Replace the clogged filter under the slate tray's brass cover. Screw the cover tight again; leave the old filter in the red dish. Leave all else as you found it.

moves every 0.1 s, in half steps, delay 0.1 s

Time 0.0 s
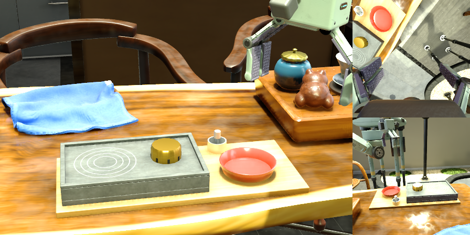C525 R540571434496600500578503437120e628539444

hold
R494502505504518505500e501510507
R486508511511544514500e502528519
R473514524513572523500e506526516
R459520539510594528460e497526518
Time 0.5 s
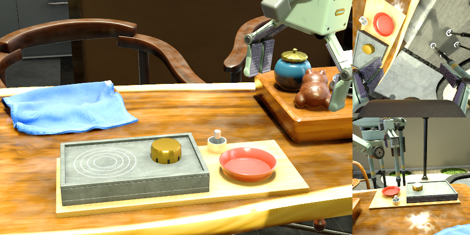C525 R538572436490599506562511422120e628542446

R448526548504604533460e488530523
R441532554498606538460e483534527
R436534558493606539461e476534530
R435536556488604539500e462540536
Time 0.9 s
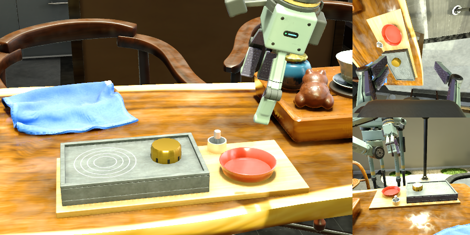C525 R527578447476595521486518403098e626548451

R436536555480602535500e462528529
R439536555473602533500e456524526
R442536553472602528500e452526527
R447538549470600527500e456516518
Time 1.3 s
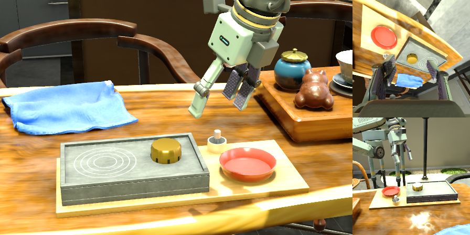C525 R514586458472592526420493440072e617554457

R450538543469600525500e458504511
R455534540467602519500e455498508
R458536537463604512500
R462538536461606506500
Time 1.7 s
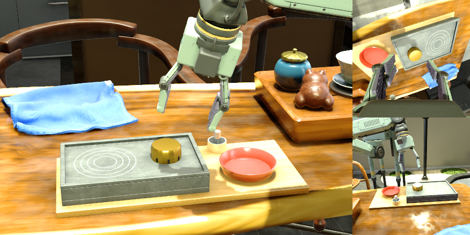C525 R502595468478595522407473525072e604556461

R467536532462606500500
R472534526465606495500
R478532518470596489500
R485526513476572483500e438508500
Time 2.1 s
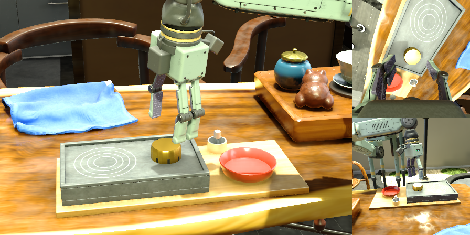C525 R496603474493600506452491587072e589555461

R491516508484544487500e454512501
R497508503495518494500
hold
hold
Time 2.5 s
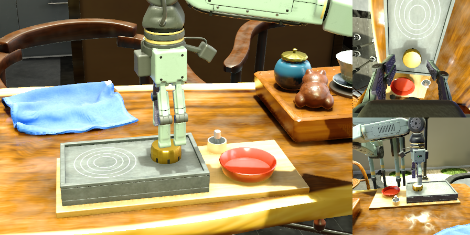C525 R495605475500600500470500595072e583556461

R498502501500500500500
R501522504500506500500
R502542506500510500500
R501544504500512500500
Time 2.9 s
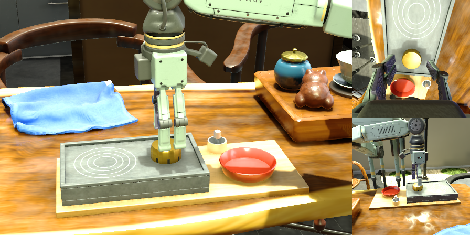C525 R495609476500600500474500596072e583558462

R501538502500512500500
R500520500
hold
hold
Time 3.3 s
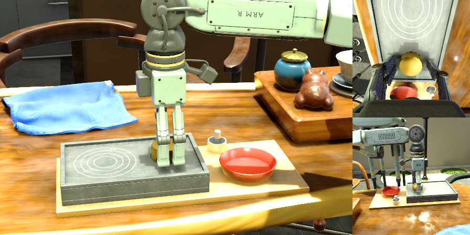C525 R495614476500600500479500598072e584560463

R500500500500500500468
hold
hold
hold
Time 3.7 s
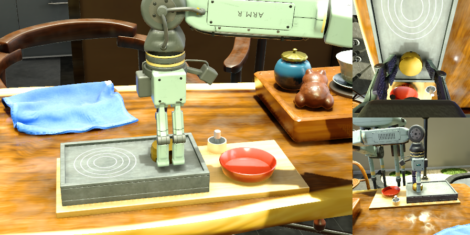C525 R495614476500600500479500598059e584560463

hold
hold
hold
hold
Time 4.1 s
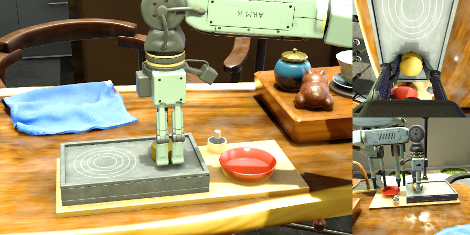C525 R495614476500600500479500598052e584560463

hold
hold
R498500501500488500500
R498500501500472500500
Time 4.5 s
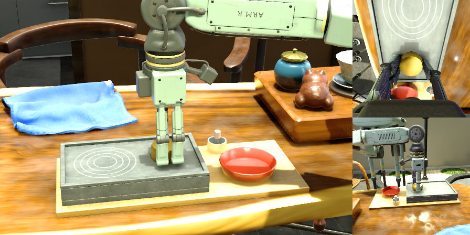C525 R495614476500600500478500598051e584560463

R498500501500458500500
R498500501500448500500
R498500501500426500500
R500500500500404500500
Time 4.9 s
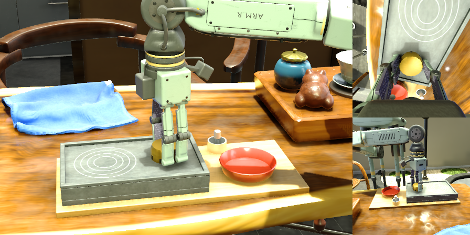C525 R495614476500600500441500580051e584562463

R500500500498396501500
R500500500498396501500
R500500500500394500500
R500500500500396500500e497522505
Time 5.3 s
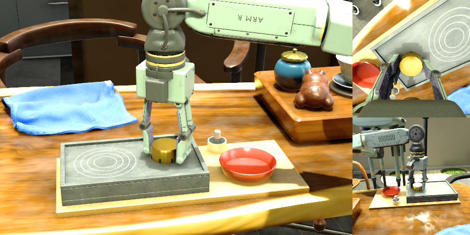C525 R495614476500600500403500525051e584565464

R500500500500396500500
R501500502500394500500
R501500502500396500500
R501500502500396500500
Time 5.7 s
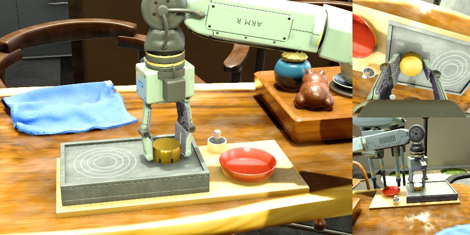C525 R495614476500600500419500442051e583569465

R501500502500396500500
R501500502500396500500
R501500502500394500500e502492499
R501500502500394500500
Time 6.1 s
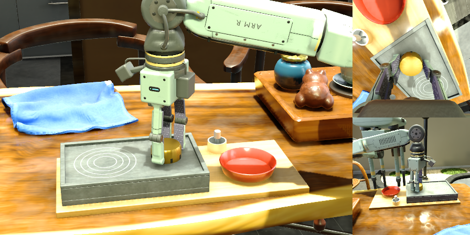C525 R495614476500600500474500403051e583571465

R501500502500398500500
R503500503500396500500
R501500504500396500500
R500500503500394500500e503486497
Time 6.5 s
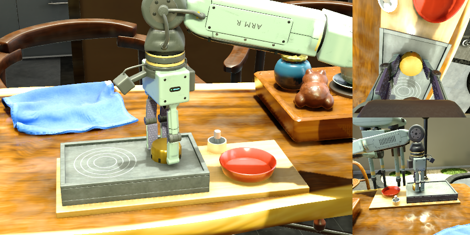C525 R495614476500600500557500418051e583571465

R500500503500396500500
R501500504500394500500
R501500504500398500500
R500500503500398500500
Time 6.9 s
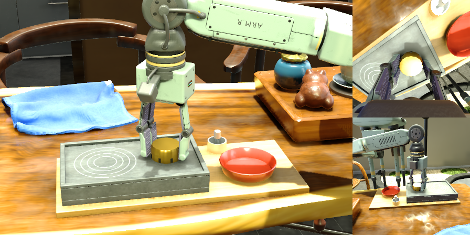C525 R495614476500600500598500482051e583571465

R500500503500398500500e497500500
R500500503500396500500e502482496
R500500503500396500500
R500500503500398500500
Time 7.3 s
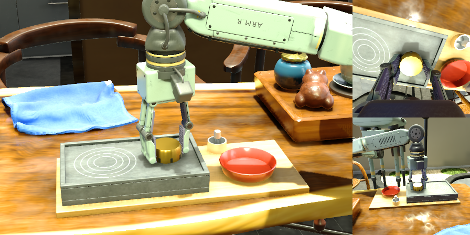C525 R495614476500600499583500555051e583570465

R500500503501394502500
R498500501501404502500
R498500501500438500500
R498500501500478500500
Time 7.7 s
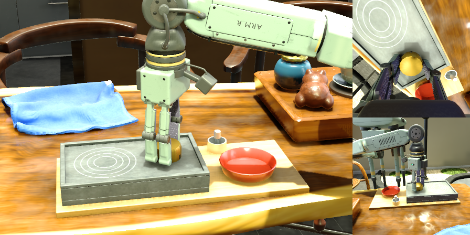C525 R495614476500600500535500594051e583571466

hold
hold
R498500501500500500511
R498502501500508500500
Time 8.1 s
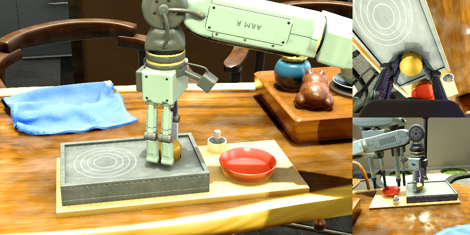C525 R495614476500600500531500595053e583572466

R498502501500546500500
R500500500500586500500
R500498500500606500500
R500500500500610500500
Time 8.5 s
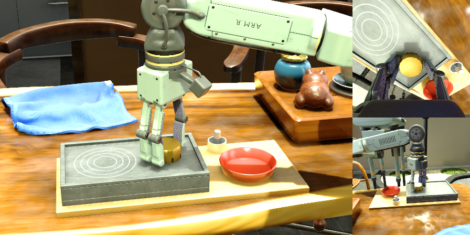C525 R495614476500600500575500566062e583570465

R500500500500608500500
R500500500500606500500
R502500499500608500500
R502500499500608500500
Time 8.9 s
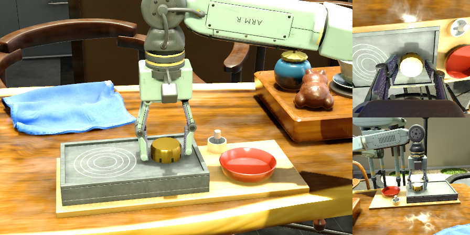C525 R495614476500600500600500502062e583567465

R500500500500610500500
R500500500500612500500
R500500500500608500500
R500498500500608500500
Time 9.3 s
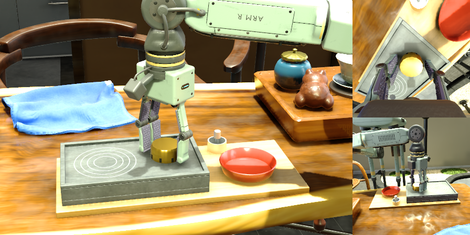C525 R495614476500600500570500428062e584564464

R500500500500610500500
R500500500500610500500
R500500500500608500500
R500500500500610500500
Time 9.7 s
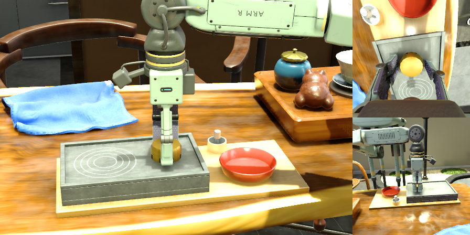C525 R495614476500600500494500400062e584559462

R500500500500608500500e500500500
R500500500500608500500
R500500500500610500500e500498500
R500498500500610500500e500506503
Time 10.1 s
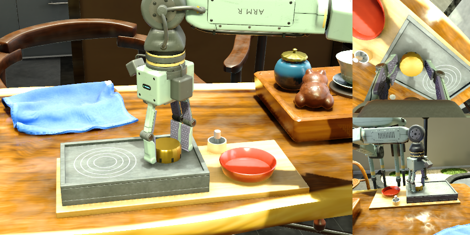C525 R495614476500600500417500444062e584557462

R498500501500608500500
R501502502500600500478
R500500500502566499500
R500498500500518500500
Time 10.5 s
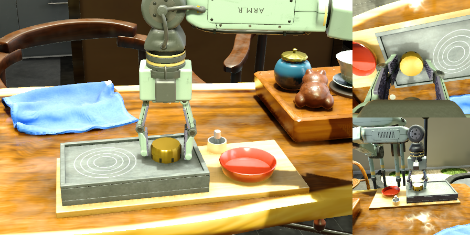C525 R495614476500600500400500508055e584555461

R500500500500460500500
R500500500500414500500
R500500500500392500500
R500500500500388500500
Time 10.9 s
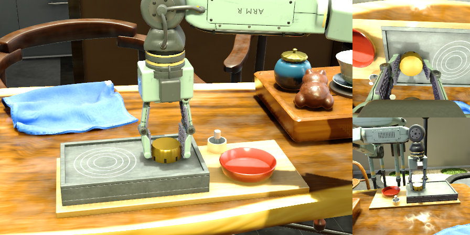C525 R495614476500600500409500458051e584558462

R500500500500388500500
R501500502500388500500
R501500502500392500500
R501500502500392500500
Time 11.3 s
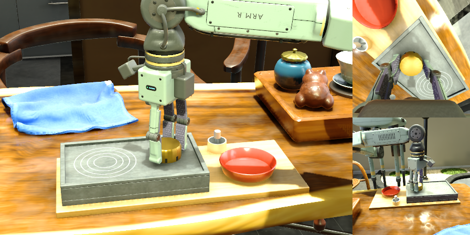C525 R495614476500600500470500405051e584563464

R501500502500390500500
R501500502500390500500
R501500502500388500500
R503500503500390500500
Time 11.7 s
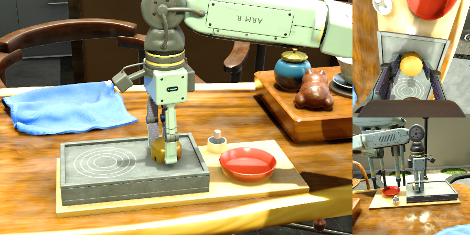C525 R495614476500600500550500413051e583567465

R503500503500392500500
R501500504500390500500
R501500504500388500500
R501500504500388500500
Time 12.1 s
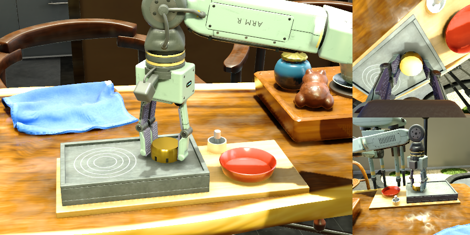C525 R495614475500600500597500477051e583570465

R501500504500390500500e502494499
R500500503500392500500
R500500503500390500500
R500500503500390500500
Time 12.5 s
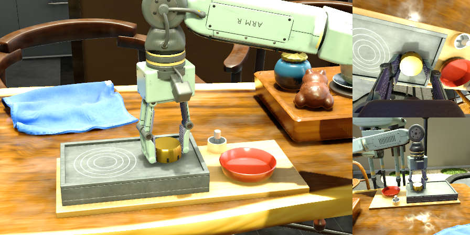C525 R495614476500600500588500547051e583570465

R500500503500392500500
R500500503501400502500
R500500503501434502500
R498500501500476500500
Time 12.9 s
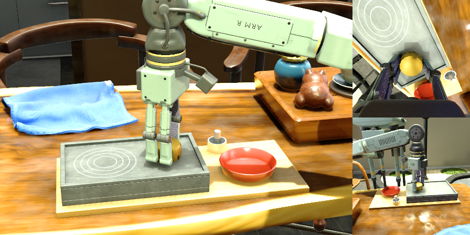C525 R495614476500600500529500596051e583572466

hold
hold
R498500501500500500511
R498500501500508500500
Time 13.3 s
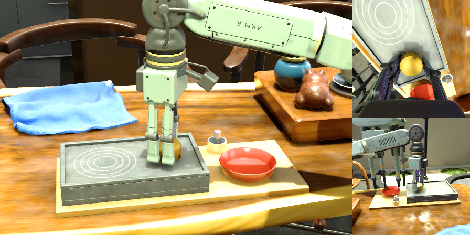C525 R495614476500600500527500596053e583572466

R498500501500546500500
R500500500500586500500
R500500500500606500500
R500500500500610500500
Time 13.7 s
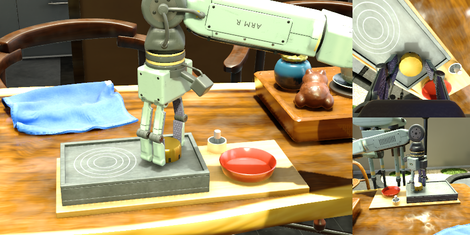C525 R495614476500600500573500569062e583570465

R500500500500608500500
R500500500500610500500
R500500500500610500500
R500500500500610500500
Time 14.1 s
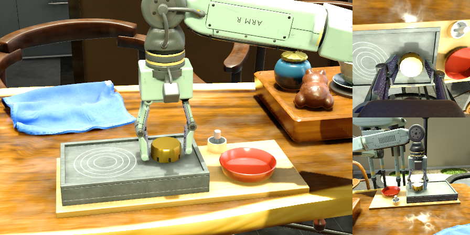C525 R495614476500600500600500505062e583568465

R500500500500612500500
R500500500500610500500
R500500500500612500500
R500500500500610500500
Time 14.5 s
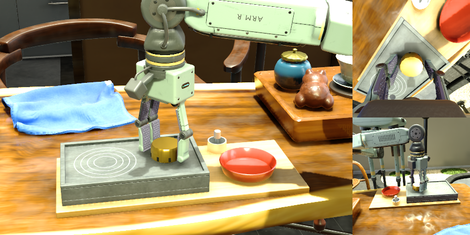C525 R495614476500600500563500422062e584563464

R500500500500608500500
R500500500500610500500
R500498500500610500500
R500498500500612500500
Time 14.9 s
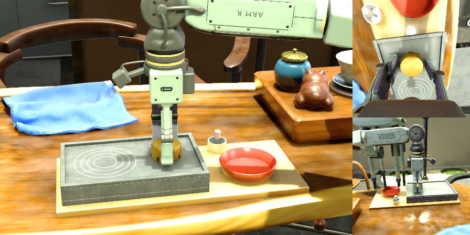C525 R495614476500600500497500400062e584560463

R500500500500610500500
R500500500500610500500e503502500
R500500500500610500500
R500502500500612500500e500498500
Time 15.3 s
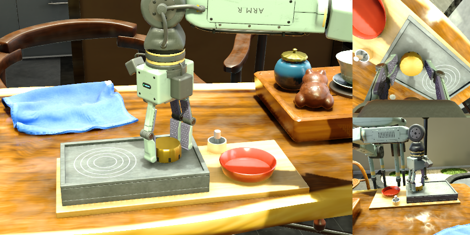C525 R495614476500600499418500442062e584557462

R500500500502610499500e500508503
R500500500500604500478
R500500500500568500500
R500498500500518500500
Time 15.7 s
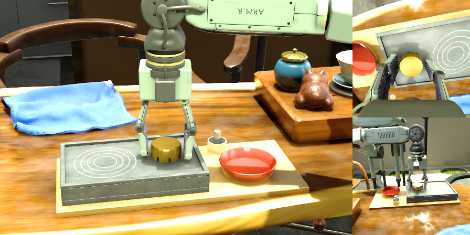C525 R495614476500600500400500508057e584557462

R500500500500458500500
R500500500500412500500
R500500500500394500500
R500500500500392500500
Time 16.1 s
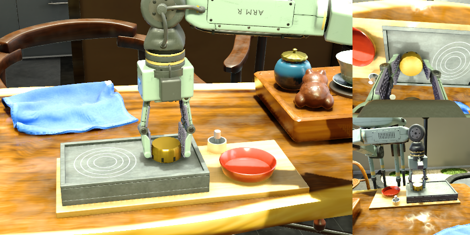C525 R495614476500600500409500458052e584560463

R501500502500388500500
R501500502500388500500
R501500502500390500500
R501500502500392500500
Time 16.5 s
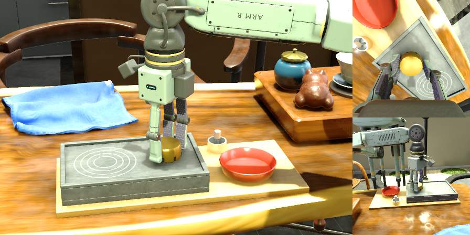C525 R495614476500600500470500404051e583564464

R501500502500392500500
R501500502500390500500
R501500502500390500500
R501500502500390500500
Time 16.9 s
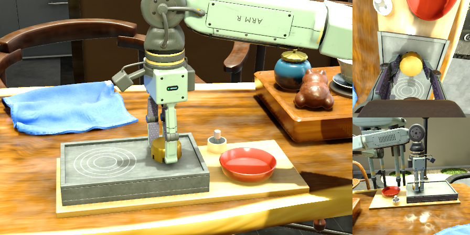C525 R495614476500600500540500408051e583567464

R500500503500390500500
R500500503500390500500
R500500503500390500500e500502500
R500500503500390500500e502494499
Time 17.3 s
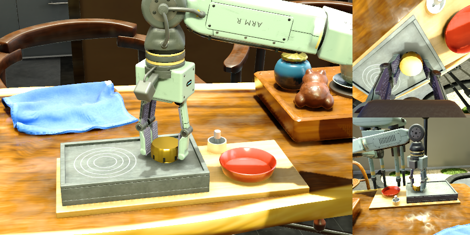C525 R495614476500600500595500467051e583570465

R500500503500390500500
R500500503500388500500
R500500503500390500500
R500500503500390500500
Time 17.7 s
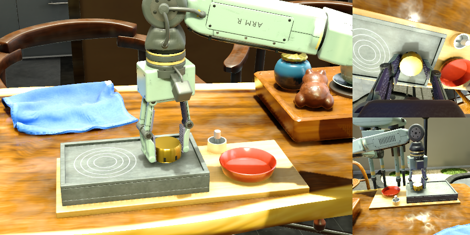C525 R495614476500600500583500556051e583571465

R500500503500392500500
R498500501500398500500
R498500501500436500500
R498502501500476500500
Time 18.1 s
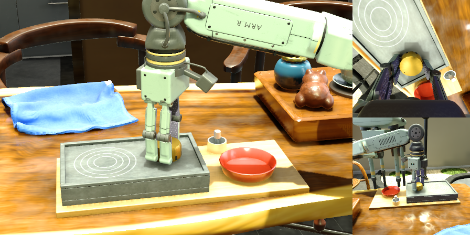C525 R495614476500600500529500596051e582573466

hold
R498502501500500500500
R498502501500500500511
hold
R498502501500508500500
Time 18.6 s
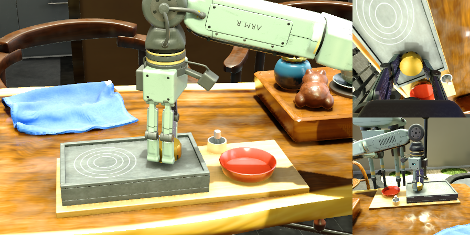C525 R495614476500600500527500596053e582573466

R500500500500544500500
R500498500500586500500
R500498500500606500500
R500500500500608500500
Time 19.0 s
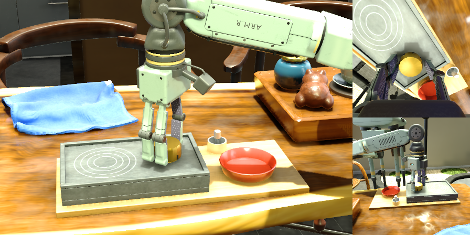C525 R495614476500600500557500582062e582572466

R500500500500612500500
R500500500500612500500
R500500500500610500500
R500500500500610500500
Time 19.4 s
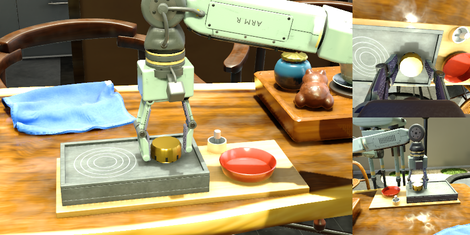C525 R495614476500600500599500515062e583569465

R500500500500610500500
R500500500500610500500
R500500500500610500500
R500500500500612500500
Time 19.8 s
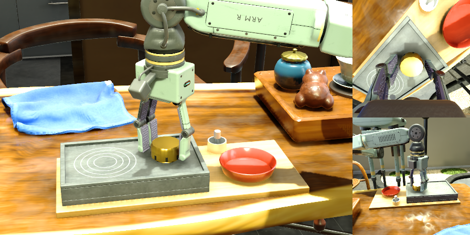C525 R495614476500600500571500430062e583564464

R500500500500608500500
R500500500500610500500
R500500500500608500500
R500498500501608502500
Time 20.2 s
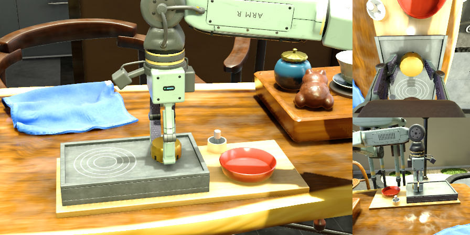C525 R495614476500600500498500400062e584560463

R500500500500612500500
R500500500500612500500e501486494
R500500500500610500500e501504502
R500500500500610500500
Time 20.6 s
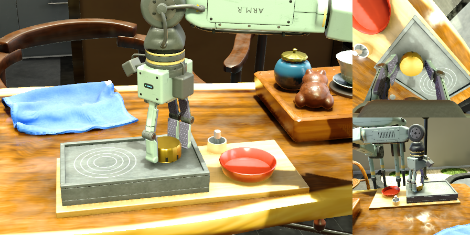C525 R495614476500600500432500426062e584557462

R500500500500610500500e500494497
R500500500500604500477e500508503
R500500500500566500500
R500500500500516500500
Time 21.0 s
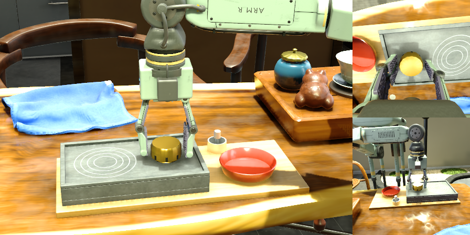C525 R495614476500600500400500504060e584558462

R500498500500458500500
R500498500500412500500
R500498500500394500500
R502498499500392500500
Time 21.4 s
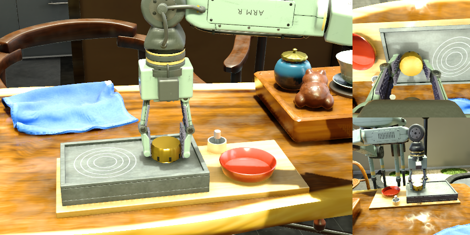C525 R495614476500600500403500475052e584560463

R502498499500388500500
R502498499500388500500
R503496500500392500500
R503496500500390500500
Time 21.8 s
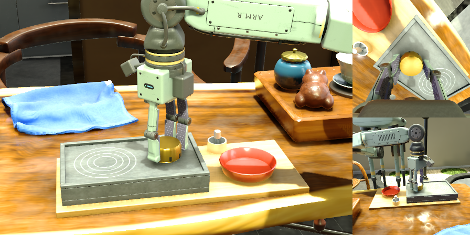C525 R495614476500600500452500413051e584564464

R503496500500390500500
R501496502500392500500
R501496502500390500500
R503494503500390500500
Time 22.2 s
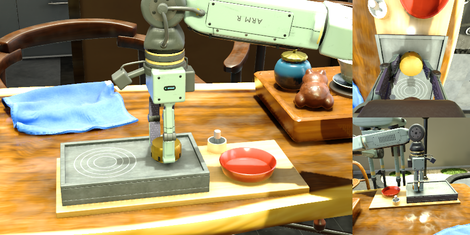C525 R495614476500600500540500408051e583568465

R503494503500388500500
R503494503500390500500e502494499
R501494504500390500500
R501494504500388500500
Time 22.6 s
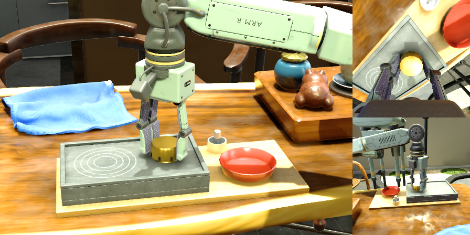C525 R495614475500600499594500467051e583569465

R501494504501390502500
R500494503503390500500
R500494503501390502500e502482496
R498494504501392502500
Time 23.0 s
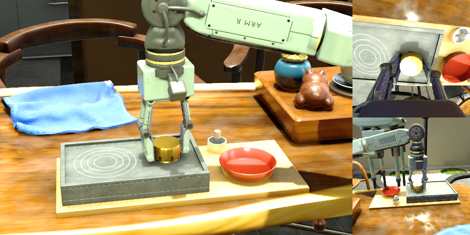C525 R495613476501600499589500546051e583569465

R498494504501390502500
R498494504501396502500
R498498501501434502500
hold
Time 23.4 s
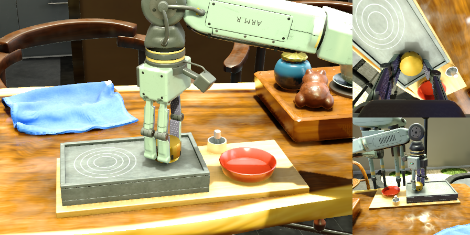C525 R495613476500600500532500595051e583570465

R500500500
R500498500500500500500
hold
R500496500
R500484500500504500500
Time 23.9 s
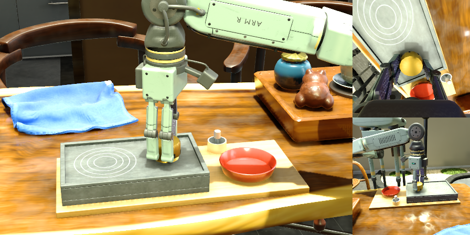C525 R495613476500600500528500596051e583570465

R497472500500508500500
R483470496500510500500
R464476491500512500500
R435488486500516500500
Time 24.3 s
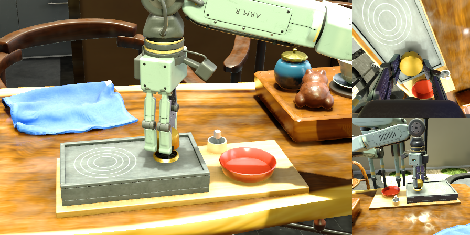C525 R492608475500600500534500594051e578567464

R414496483500516500500
R418502482500514500500
R432504486501514502500
R451516491501514502500
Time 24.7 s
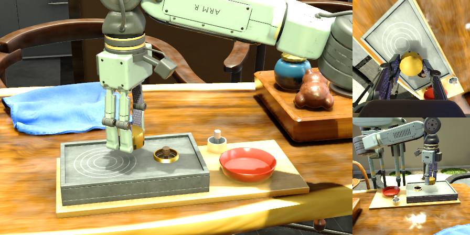C525 R478607472501600499543501590051e564566460

R466526494501514502500
R482532497501512502500
R493530498500508500500
R499522498500504500500
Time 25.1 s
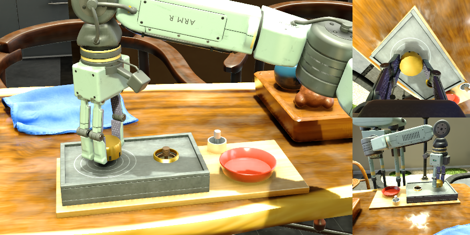C525 R470612471500600500552500585051e557568458

R500510500500500500514
R500502500
hold
hold
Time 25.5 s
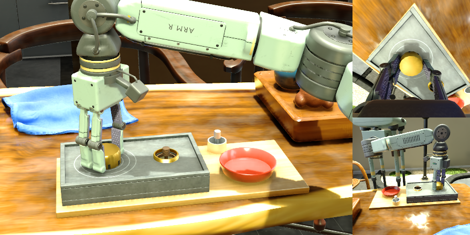C525 R469615471500600500553500585055e557570458

hold
hold
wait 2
R500482500
R501464502
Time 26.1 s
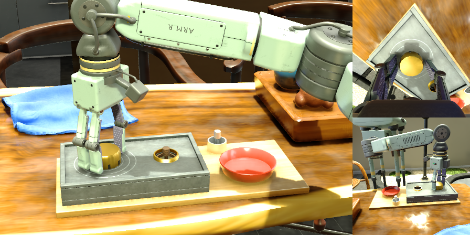C525 R469615471500600500553500585065e557569458

R507458502
R519466505500500500475
R544478510
R570492513
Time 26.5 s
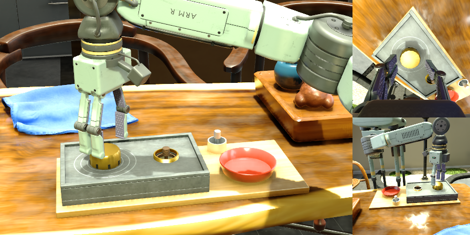C525 R471607471500600500553500585065e558566458

R586500517
R589504520
R574506517
R550508511
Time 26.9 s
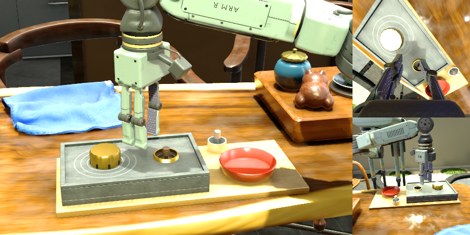C525 R490606475500600500553500585040e579566464

R524506504
hold
hold
hold
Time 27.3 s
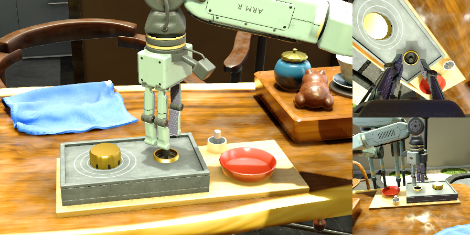C525 R495607476500600500553500585040e582566464

R500514500500500500487
R500528500
R501530502
R503524500
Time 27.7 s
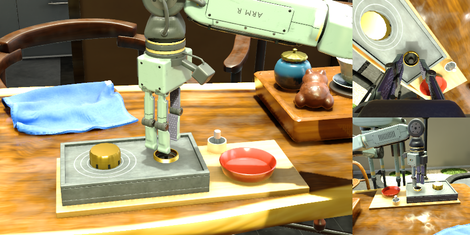C525 R495611476500600500553500585030e583569465

R502512499
R500504500
hold
R500500500500500500479
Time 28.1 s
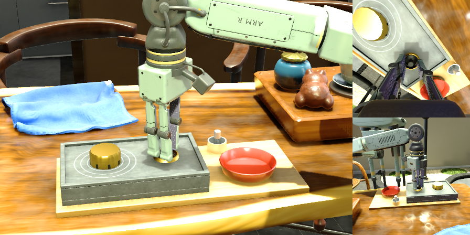C525 R495613476500600500553500585027e583569465

hold
hold
hold
hold
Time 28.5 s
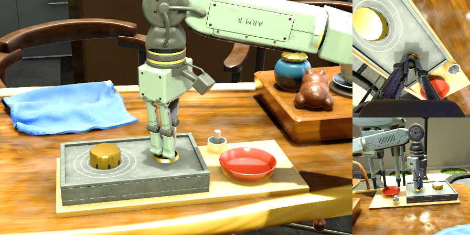C525 R495613476500600500553500585011e583569465

hold
hold
hold
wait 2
R500490500
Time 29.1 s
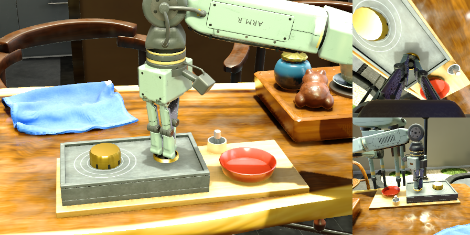C525 R495613476500600500553500585010e583569465

R500476500
R500456500500502500500
R504444499
R521450501
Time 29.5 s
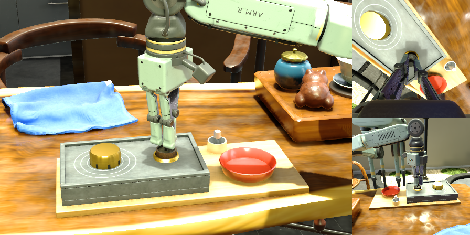C525 R495607476500600500554500584010e583567465

R547470503500502500500
R576492505
R595502505500502500500
R598502505499502498500
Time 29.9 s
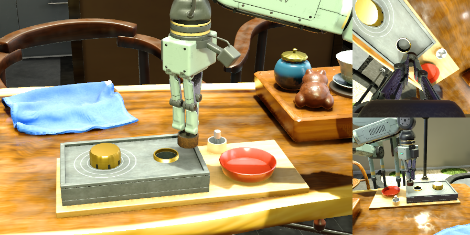C525 R507602477499600500555500584010e591564464

R589504504499502498500
R577512502499502498500
R561520502e561494486
R544526503499502498500e549480483
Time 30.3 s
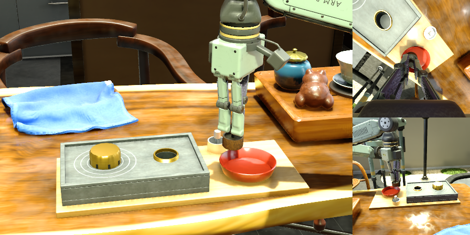C525 R527604477500600500556500583010e613565462

R533528502e537490488
R516520500
R504508499
hold
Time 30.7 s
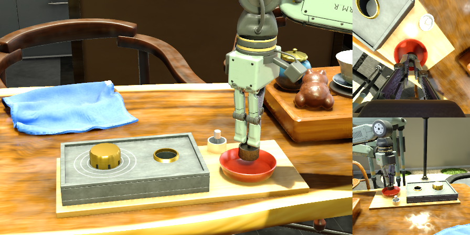C525 R531609478500600500557500582010e618564461

hold
R501512502
R501526502
R500530500
R500524500
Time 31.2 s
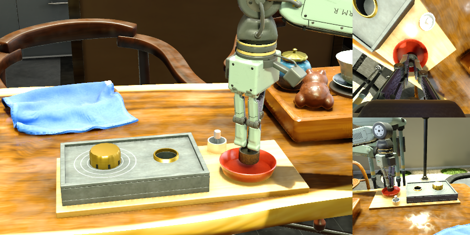C525 R531612478500600500557500582010e619566461

R500516500
R500508500500500500519
hold
hold
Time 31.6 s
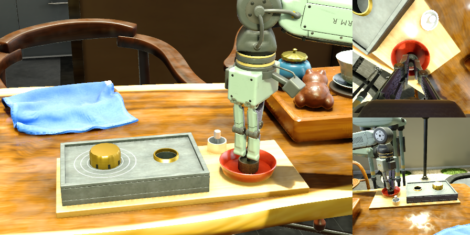C525 R531615478500600500557500582012e619567461

hold
hold
hold
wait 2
R500486500500504500500
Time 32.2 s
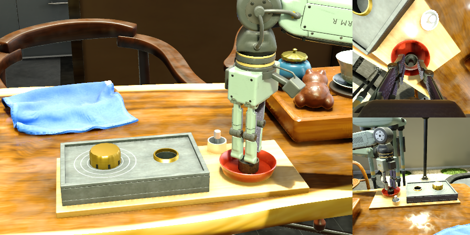C525 R531615478500600500557500582030e619567461

R498472501500508500510
R493466511500510500500
R487472521500512500500
R476484540500514500500
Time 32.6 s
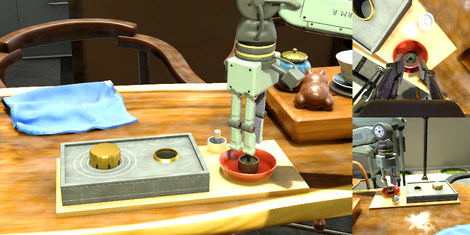C525 R530609479500600500562500579040e616564461

R466496554500514500500
R460502564500512500500
R458504568500512500500
R466506556503510500500
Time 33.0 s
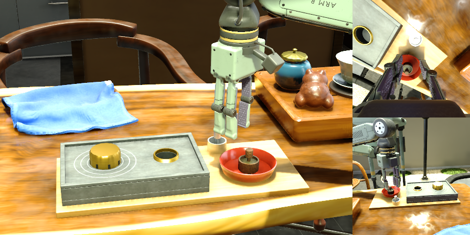C525 R524608489500600499568501573040e608564463

R476508537503508500500
R488504517
R497502505
hold
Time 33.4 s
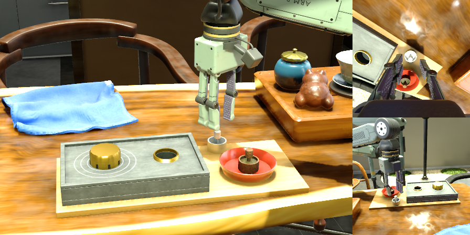C525 R518609498500600499573500569040e600565464

hold
R499516498500500500487
R499530498
R499532498
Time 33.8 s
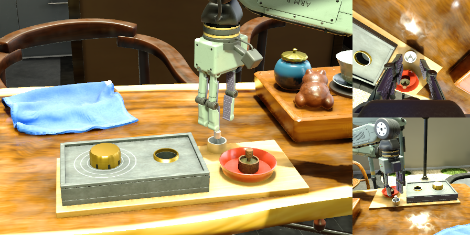C525 R518611498500600500572500569035e601566465

R502524499
R502514499
R500504500
hold
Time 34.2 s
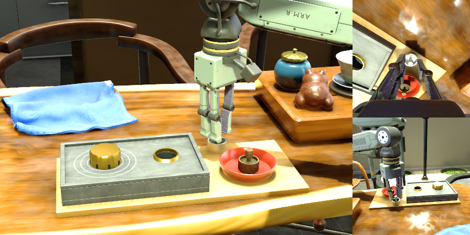C525 R519616498500600500572500569027e602568465

R499500498500500500480
R500500500
hold
hold
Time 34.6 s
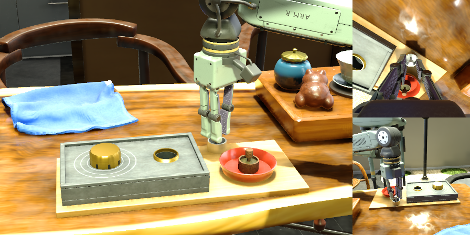C525 R518616498500600500572500569019e601568465

hold
hold
R500500500500500500495
hold
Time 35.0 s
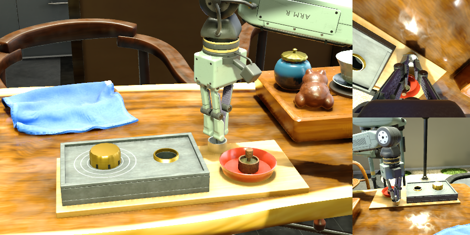C525 R518616498500600500572500569011e601568465

hold
hold
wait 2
R500480500500498500500
R499458498500494500500
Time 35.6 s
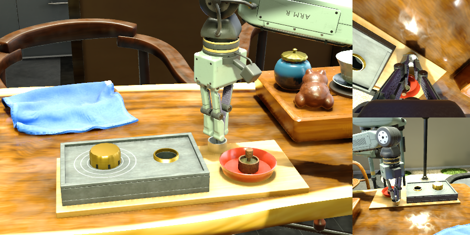C525 R519616498500600500572500569011e601568465

R495446497500490500500
R491448492500488500500
R480460482500488500500
R470472470500488500500
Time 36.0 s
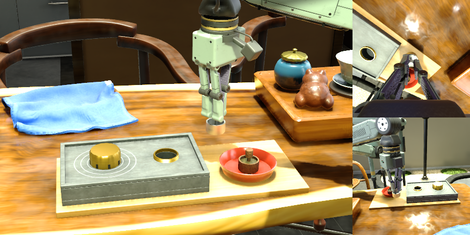C525 R517605497500600500567500574011e599563464

R450486455500488500500
R437496443500488500500
R430500433500488500500
R431502435500488500500
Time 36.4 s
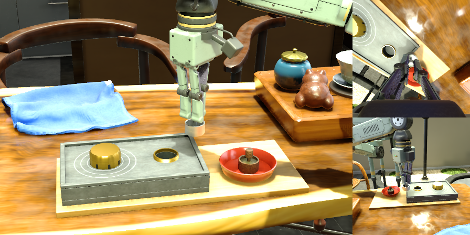C525 R504602484500600500559500581011e589561463

R445508449500490500500
R464514465498492501500
R483512483
hold
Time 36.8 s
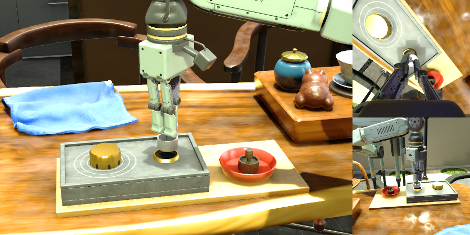C525 R495604476500600500554500584011e583561463

hold
R500500500
hold
R500504500
R500508500
R501510502
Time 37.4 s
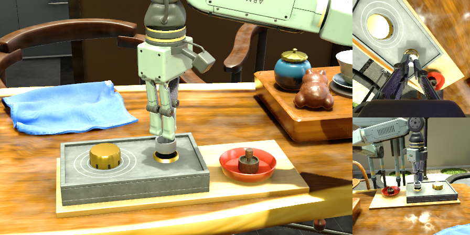C525 R495605476500600499554500584011e583562463

R501508502
R500508500
R500508500
R500510500
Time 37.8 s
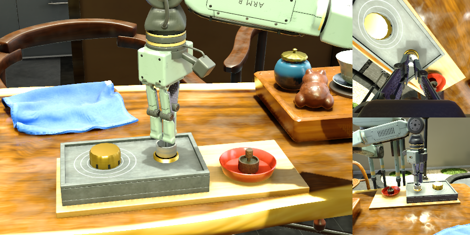C525 R495607476500600499554500584011e583563464

R500510500
R498510501
R500510500
R500512500
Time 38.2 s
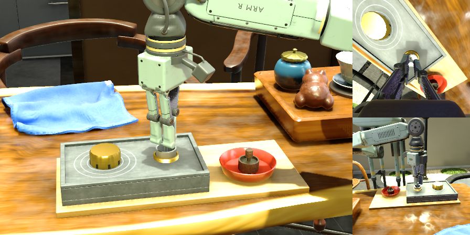C525 R495609476500600499554500584011e583564464

R500512500
R500512500
R500512500
R500510500
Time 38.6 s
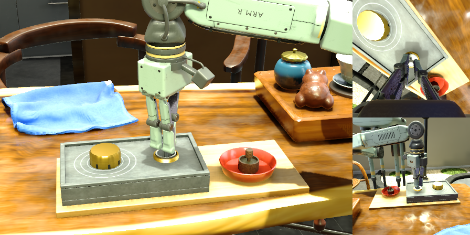C525 R495611476500600499554500584011e583565464

R500508500
R500508500
R500508500
hold
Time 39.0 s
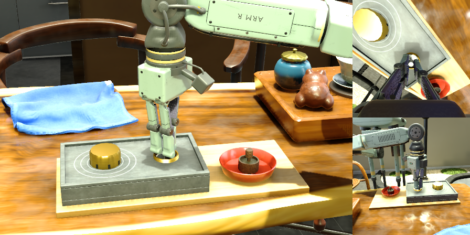C525 R495613476500600499554500584011e583566464

R500500500
hold
hold
hold
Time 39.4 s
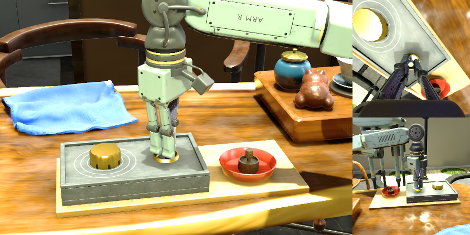C525 R495613476500600499554500584010e583566464

hold
hold
R501500502500500500520
hold
hold
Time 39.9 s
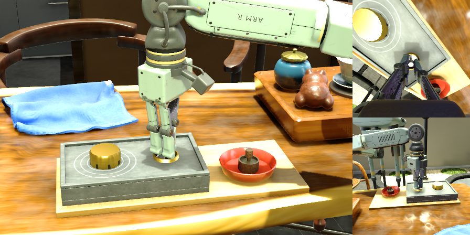C525 R495613476500600499554500584016e584566464

hold
hold
hold
R500494500500500500540
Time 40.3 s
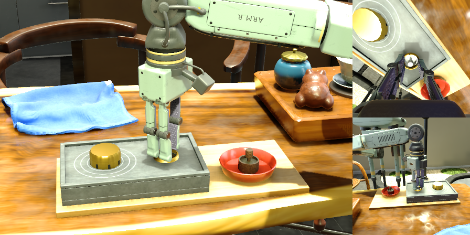C525 R495613476500600499554500584030e584566464

R500478500500500500540
R496464498500500500540
R486460496500502500537
R471468493
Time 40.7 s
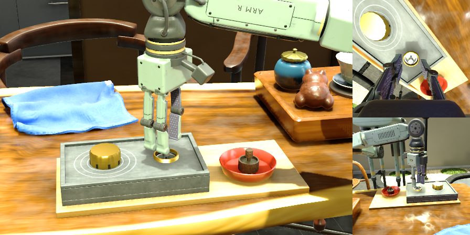C525 R494607476500600499555501584052e582563463

R447482489
R428496484
R414502483
R416502483
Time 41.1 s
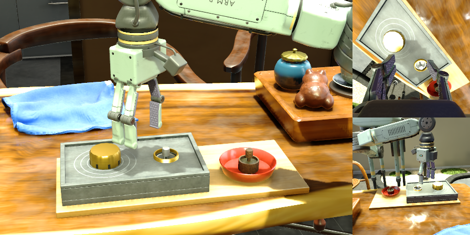C525 R479605473500600499555501583073e567562460

R435504486503502500500
R458504490
R482504497501500502500
hold
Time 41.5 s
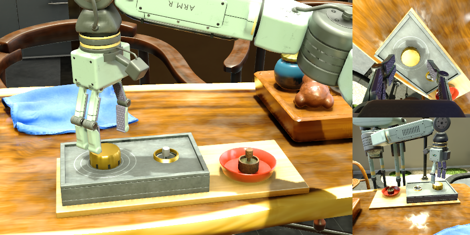C525 R470606471501600500556500583073e557563456

R500500500
hold
R500508500
R500526503
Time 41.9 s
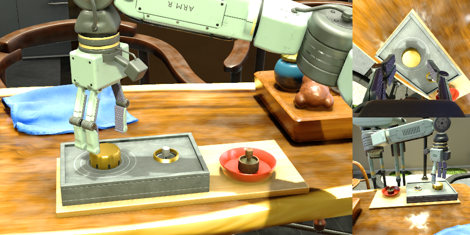C525 R469606471500600500555500583072e557563456

R500540503
R498540501
R500530500
R500516500
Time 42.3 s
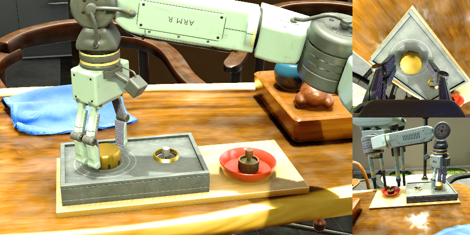C525 R469614471500600500555500583073e558567458

hold
hold
R500500500500500500468
hold
hold
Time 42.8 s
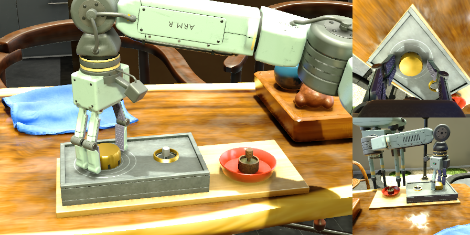C525 R469615471500600500556500583068e558567458

hold
hold
hold
hold
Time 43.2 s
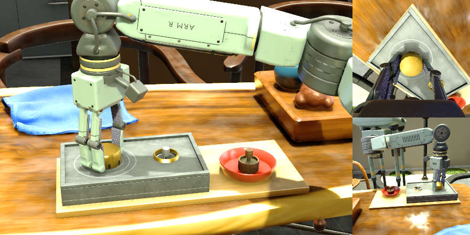C525 R469615471500600500556500583052e558567458

hold
hold
hold
R500484500500496500500
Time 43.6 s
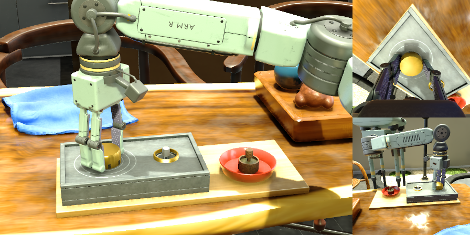C525 R469615471500600500556500583051e558567458

R503470500500492500500
R511464501500488500500
R524470504500486500500
R538478508500486500500
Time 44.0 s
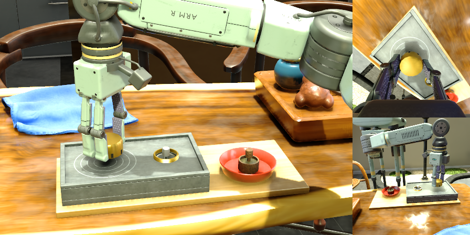C525 R472608471500600500548500587051e560564458

R553488511500486500500
R573496513500484500500
R585500515499484498500
R577502515499486498500
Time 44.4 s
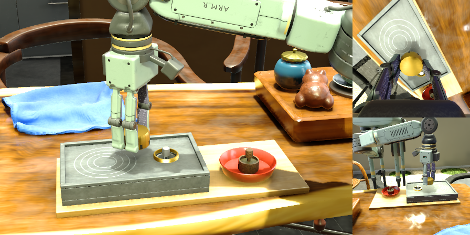C525 R484607474499600501539500592051e570563461

R559506511499486498500
R536518506499488498500
R515526503499492498500
R503520500500496500500
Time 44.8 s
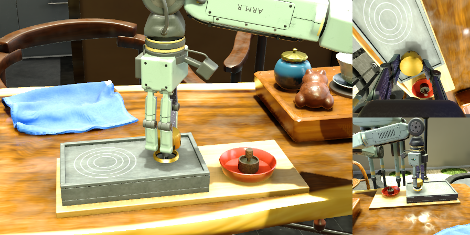C525 R495610476500600500530500595051e583566464

R500506500500498500500
hold
hold
R500504500
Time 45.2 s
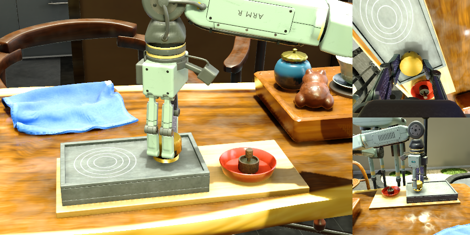C525 R495611476500600500529500596051e583566464

R500510500
R500510500
R500506500
R500504500
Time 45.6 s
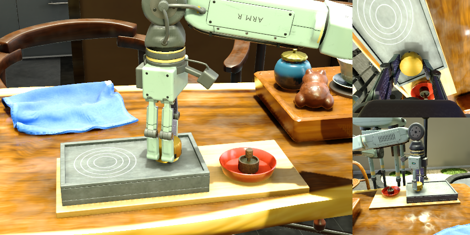C525 R495613476500600500529500596051e583567465

R500504500500508500500
R500502500500546500500
R500500500500586500500
R500500500500606500500
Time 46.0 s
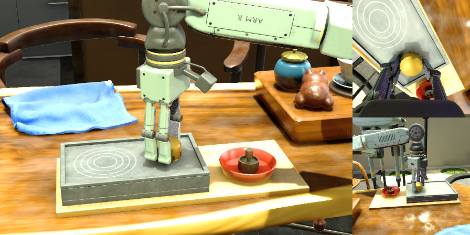C525 R495613476500600500551500586051e583567465

R500500500500608500500
R501500502500608500500
R501500502500608500500
R501500502500612500500
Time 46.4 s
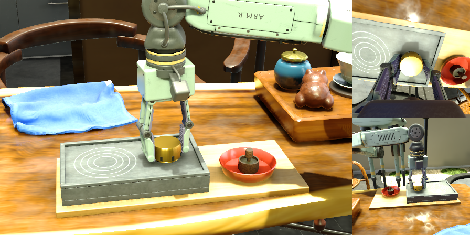C525 R495613476500600500597500523051e584563464

R501500502500610500500
R501500502500610500500
R501500502500612500500
R501500502500610500500e500492497
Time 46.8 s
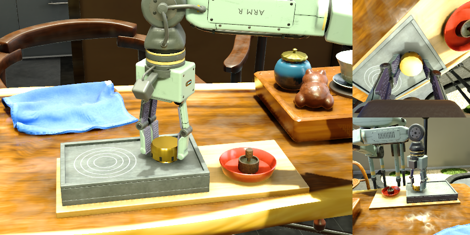C525 R495613476500600500577500436051e584558462

R501500502500610500500
R501500502500612500500e500490497
R503500500500610500500e500506503
R503500500500612500500
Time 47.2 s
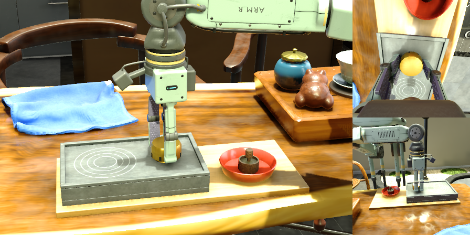C525 R495613476500600500506500400051e584557462

R503500500500610500500e500492497
R503500500500612500500e500506503
R503500500500612500500
R503500500500610500500e500492497
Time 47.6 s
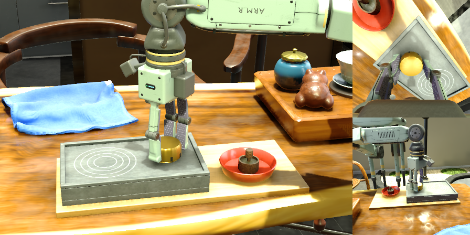C525 R495614476500600500438500422051e584557462

R503500500500608500500e500506503
R503500500500608500500
R503500500500610500500e499494498
R503500500500610500500e500506503
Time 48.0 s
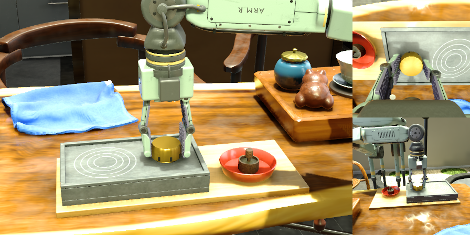C525 R495614476500600500400500502051e584556461

R501500502500610500500
R500500500500612500500e500494497
R500500500500610500500e501506502
R501500502500610500500e504506502
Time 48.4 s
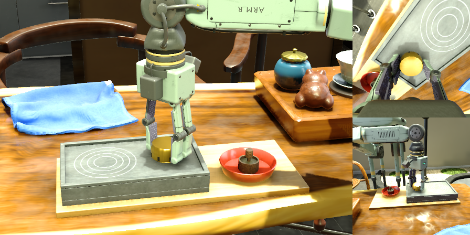C525 R495614476500600500433500575051e584557462

R501500502500602500500
R501500502500566500500
R500498500500524500500
hold
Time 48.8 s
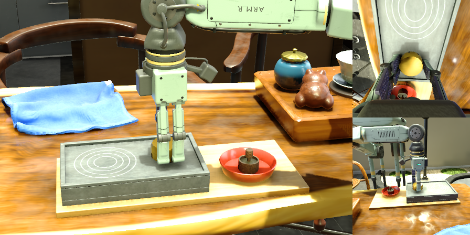C525 R495614476500600500476500597051e584556461

hold
R501500502500500500511
R501500502500494500500
R500502500500454500500
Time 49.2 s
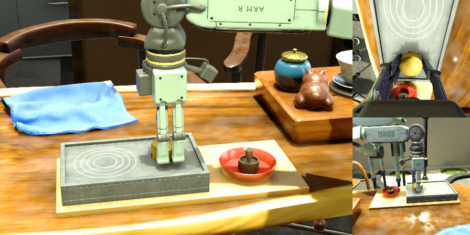C525 R495614476500600500476500597058e584556461

R499502498500412500500
R499500498500394500500
R500500500500390500500
R500500500500388500500
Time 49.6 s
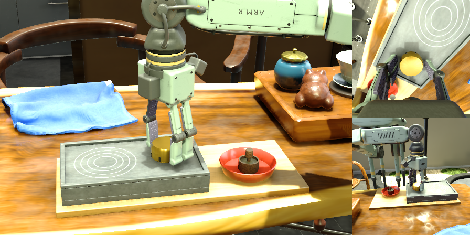C525 R495614476500600500424500565062e584559462

R500500500500390500500
R500500500500388500500
R498502501500386500500e498526507
R500500500500390500500
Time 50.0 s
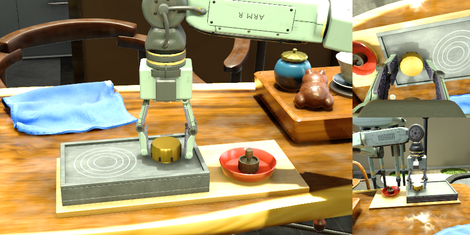C525 R495614476500600500403500477062e584564464

R500500500500388500500
R500500500500388500500
R500502500500390500500
R500500500500390500500
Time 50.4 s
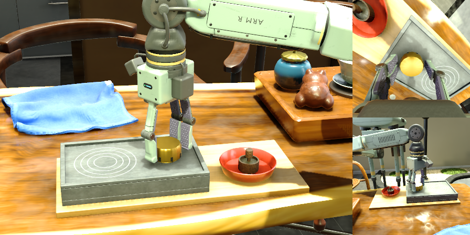C525 R495614476500600500442500418062e584567465

R500500500500388500500
R500500500500390500500
R500500500500390500500e497496500
R500500500500390500500
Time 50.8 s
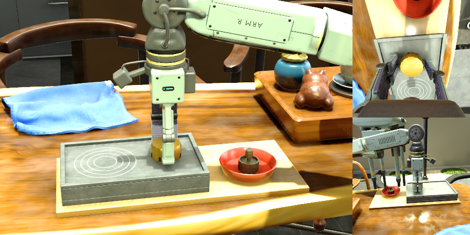C525 R495614476500600500531500405062e583570465

R500500500500388500500
R500500500500388500500
R500500500500390500500
R500500500500390500500e499492498
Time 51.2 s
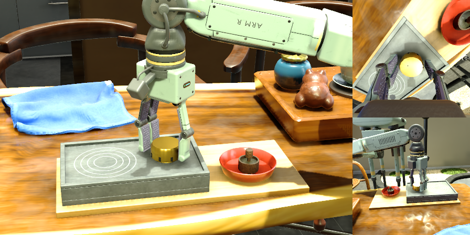C525 R495614476500600500587500450062e583571465

R498500501500398500478e502480496
R500498500500434500500
R500500500500482500500
R500502500500542500500
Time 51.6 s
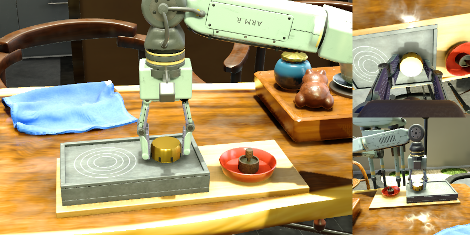C525 R495614476500600500600500506052e583569465

R498502501500588500500
R498502501500610500500
R498502501500612500500
R498502501500614500500
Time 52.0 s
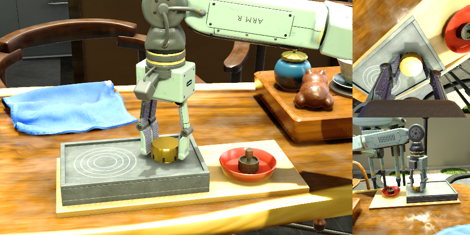C525 R495614476500600499579500438051e584566464

R498502501502612499500
R498502501502614499500
R498502501500614500500
R498502501500612500500
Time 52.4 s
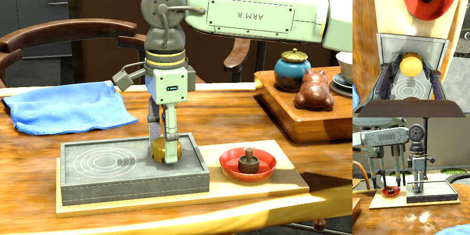C525 R495614476500600500518500402051e584563464

R498502501500614500500
R500502503500614500500
R500502503500612500500
R500502503502612499500e499496498
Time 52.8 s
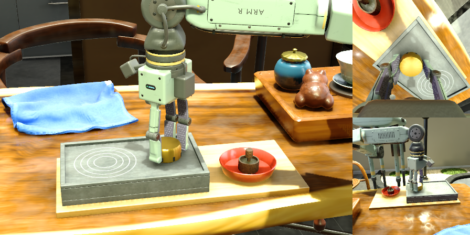C525 R495614476500600499431500427051e584557462

R500502503502614499500
R500502503500616500500e499496498
R500502503502614499500e500508503
R500502503502614499500
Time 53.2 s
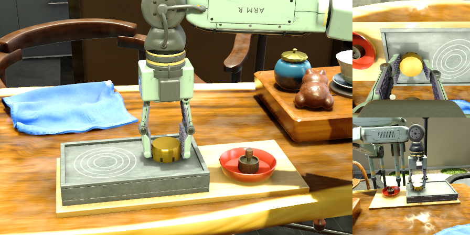C525 R495614476500600500400500503051e584557462

R500502503500614500500e497492497
R500502503500614500500e498506501
R500502503500612500500
R501502502500612500500
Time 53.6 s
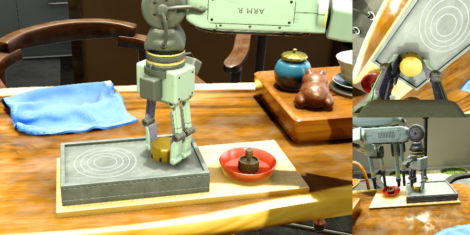C525 R495614476500600500428500570051e584557462

R501502502500604500500
R501502502499568498500
hold
hold
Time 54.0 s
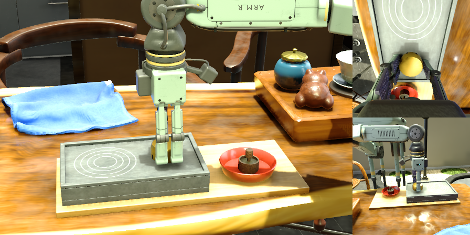C525 R495614476500600500480500598051e584553460

hold
R501502502500500500511
R501502502500494500500e497510505
R501502502499456498500
R499500498499412498500
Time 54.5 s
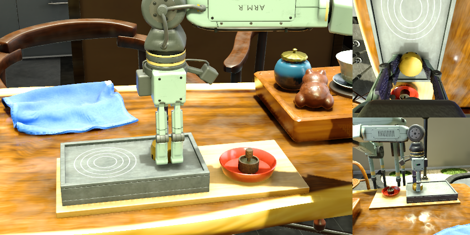C525 R495614476500600500476500597059e584555461

R499498498500390500500
R499500498500388500500
R500500500500388500500
R500500500500390500500
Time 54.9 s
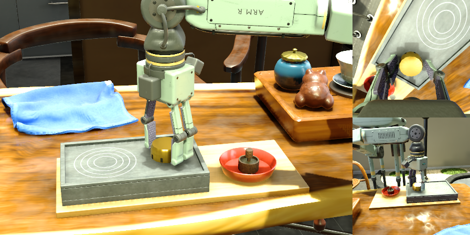C525 R495614476500600500413500550062e584560463

R501500502500390500500
R500502500500390500500
R498500501500386500500
R499500498500388500500
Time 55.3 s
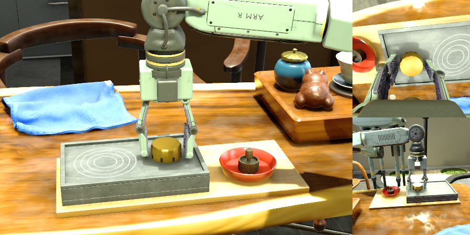C525 R495614476500600500404500471062e584564464

R500500500500388500500
R500500500500390500500
R500500500500388500500
R500500500500390500500
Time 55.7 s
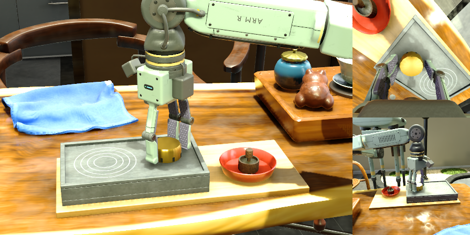C525 R495614476500600500449500414062e583566465

R500500500500388500500e494522505
R500500500500390500500
R500502500500388500500
R500500500500388500500e503488497
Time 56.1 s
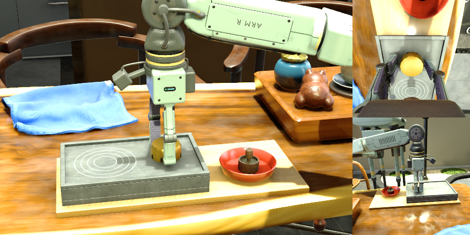C525 R495614476500600500538500408062e583571466

R500500500500386500500
R500498500500388500500
R500502500500388500500
R500500500500394500478
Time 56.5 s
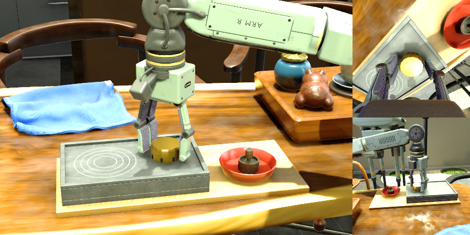C525 R495614476500600500594500467062e583571465

R500500500500432500500
R500500500500484500500
R500500500500542500500
R500500500500588500500
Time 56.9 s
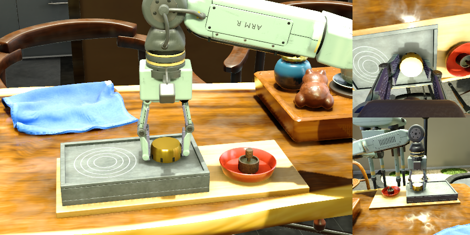C525 R495614476500600500600500501052e583571466

R500500500500608500500
R500500500500614500500
R497500500500614500500
R497500500500614500500
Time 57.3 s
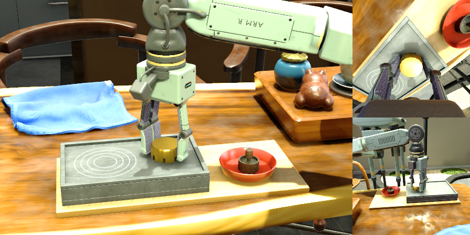C525 R495614476500600500570500429051e584568465

R498500501500610500500
R498500501500614500500
R497500503500612500500
R497500503500612500500
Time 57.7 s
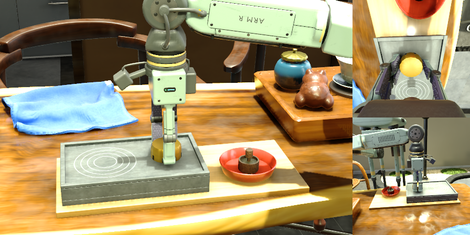C525 R495614476500600500495500400051e584564464

R497500503500614500500
R497500503500610500500
R498500504500610500500
R498500504501614502500
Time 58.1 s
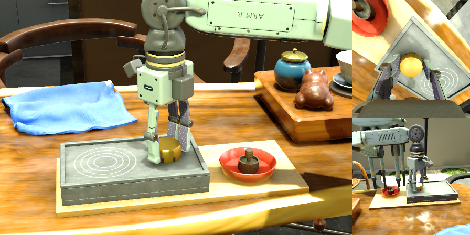C525 R495614476500600500423500436051e584560463

R498500504501614502500
R498500504500612500500e499488496
R500500503500610500500e500506503
R500500503502612499500
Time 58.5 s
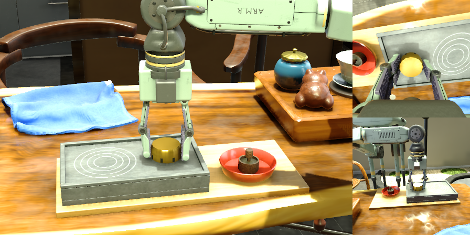C525 R495614476500600499401500515051e584557462

R500500503502612499500e500494497
R500500503502614499500e501506502
R501500504502614499500
R501500502500604500500
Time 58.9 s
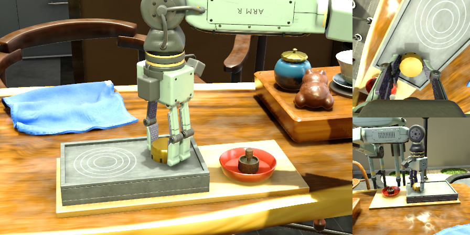C525 R495614476500600500437500577051e584557462

R501500502500566500500
hold
R501500502
hold
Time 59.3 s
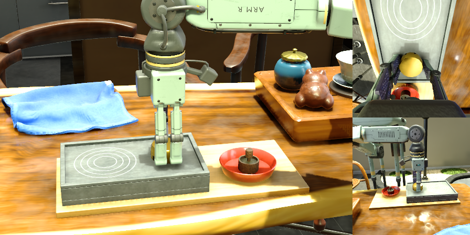C525 R495614476500600500482500598051e584555461

R501500502502500499510
hold
R501500502500494500500
R500500500500458500500
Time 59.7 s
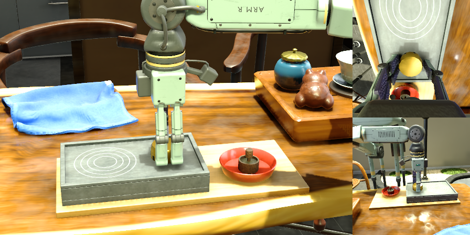C525 R495614476500600500482500598061e584555461

R500500500500418500500e499522508
R499500498499400498500
R500500500500394500500
R500500500500394500500
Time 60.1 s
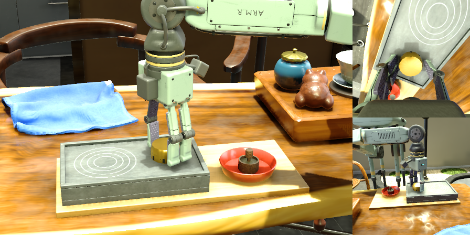C525 R495614476500600500430500571062e584558462

R500500500500396500500
R499502498500396500500
R500502500500396500500
R500500500500396500500
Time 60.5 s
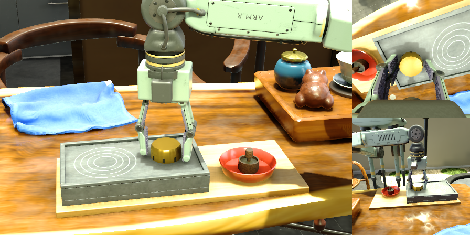C525 R495614476500600500400500502062e584562463

R500500500500394500500
R500500500500396500500
R500500500500396500500e497522505
R500500500500394500500
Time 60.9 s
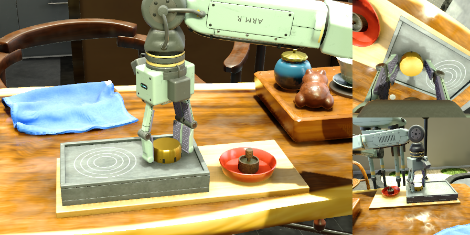C525 R495614476500600500429500430062e584566464

R500500500500398500500
R500500500500394500500
R500500500500396500500
R500500500500396500500
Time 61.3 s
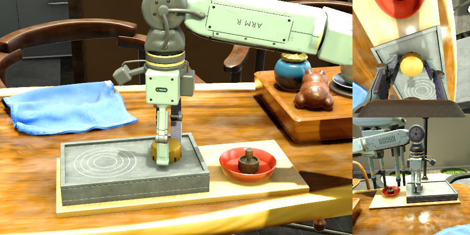C525 R495614476500600500498500400062e583570465

R500500500500396500500e500498500
R500500500500396500500e503488497
R500500500500396500500
R500500500500394500500
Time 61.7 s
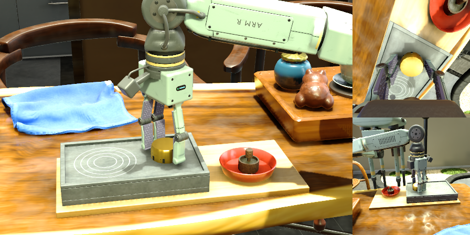C525 R495614476500600500576500435062e583570465

R500500500500396500500
R500500500500398500500
R500500500500404500478e503488497
R500500500500440500500
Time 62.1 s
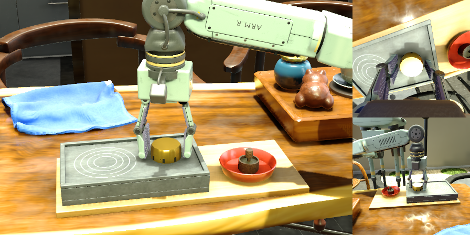C525 R495615476500600500600500505062e583570465

R500500500500484500500
R500502500500540500500
R500500500500584500500
R500502500500602500500
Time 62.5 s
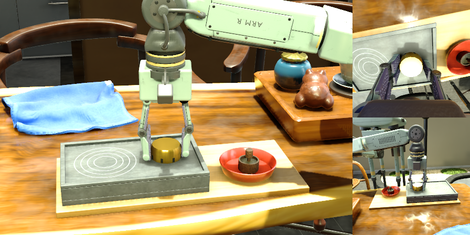C525 R495614476500600500600500493052e583569465

R500502500500604500500
R498502501500608500500e501476494
R498502501500608500500
R498502501500604500500
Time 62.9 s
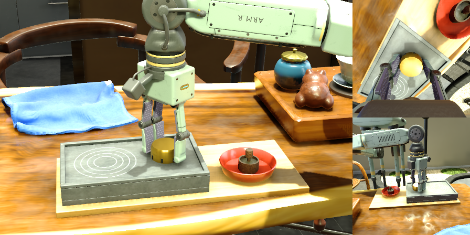C525 R495614476500600500558500419051e584564464

R498502501500606500500
R498502501500604500500
R498502501500608500500
R498502501500608500500
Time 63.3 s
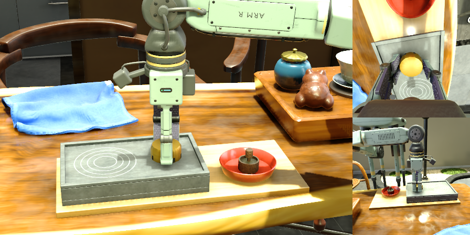C525 R495614476500600500483500401051e584560463

R498502501500606500500
R498502501500604500500e497494497
R498502501500606500500e498506501
R500502503500604500500
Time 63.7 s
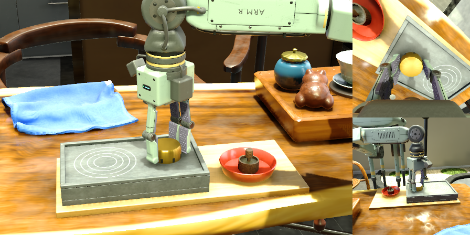C525 R495614476500600500424500435051e584557462

R500502503500604500500e498500501
R500502503500606500500e498508504
R500502503500604500500
R500502503500586500500
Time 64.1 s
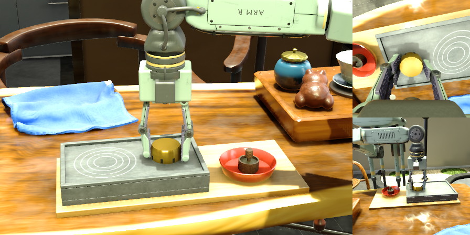C525 R495615476500600500401500517051e584557462

R500502503500570500500e498502501
R500500503500562500500e499516506
R500500503500562500500
R500500503500562500500
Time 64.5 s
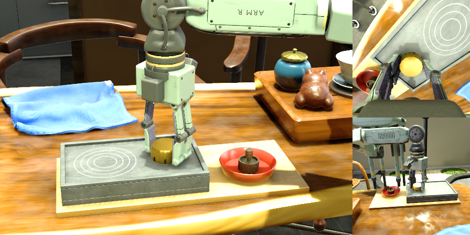C525 R495615476500600500418500557051e584558462

R500500503502560499500
R497500500500540500500
R497500500
hold
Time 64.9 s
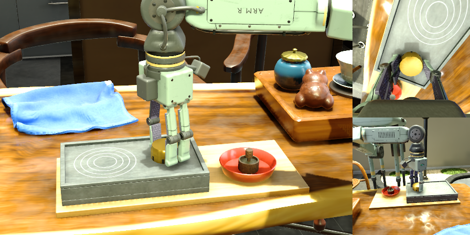C525 R495615476500600500441500581052e584556461

hold
R500500500500522500500
R500500500500544500500
R498500501500554500500
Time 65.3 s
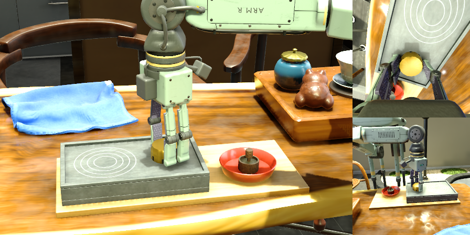C525 R495615476500600500448500586052e584556461

R498500501500552500500
R498500501501534502500
hold
hold
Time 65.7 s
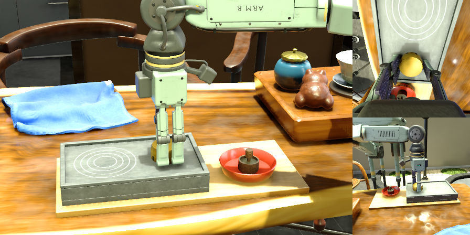C525 R495615476500600500474500597052e584553460

R501500502500504500520
hold
R500500500
hold
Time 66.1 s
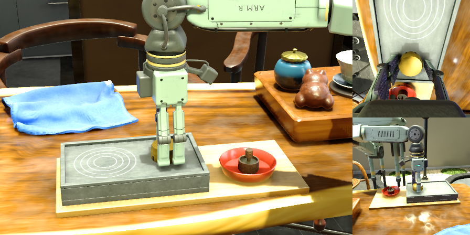C525 R495615476500600500476500597063e584553460

hold
hold
R500498500
R500484500502496499500
R500466500502490499500
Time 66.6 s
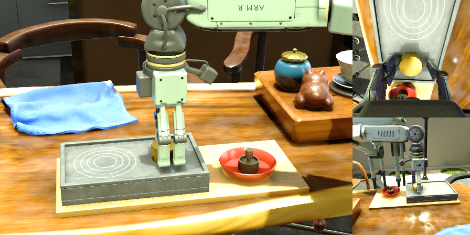C525 R495613476500600500475500597072e584553460

R499448498501484502500e502496499
R502438499504480505500e507508505
R505438496510480510500e525500502
R508442491517480514500e540496501
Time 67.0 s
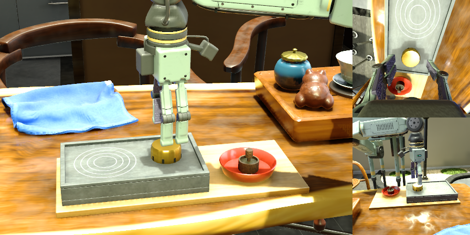C525 R495603476497600502464497593072e585552460

R516446484521480516500e551500502
R522448479522480518500e561498499
R528454472521480516500e561508502
R532458466523482515500e561514502
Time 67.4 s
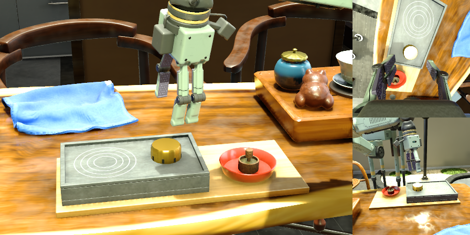C525 R499591472483597517452477585072e595552460

R528468472523486515500
R522476477520488515500
R513488487512494508500
R505498496503498503500
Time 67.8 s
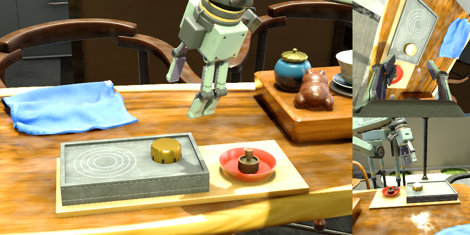C525 R505584466470591530447458574072e609553459

hold
hold
hold
hold
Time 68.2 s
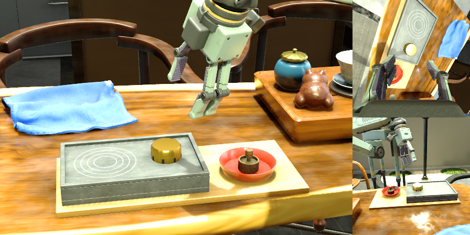C525 R505584466470591530447458574072e610553459

hold
hold
hold
hold
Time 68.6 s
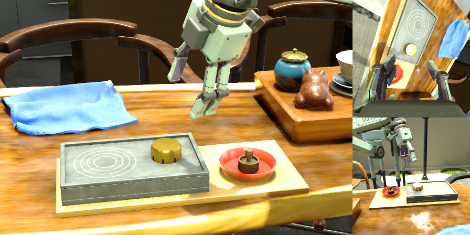C525 R505584466470591530447458574072e609553459

hold
hold
hold
hold
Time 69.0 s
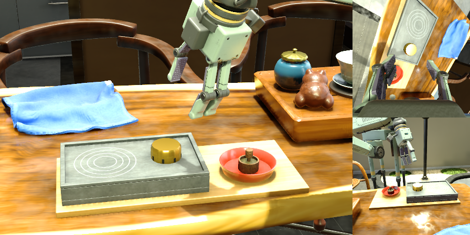C525 R505584466470591530447458574072e609553459

done
